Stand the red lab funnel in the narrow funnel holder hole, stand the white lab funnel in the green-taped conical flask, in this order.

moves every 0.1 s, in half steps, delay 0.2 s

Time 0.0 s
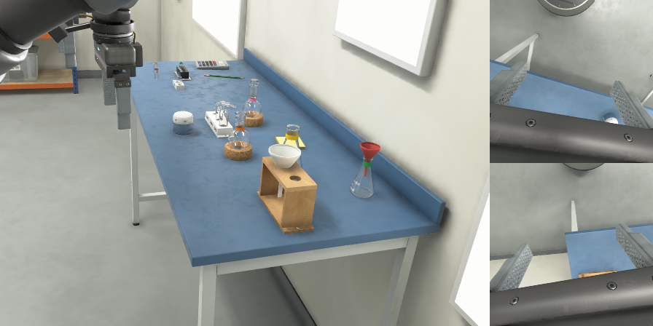C526 R445578459500600500459500591110e473502403 L406571519500600500459500591110e393491580

hold
B504500504
B514500513
B528501527
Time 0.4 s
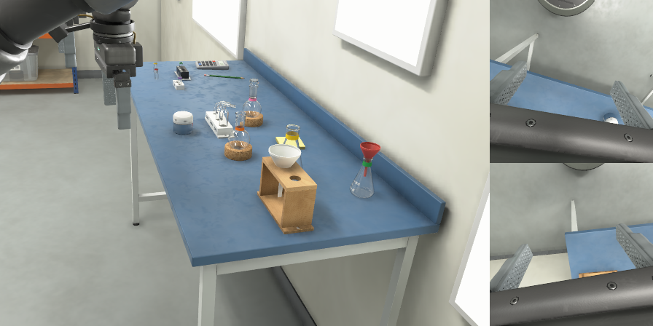C526 R446578459500600500459500591110e473502404 L406571519500600500459500591110e393491581

B541501540
R511504511 L509504510 B552502549
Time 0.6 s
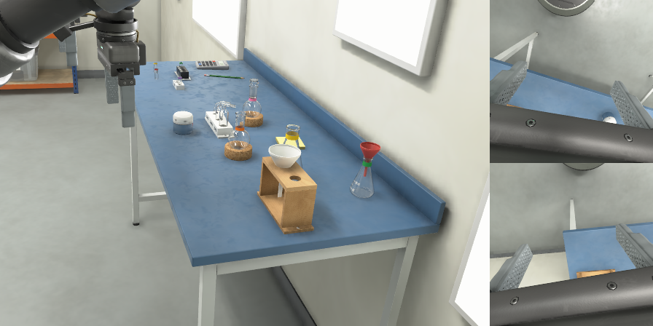C526 R448578461500600501457500590110e476502406 L406571521501600500457500590110e393491582

B560503556
B563504561
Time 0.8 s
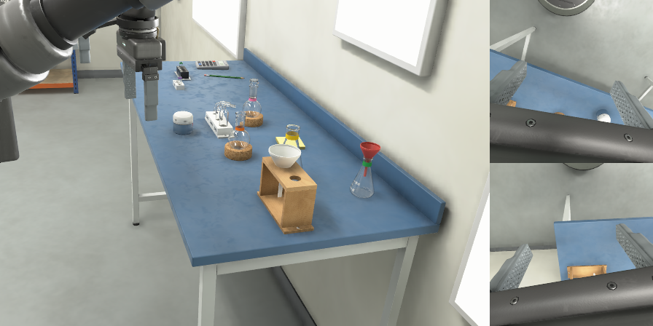C526 R456578472500600501451500587110e486502416 L412571529500600500452500588110e394491588

B564504561
B562503558
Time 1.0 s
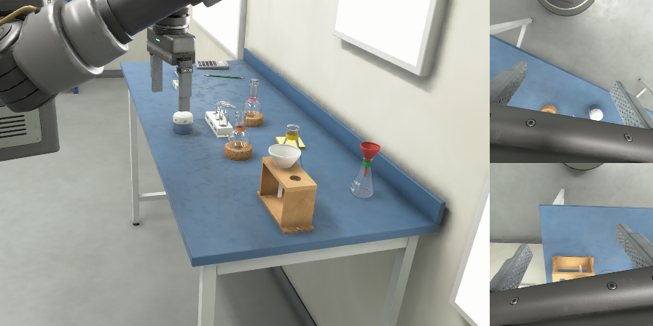C526 R468578488500600500444500583110e500502433 L418571540500600500444500583110e395491596

R496498500 B556503552
B545502543
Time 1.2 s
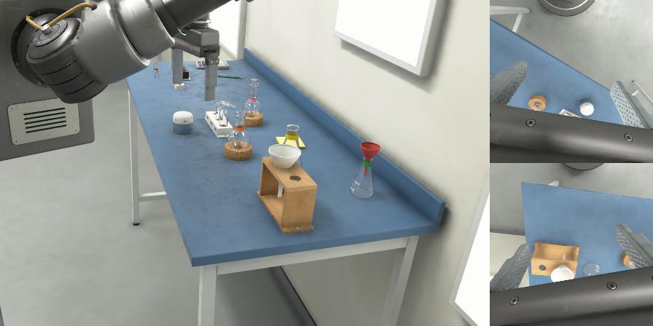C526 R477578504500600500437500578110e514502453 L423571552500600500437500578110e394491606

B534501532
B519501517
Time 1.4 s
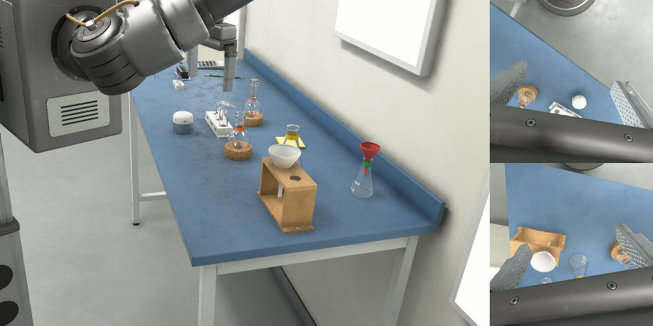C526 R484578519500600500431500573110e525502471 L426571563500600500431500573110e394491614

R494496489
L496496490
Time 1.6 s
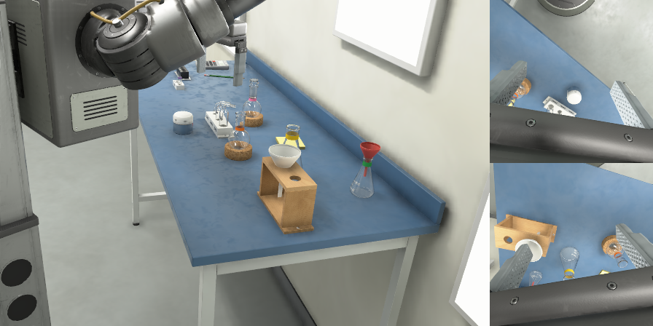C526 R487578528500600500428500570110e532502483 L428571569500600499429500570110e393491620

hold
hold
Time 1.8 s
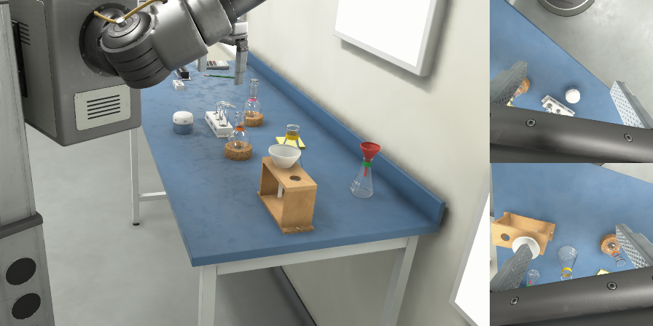C526 R487578528500600500428500570110e533502486 L428571569500600500428500570110e393491621

hold
hold
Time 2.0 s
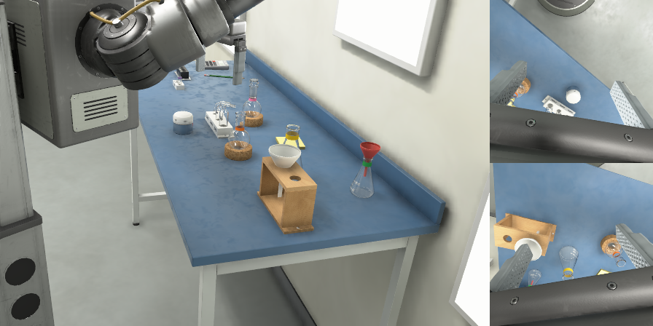C526 R487578526500600501428500570110e533502486 L427571568500600500428500570110e393491621

hold
hold
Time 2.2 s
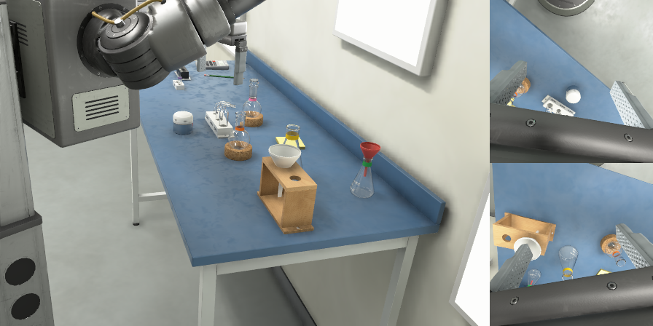C526 R487578527500600500428500570110e533502486 L428571569500600500428500570110e393491621

hold
hold
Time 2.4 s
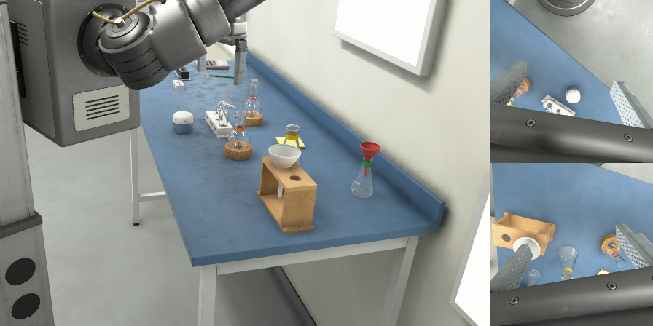C526 R487578527500600500428500570110e533502486 L428571568500600500428500570110e393491621

R512502503500508500462e498494488
R523506503500518500500e498486478
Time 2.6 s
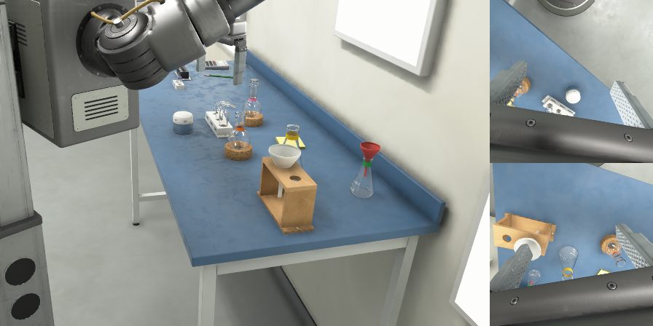C526 R487578527500600500428500570110e533502486 L427571568500600500428500570110e393491621

R538508502500530500500e498482467
R551510503500538500500e496480462
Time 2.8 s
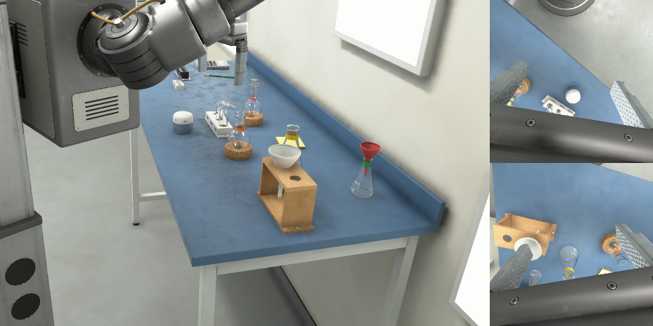C526 R489579527500600500432500573104e533501484 L428571569500600500428500570110e393491621

R562514506500540500500e497484460
R572516507500540500500e498486462
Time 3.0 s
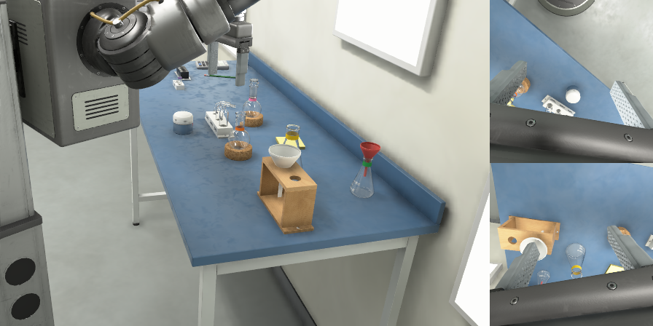C526 R492579528500600500439500579083e533500482 L427571569500600500428500570110e393491621

R576516509500542500500e498488467
R578516510501542498500e501496475
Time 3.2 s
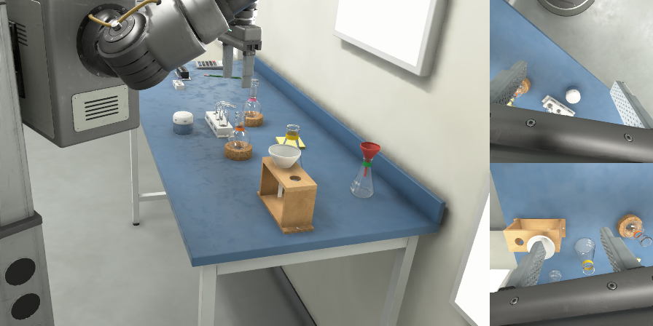C526 R499581528500600500451500587072e532498478 L428571568500600500428500570110e393491621

R579516508501542498500e509510482
R577516507501540498500e517520485
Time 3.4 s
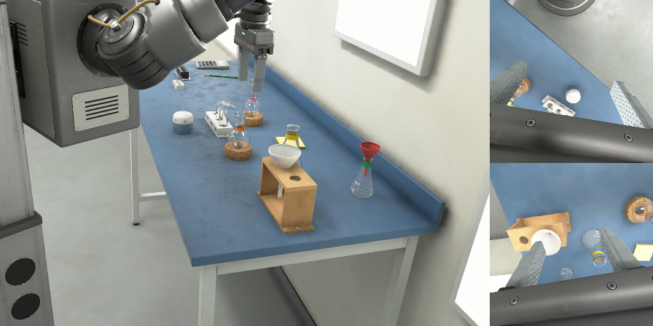C526 R507582529499600500464500593072e532497475 L428571569500600500428500570110e393491621

R577518507500540500500e517524490
R579518508500542500500
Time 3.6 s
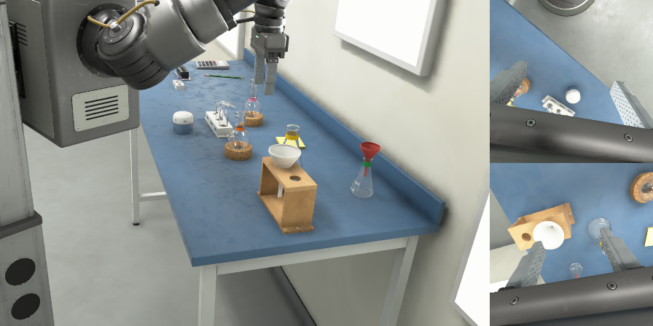C526 R516584530500600500481500598072e534499472 L428571568500600500428500570110e393491621

R577518507500542500500
R574516508501540498500
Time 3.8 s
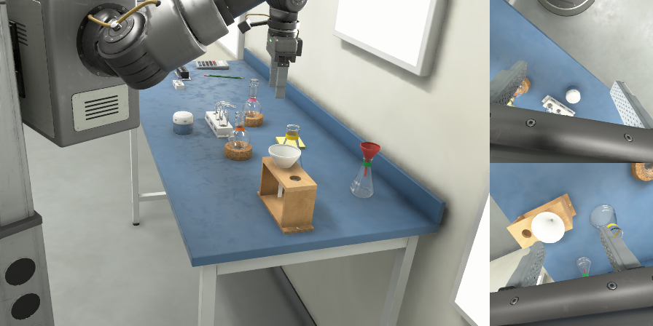C526 R522586530499600500492500600072e535500472 L428571568500600500428500570110e393491621

R577518507501540498500
R577518507501540498500
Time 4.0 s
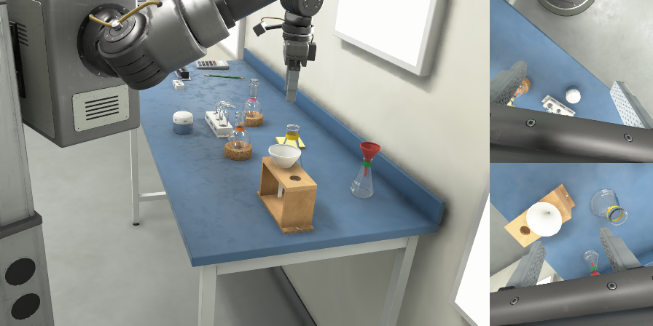C526 R530588531499600500507500600072e536503471 L428571569500600500428500570110e393491621

R579518508501542498500
R576516509498540499500
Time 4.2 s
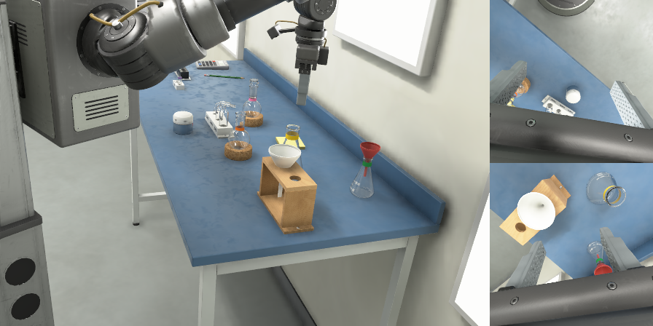C526 R540590532499600500524500597072e538506472 L428571568500600500428500570110e393491621

R576516509500540500500
R576518509501540498500
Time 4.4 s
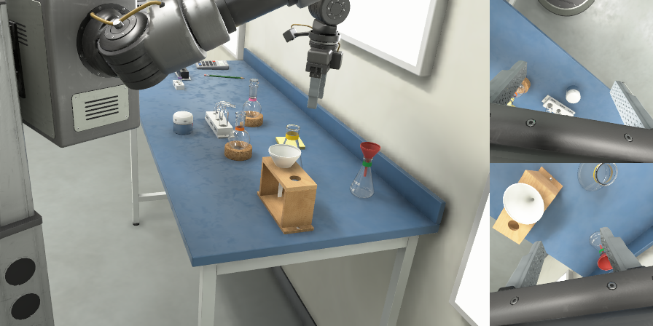C526 R546591533500600500535500594072e539508472 L428571568500600500428500570110e393491621

R576518509501540498500
R576520509501542498500
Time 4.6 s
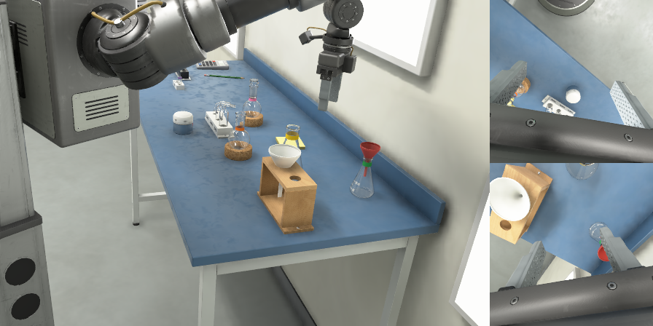C526 R553593533499600500547500588072e539510475 L428571569500600500428500570110e393491621

R576524509500542500500
R572528507500540500500
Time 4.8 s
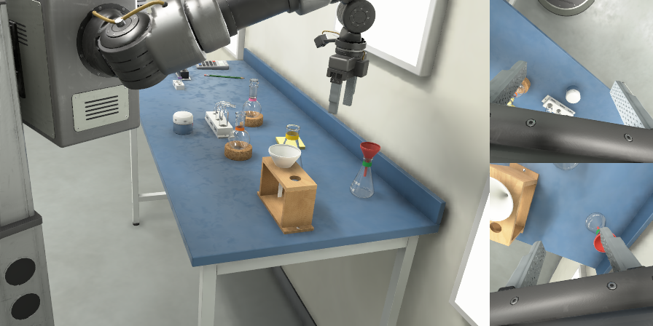C526 R561595534499600500559500580072e540512477 L428571568500600500428500570110e393491621

R570534508499540497500
R564542506499542497500
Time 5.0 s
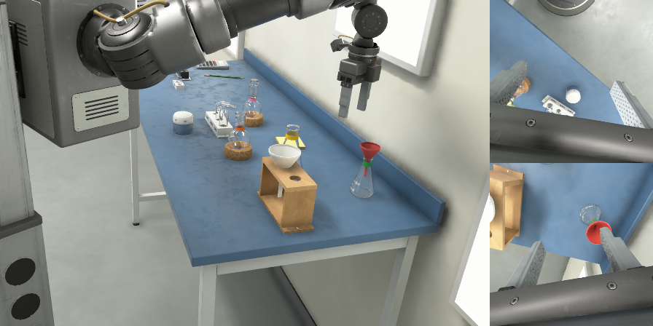C526 R569597535499600500570501571072e541515480 L428571568500600500428500570110e393491621

R549546507501540498500
R535546505501538498500
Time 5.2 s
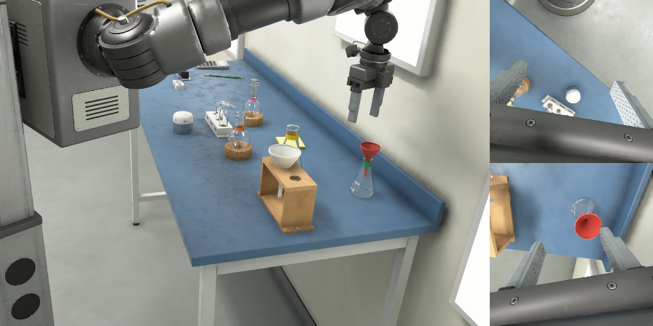C526 R576601536499600500580501560072e541518485 L428571568500600500428500570110e393491621

R520542504501534498500
R508532501500526500500
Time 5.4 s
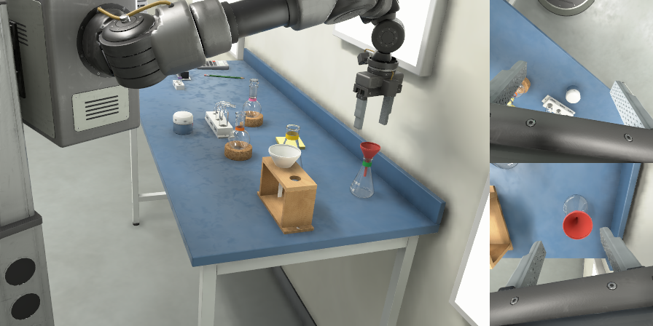C526 R581607536499600500589500546072e542525490 L428571569500600500428500570110e393491621

R502516501500514500500
hold
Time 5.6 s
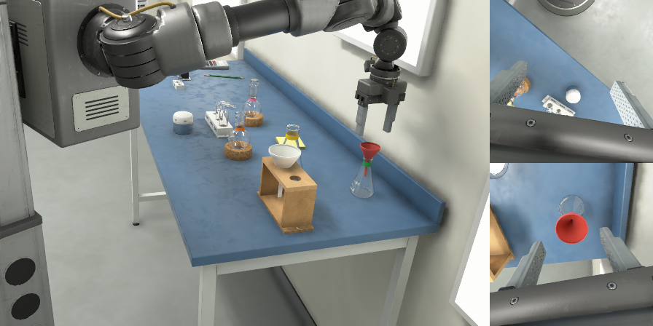C526 R582610536500600500592500538072e542527491 L428571569500600500428500570110e393491621

hold
hold
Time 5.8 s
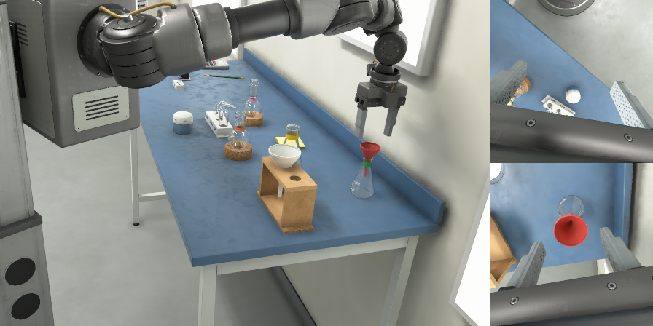C526 R583611536500600500594500534072e542528491 L428571568500600500428500570110e393491621

hold
R498522499
R497544497501500498500
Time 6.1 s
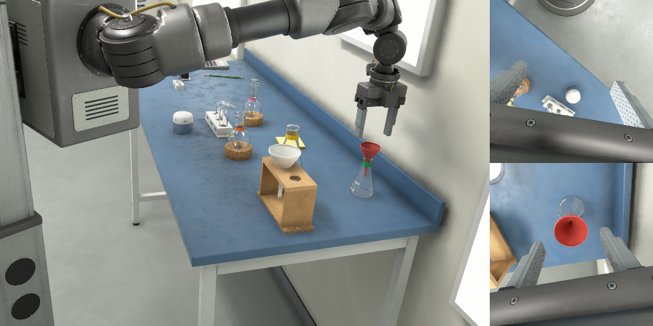C526 R582611536500600500594500534072e542528491 L428571569500600500428500570110e393491621

R497554497
R499542497
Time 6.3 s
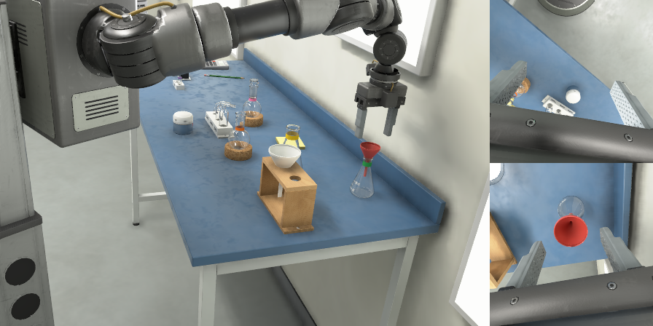C526 R582612537500600500594500535072e542529491 L428571568500600500428500570110e393491621

R498524499
R499508502
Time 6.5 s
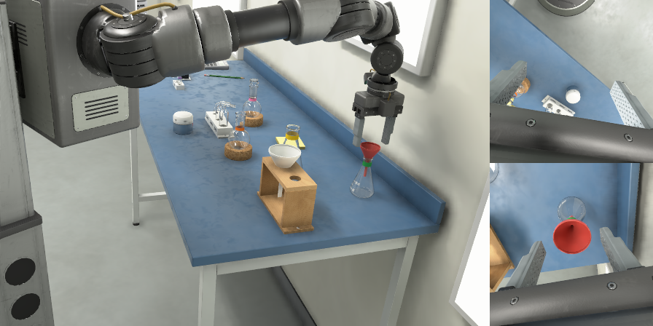C526 R582618536500600500594500534072e544532490 L428571569500600500428500570110e393491621

R499500502
R500500500500500500474
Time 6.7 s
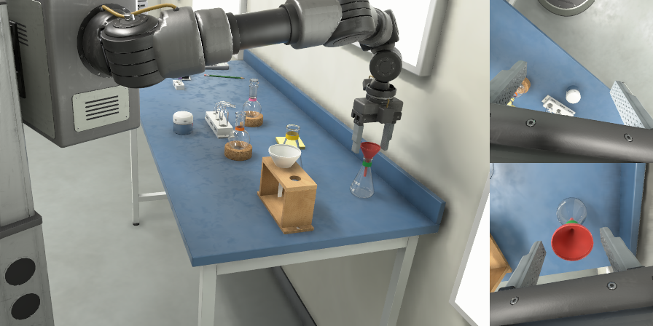C526 R582621536500600500594500534072e544534490 L428571568500600500428500570110e393491621

hold
R500500500
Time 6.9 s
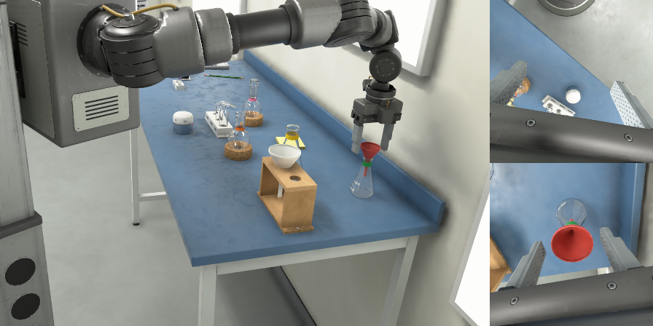C526 R582621536500600500594500534072e544534490 L427571569500600500428500570110e393491621

hold
hold
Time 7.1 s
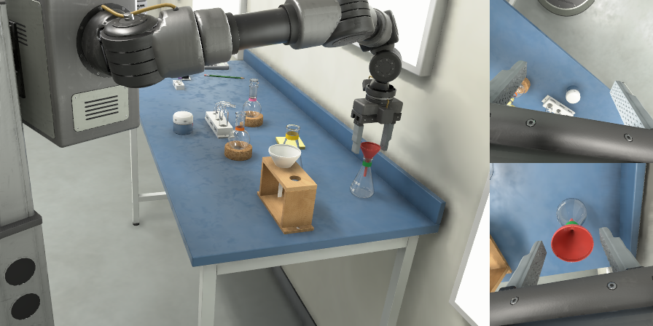C526 R582621536500600500594500534064e544534490 L428571568500600500428500570110e393491621

hold
hold
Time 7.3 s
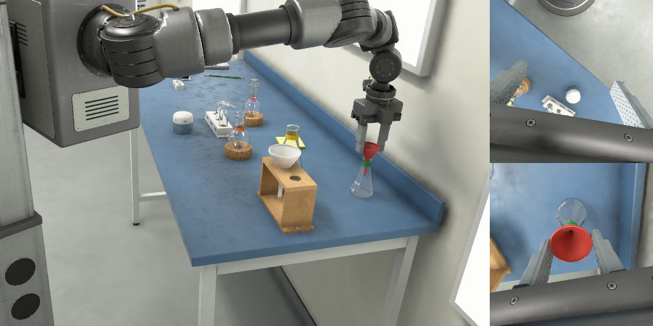C526 R582621536500600500594500534049e544534490 L428571568500600500428500570110e393491621

hold
R500482500
R500460500
R500430500
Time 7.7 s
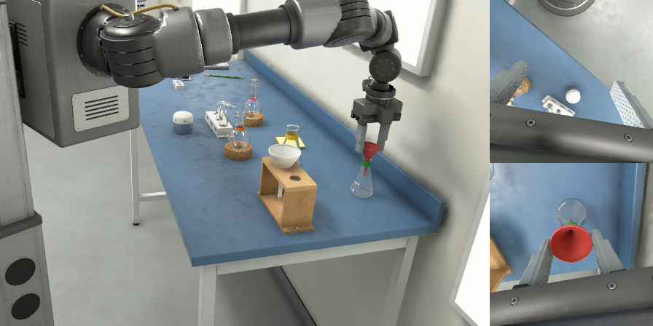C526 R582621536500600500594500534049e544533490 L428571568500600500428500570110e393491621

R496408499
R487398490
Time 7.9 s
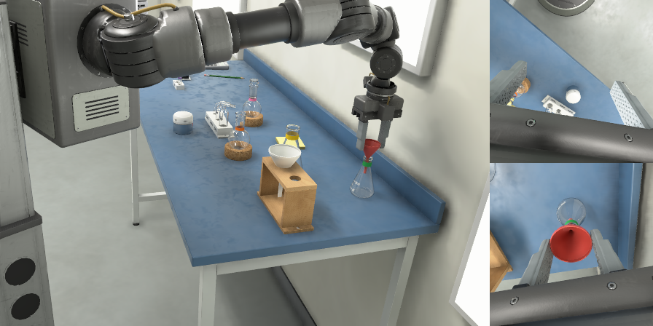C526 R582618536500600500594500534049e544532490 L428571568500600500428500570110e393491621

R473402481e485426468
R449430460e491430430
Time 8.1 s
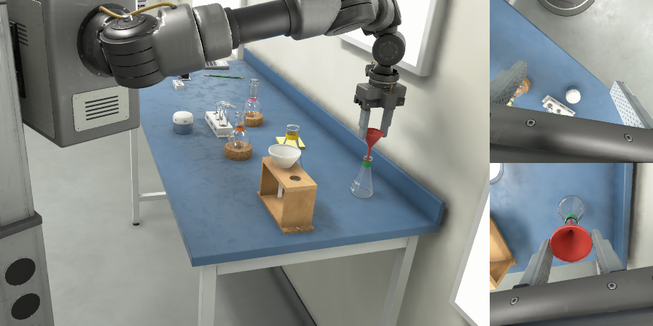C526 R582609536501600500594499534049e542527489 L428571568500600500428500570110e393491621

R424462442e501452399
R408490429499502502500e507480384
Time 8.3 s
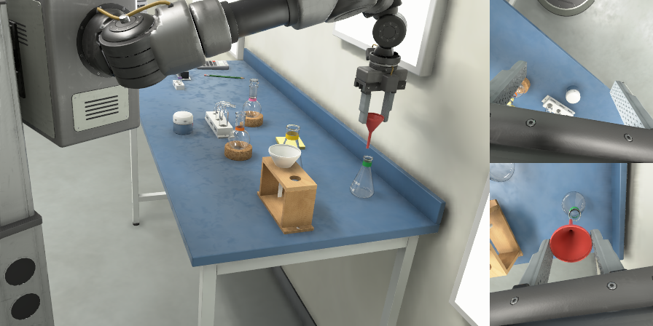C526 R580599535501600500594499534049e541520486 L428571569500600500428500570110e393491621

R407500426e499480394
R406506428e494484403
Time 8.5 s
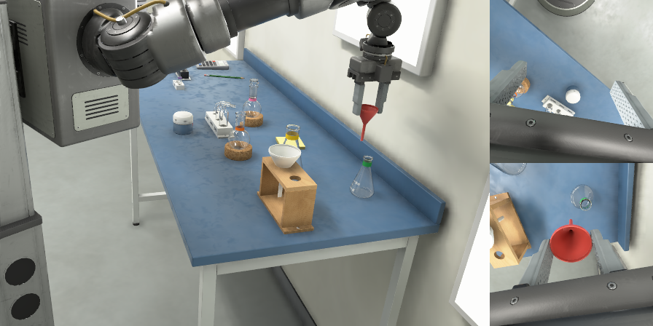C526 R570594528501600500594499534049e541513471 L427571569500600500428500570110e393491621

R405504430e494494412
R405504432e495506416
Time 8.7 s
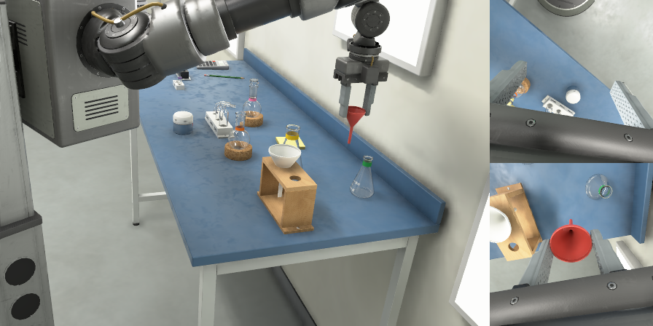C526 R563594522501600500594499534049e541512466 L428571568500600500428500570110e393491621

R407504431e494510422
R409514431e494514429
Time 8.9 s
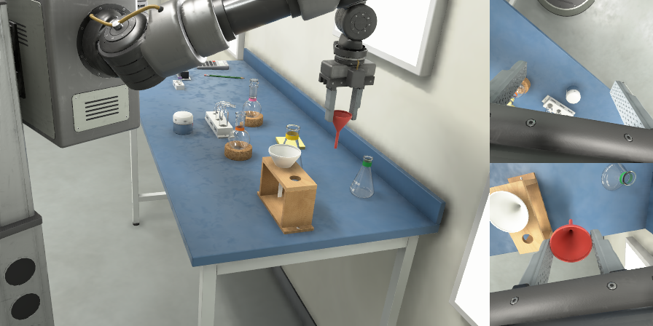C526 R554595515501600500594499534049e541511457 L428571568500600500428500570110e393491621

R419524438
R442536457
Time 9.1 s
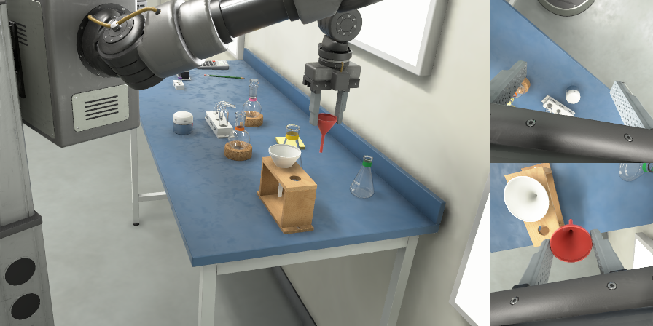C526 R545595508501600500594499534049e540512449 L427571569500600500428500570110e393491621

R468538478
R488528493
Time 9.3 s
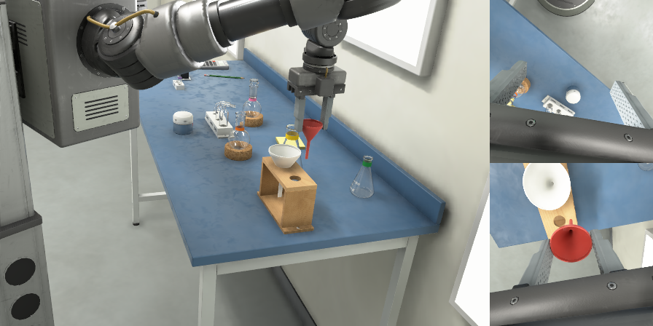C526 R537597502501600500594499534049e539514442 L428571568500600500428500570110e393491621

R496512499
hold
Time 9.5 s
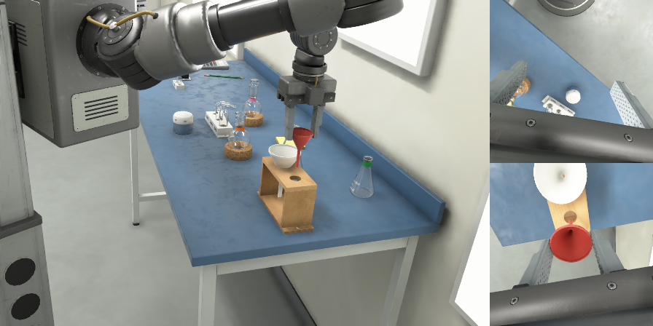C526 R532602499500600500594500534049e540517441 L427571568500600500428500570110e393491621

hold
R500514500501500498500
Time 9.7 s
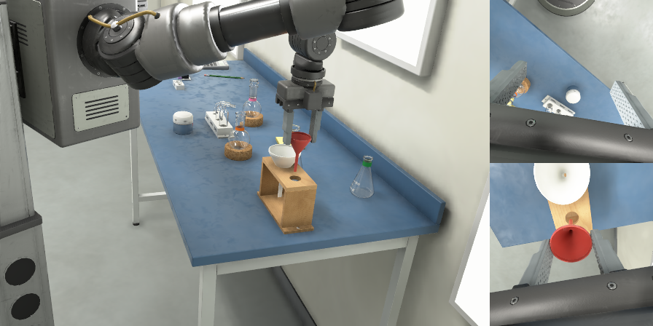C526 R532602499500600500594500534049e540517441 L428571569500600500428500570110e393491621

R500532500500500496500
R500554500
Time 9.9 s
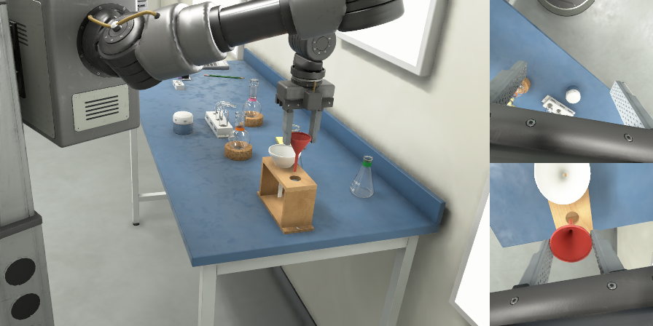C526 R532602499500600500594500534049e540517441 L428571568500600500428500570110e393491621

R502566501
R500564500e512530518
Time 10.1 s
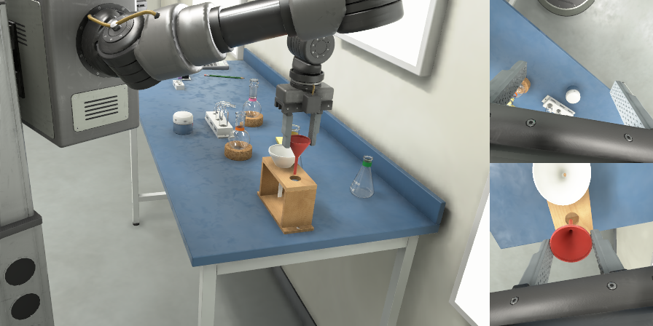C526 R532605499501600500594499534049e541519441 L427571568500600500428500570110e393491621

R500552500e509522514
R500536500
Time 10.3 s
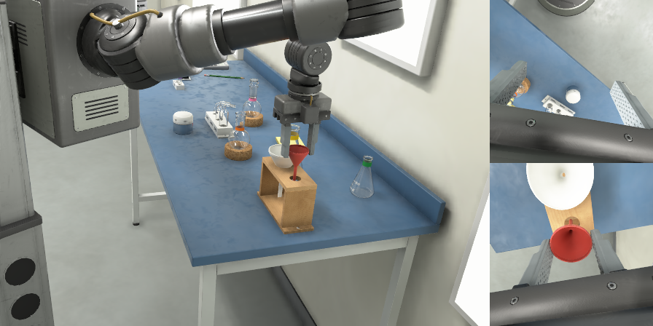C526 R532612499502600499594498534049e543522443 L428571569500600500428500570110e393491621

R498524499
R498512499
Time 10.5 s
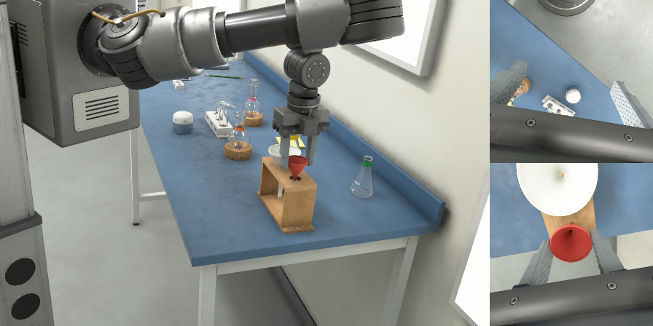C526 R532617499502600499594498534049e544524445 L428571568500600500428500570110e393491621

R500504500
hold
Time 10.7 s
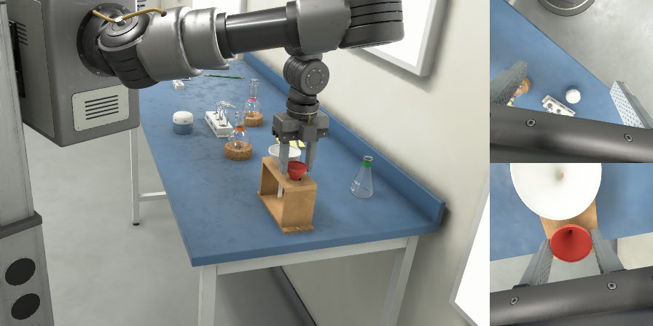C526 R532620499502600500594498534049e544526445 L428571568500600500428500570110e393491621

hold
hold
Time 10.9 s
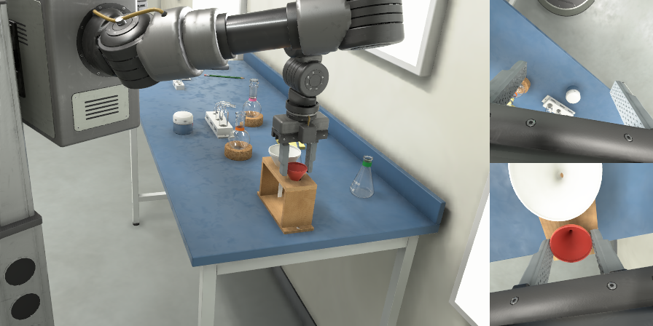C526 R533621499502600500594498534049e544526445 L428571568500600500428500570110e393491621

R498500499500500500517
hold
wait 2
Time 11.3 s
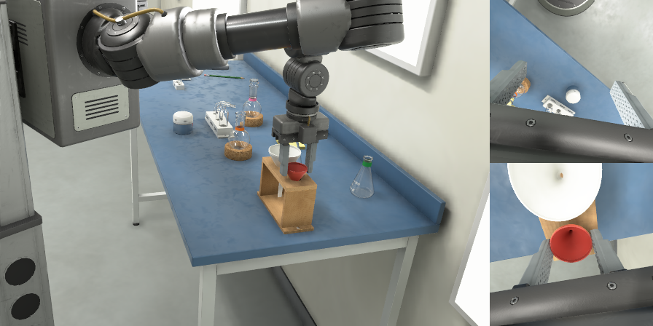C526 R533621499502600500594498534049e544526445 L428571568500600500428500570110e393491621

hold
hold
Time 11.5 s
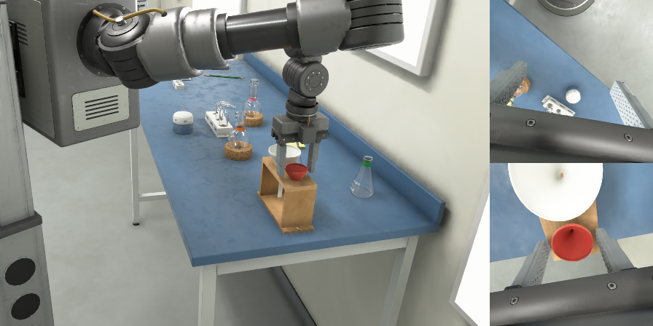C526 R532621499502600500594498534066e544526445 L428571568500600500428500570110e393491621

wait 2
R500482500
R499462504
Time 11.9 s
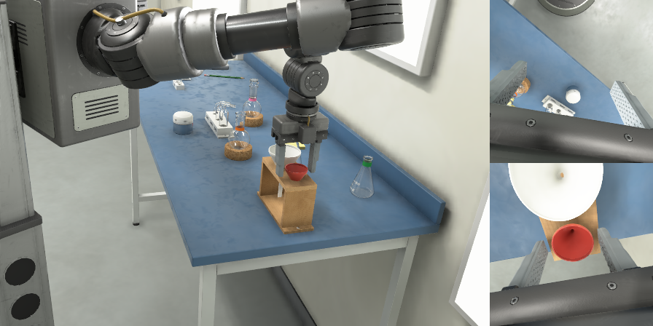C526 R532621499502600500594498534066e544526445 L428571568500600500428500570110e393491621

R494440515
R488432530499500502531
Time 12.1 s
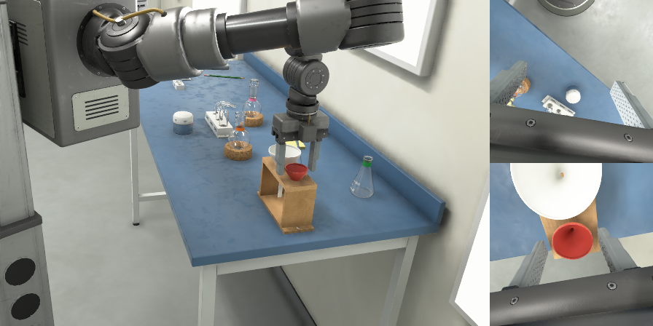C526 R532617499502600500594498534066e544525444 L428571568500600500428500570110e393491621

R481448559499498504500
R477474579e498462585
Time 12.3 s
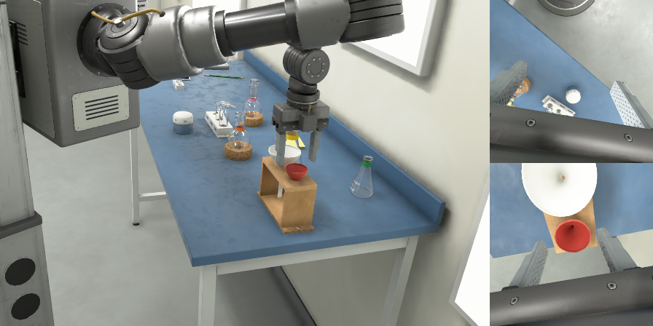C526 R532612500502600500594498534066e543523445 L428571568500600500428500570110e393491621

R479494575e498472585
R484498556
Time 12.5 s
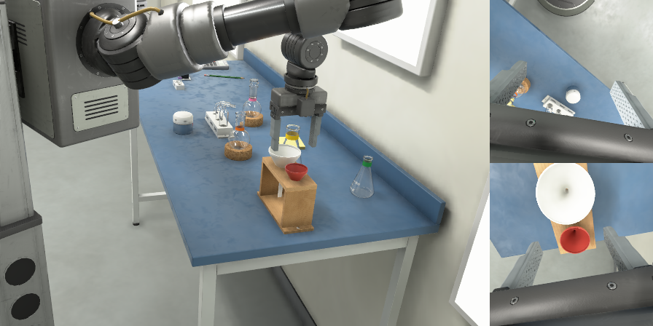C526 R530608507501600500594499534088e542518449 L427571568500600500428500570110e393491621

R491500529
hold
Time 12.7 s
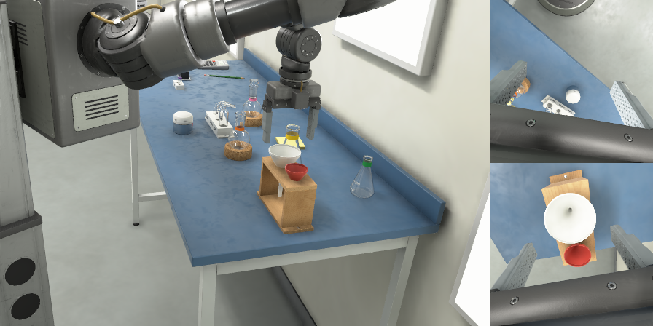C526 R528607514501600499594500534097e542515458 L428571569500600500428500570110e393491621

R499500497
hold
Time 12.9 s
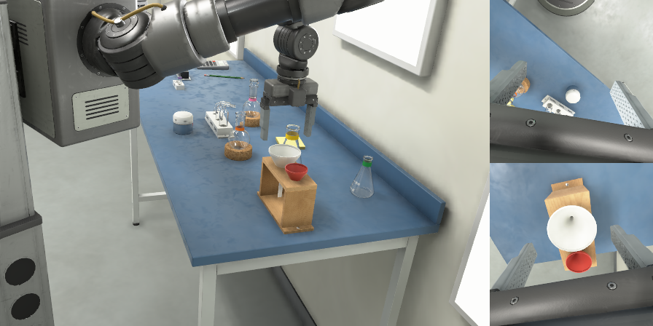C526 R527607517501600499594500534097e542514462 L428571569500600500428500570110e393491621

hold
R500514500
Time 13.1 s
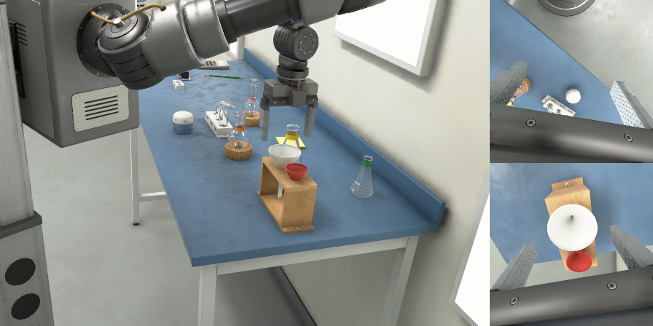C526 R527607516500600499594500534097e542515462 L428571568500600500428500570110e393491621

R501532498
R501550496501500503500
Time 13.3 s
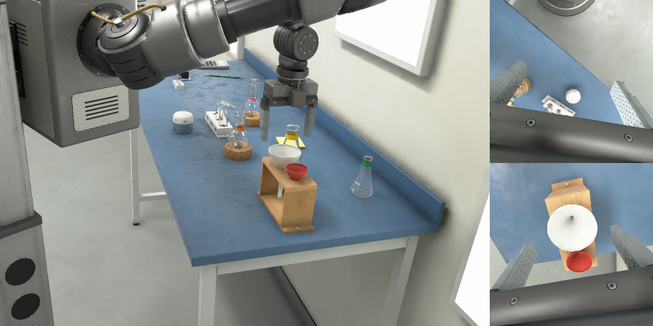C526 R527607516500600500594500534097e542515462 L428571569500600500428500570110e393491621

R503558499
R502550501
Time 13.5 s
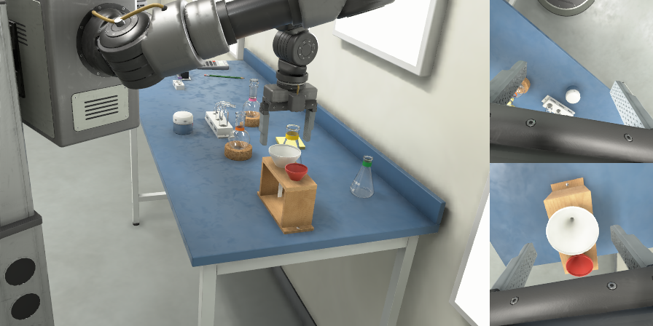C526 R527611516500600499594500534097e543516463 L427571569500600500428500570110e393491621

R500534500
R497516501
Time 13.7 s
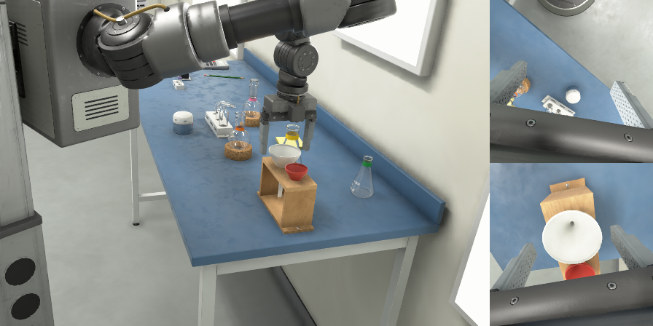C526 R527617516499600500594501534097e544520463 L428571568500600500428500570110e393491621

hold
hold
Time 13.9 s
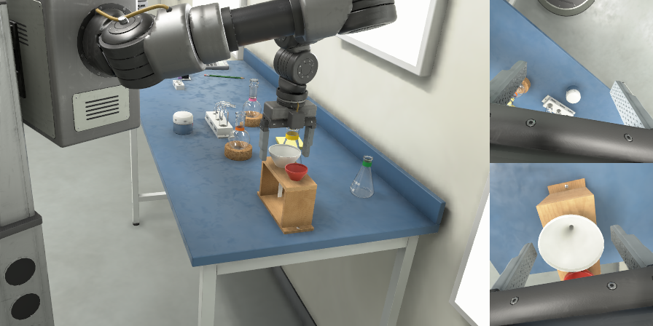C526 R527620516499600500594501534097e545523464 L428571569500600500428500570110e393491621

R501500498500500500474
hold
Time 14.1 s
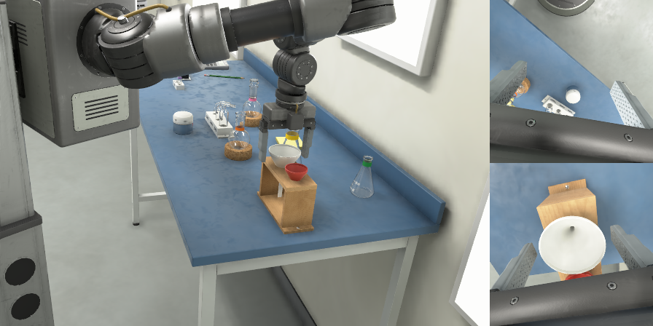C526 R527620516499600500594501534097e545524465 L427571569500600500428500570110e393491621

R500500500
hold
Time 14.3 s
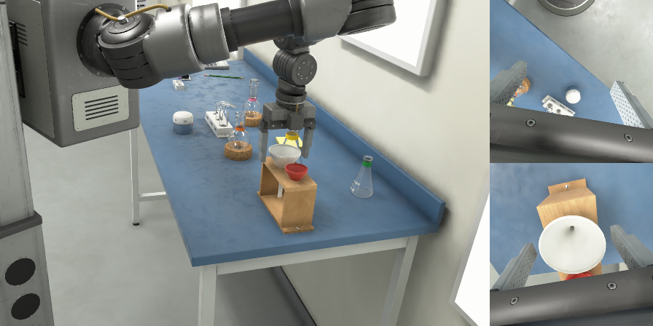C526 R527621516499600500594501534097e545524465 L428571568500600500428500570110e393491621

hold
hold
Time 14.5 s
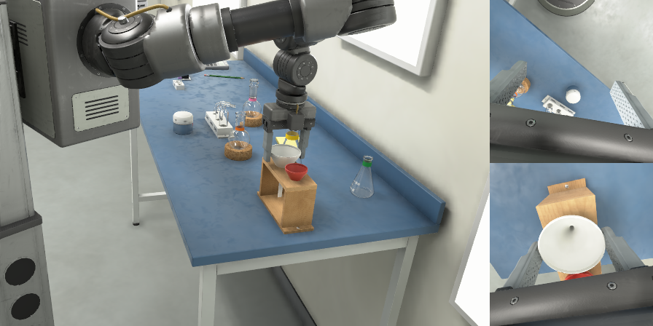C526 R527621516499600500594501534074e545524465 L428571568500600500428500570110e393491621

hold
R498500499500500500496
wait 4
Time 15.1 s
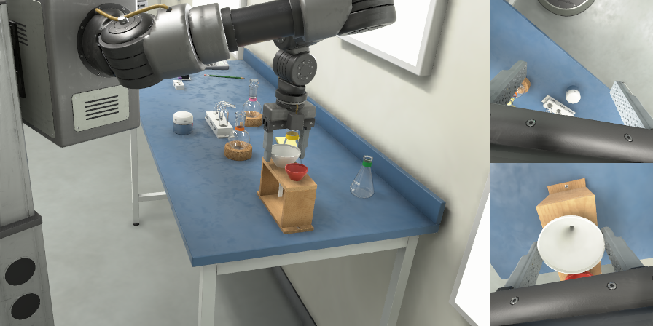C526 R527621516500600500594500534074e545524465 L428571568500600500428500570110e393491621

hold
R500482500
R500460500e491470490
R499430502e485454483
R499408502e478442478
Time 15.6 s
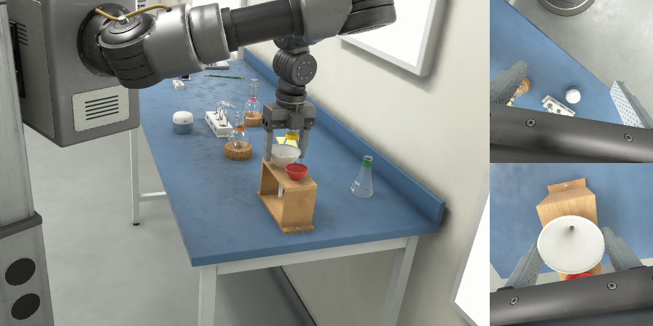C526 R527618516499600500594501534074e545521464 L428571569500600500428500570110e393491621

R502392501e474436474
R509392504e473438476
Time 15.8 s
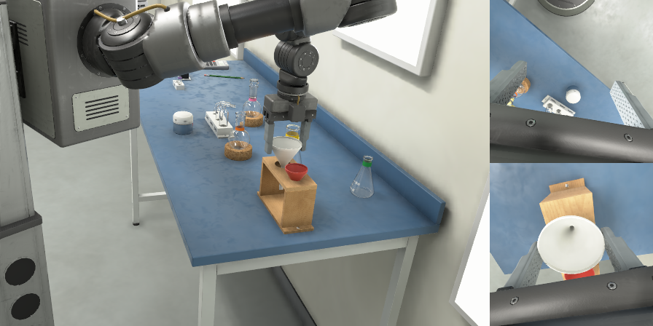C526 R527614516499600500594500534074e544519463 L428571568500600500428500570110e393491621

R540414514e478456489
R575442528e487474510
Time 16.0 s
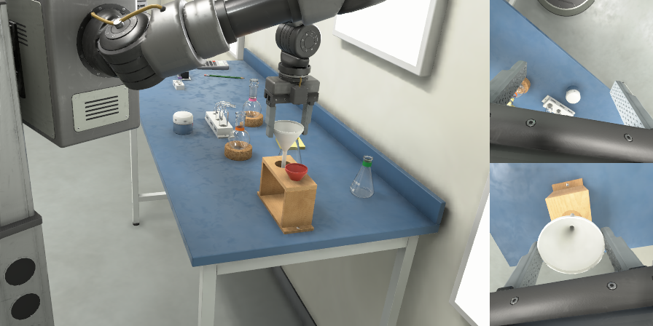C526 R527603516500600500594500534074e541512460 L428571568500600500428500570110e393491621

R599472537
R608490541
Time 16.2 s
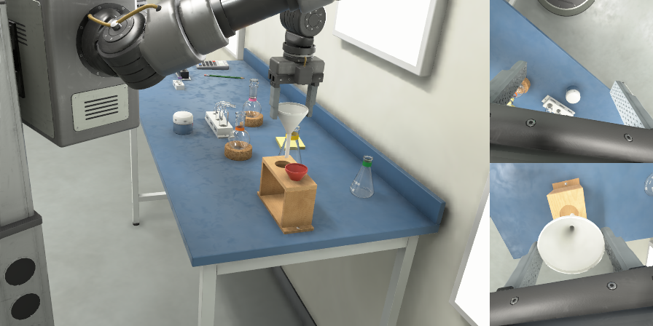C526 R530593517500600500594500534074e539507458 L427571568500600500428500570110e393491621

R610502542
R609502539
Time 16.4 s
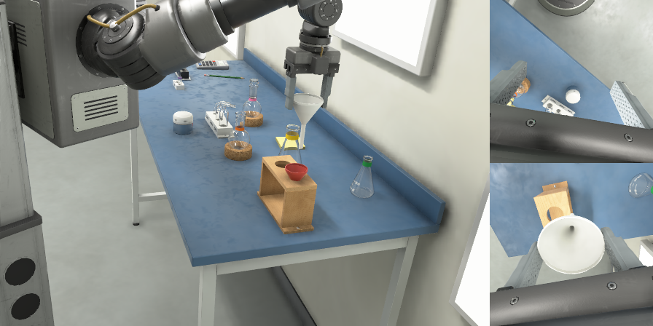C526 R539589521499600500594501534074e538506461 L427571568500600500428500570110e393491621

R611502540501500496500
R609502539
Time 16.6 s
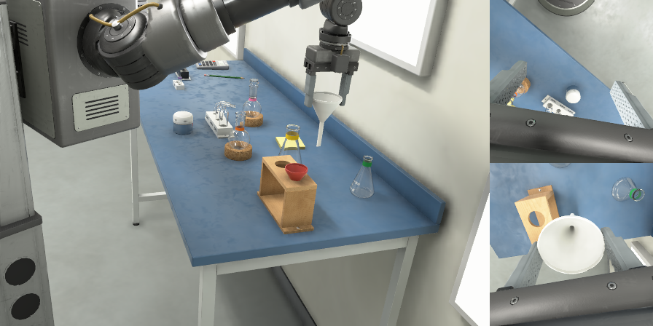C526 R551589525498600500594502534074e539507466 L428571569500600500428500570110e393491621

R607510540
R597520537
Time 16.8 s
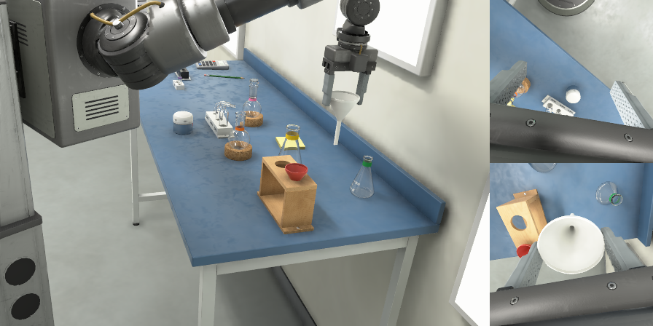C526 R561589529499600500594501534074e539508472 L428571568500600500428500570110e393491621

R571534526
R540538514
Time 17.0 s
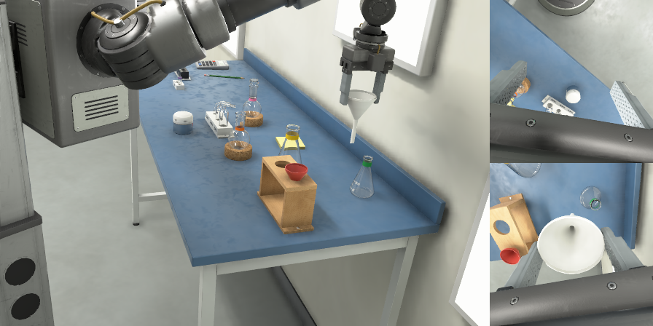C526 R572589532499600500594501534074e538510481 L428571568500600500428500570110e393491621

R516528504
R504512500
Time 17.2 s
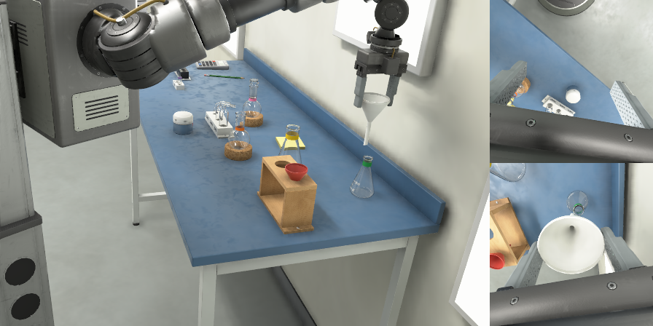C526 R580592536499600500594501534074e538514490 L428571569500600500428500570110e393491621

hold
hold
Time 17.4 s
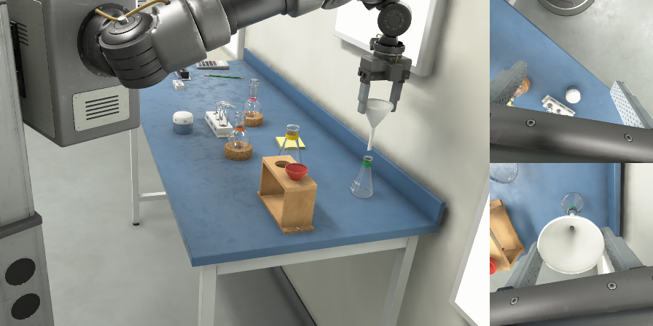C526 R582596536500600500594500534074e538516491 L428571569500600500428500570110e393491621

hold
hold
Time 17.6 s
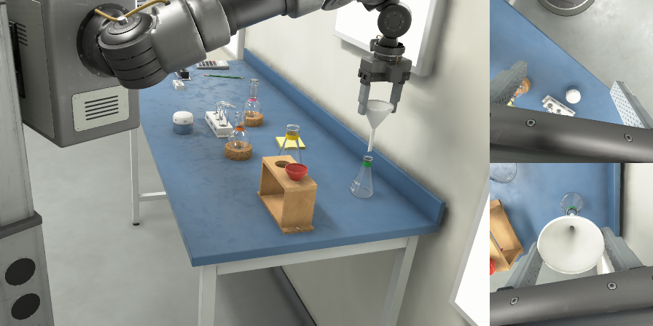C526 R582596536500600501594500534074e538516491 L428571568500600500428500570110e393491621

R501514498498500499500
R501528498497500501500
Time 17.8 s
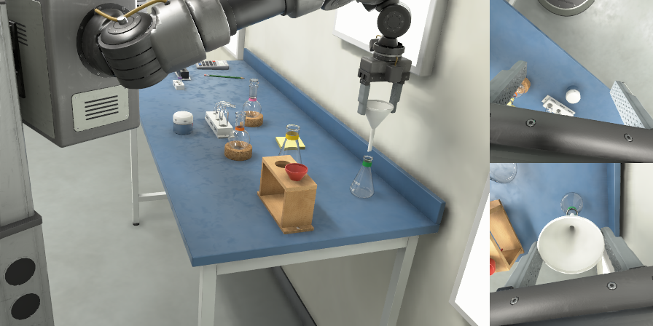C526 R582596536500600500594500534074e538516491 L428571569500600500428500570110e393491621

R500548500497500501500
R501560503
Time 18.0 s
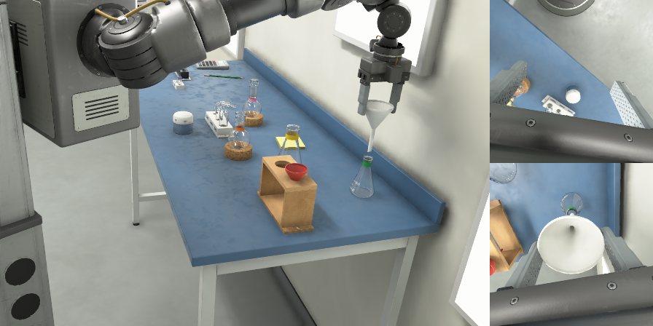C526 R582597536500600500594500534074e539517492 L428571569500600500428500570110e393491621

R500572500
R501574498
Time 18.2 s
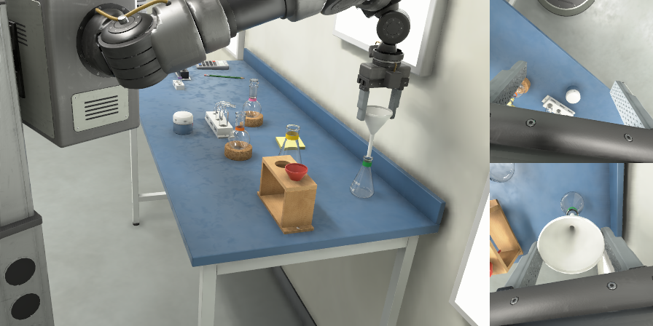C526 R582601536499600499594501534074e539519493 L427571568500600500428500570110e393491621

R501558498
R500538500
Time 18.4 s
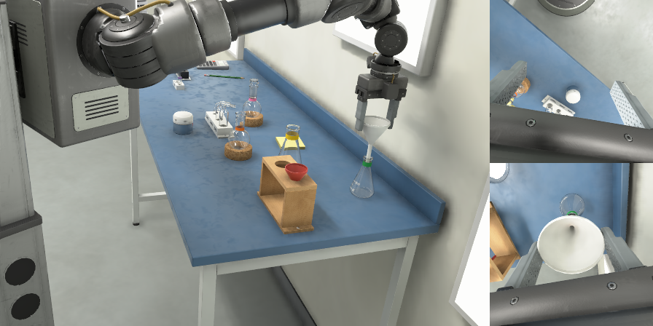C526 R582608536499600499594501534074e541524493 L428571569500600500428500570110e393491621

R499516502
hold
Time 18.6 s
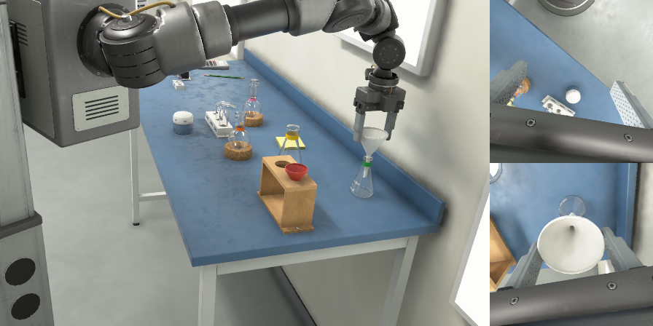C526 R582616536499600499594501534074e542528492 L428571568500600500428500570110e393491621

R498500499
hold
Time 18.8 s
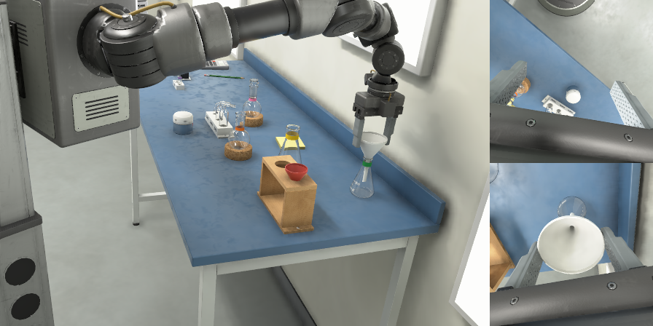C526 R582617536499600499594501534074e542529492 L428571568500600500428500570110e393491621

hold
R500500500500500500517
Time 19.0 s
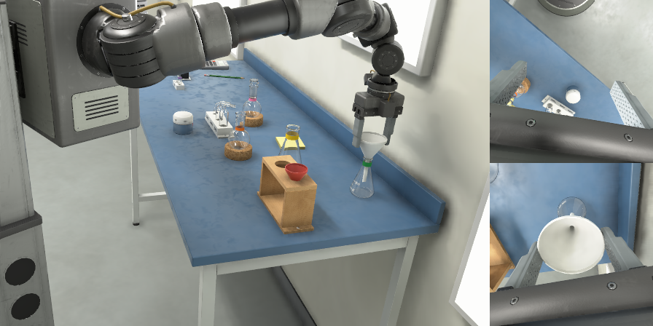C526 R582617536500600499594501534074e542529492 L428571569500600500428500570110e393491621

hold
hold
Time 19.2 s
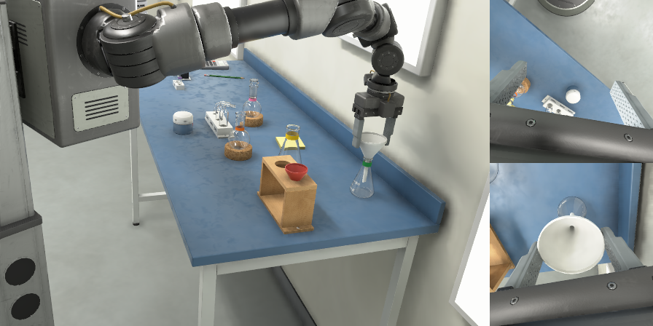C526 R582617536500600499594501534074e542529492 L428571568500600500428500570110e393491621

hold
hold
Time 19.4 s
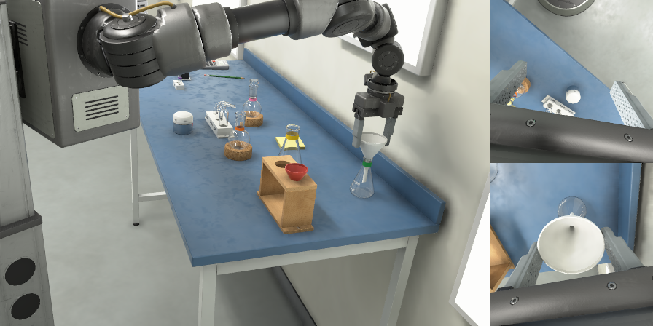C526 R582617536500600499594501534074e542529492 L428571568500600500428500570110e393491621

hold
R500486500
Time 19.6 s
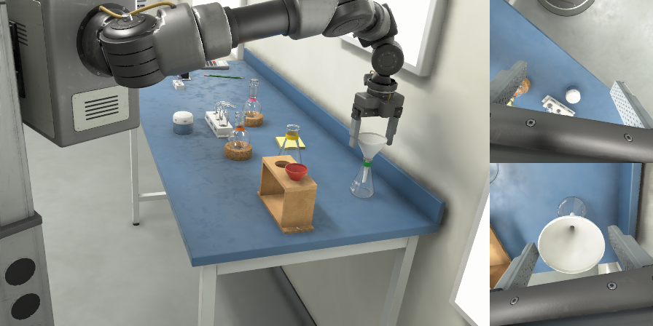C526 R582617536500600499594501534091e542529492 L428571569500600500428500570110e393491621

R500466500
R499436502
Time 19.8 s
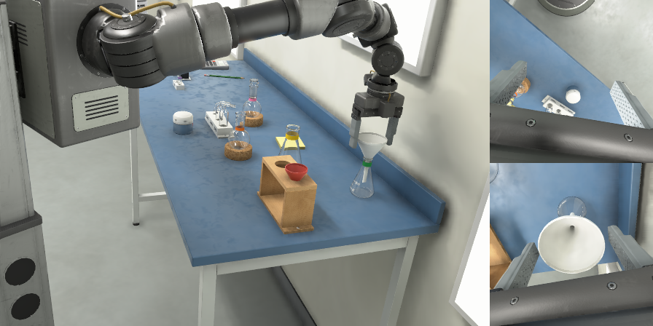C526 R582617536500600499594501534091e542529492 L428571568500600500428500570110e393491621

R499410502
R499406502
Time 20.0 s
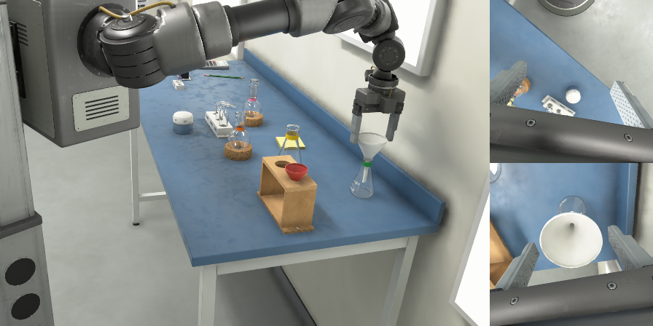C526 R582611536500600499594501534091e541525492 L428571568500600500428500570110e393491621

R500422500
R500450500
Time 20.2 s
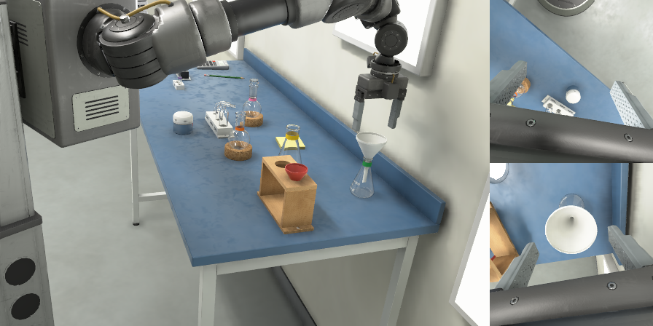C526 R582603536500600499594500534091e540522492 L428571568500600500428500570110e393491621

R500476500
R500494500
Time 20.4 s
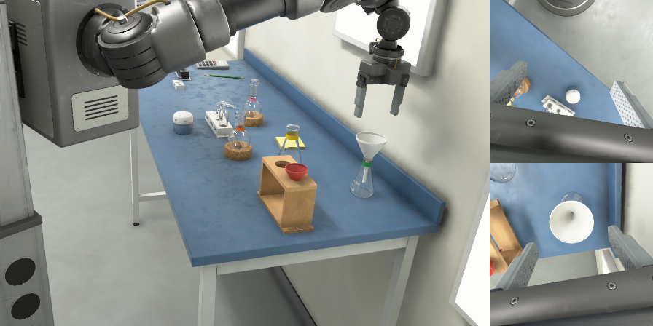C526 R582596536500600499594500534091e538518493 L427571568500600500428500570110e393491621

hold
hold
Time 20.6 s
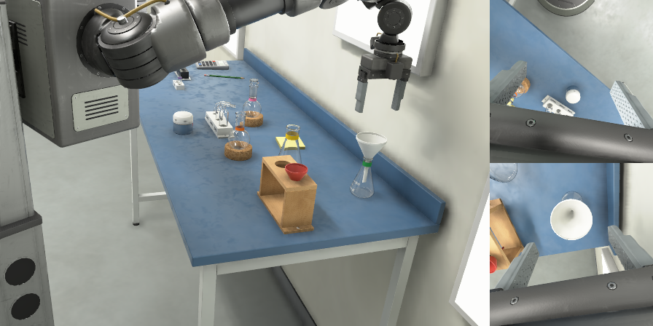C526 R582595536500600499594501534091e538516494 L428571569500600500428500570110e393491621

hold
hold
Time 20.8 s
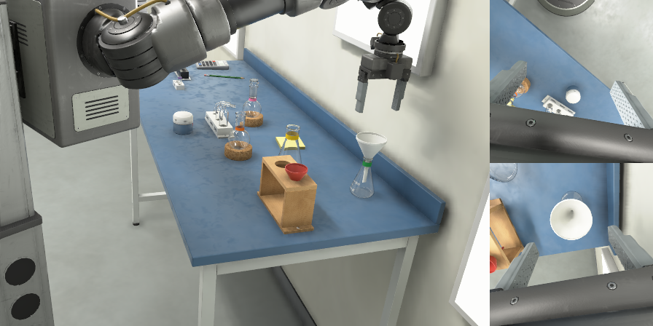C526 R582595536500600499594501534091e537516494 L428571568500600500428500570110e393491621

hold
hold
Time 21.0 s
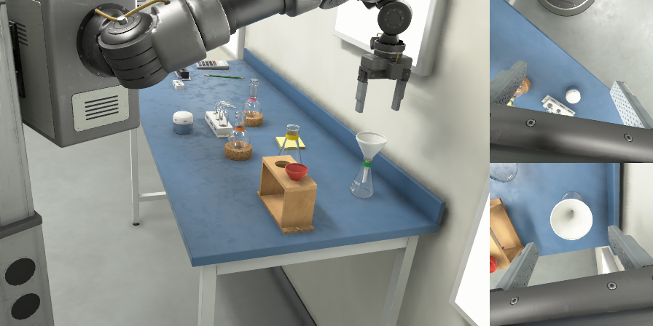C526 R582595536500600499594501534091e538516494 L428571568500600500428500570110e393491621

hold
hold
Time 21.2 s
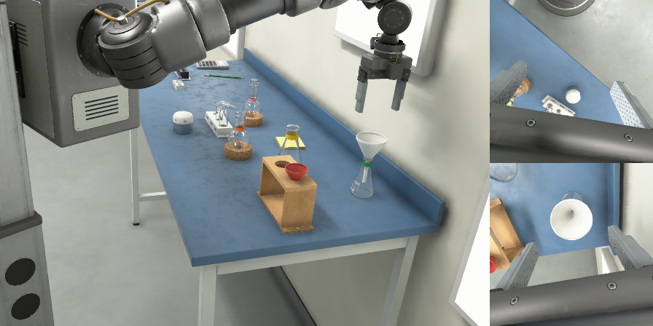C526 R582595536500600499594501534091e538516494 L428571568500600500428500570110e393491621

hold
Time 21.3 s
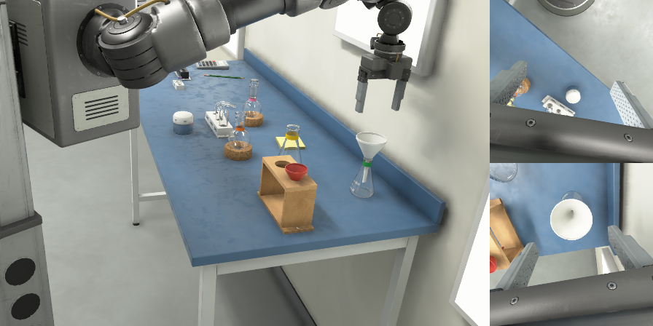C526 R582595536500600499594501534091e538516494 L428571568500600500428500570110e393491621

R500500500
done
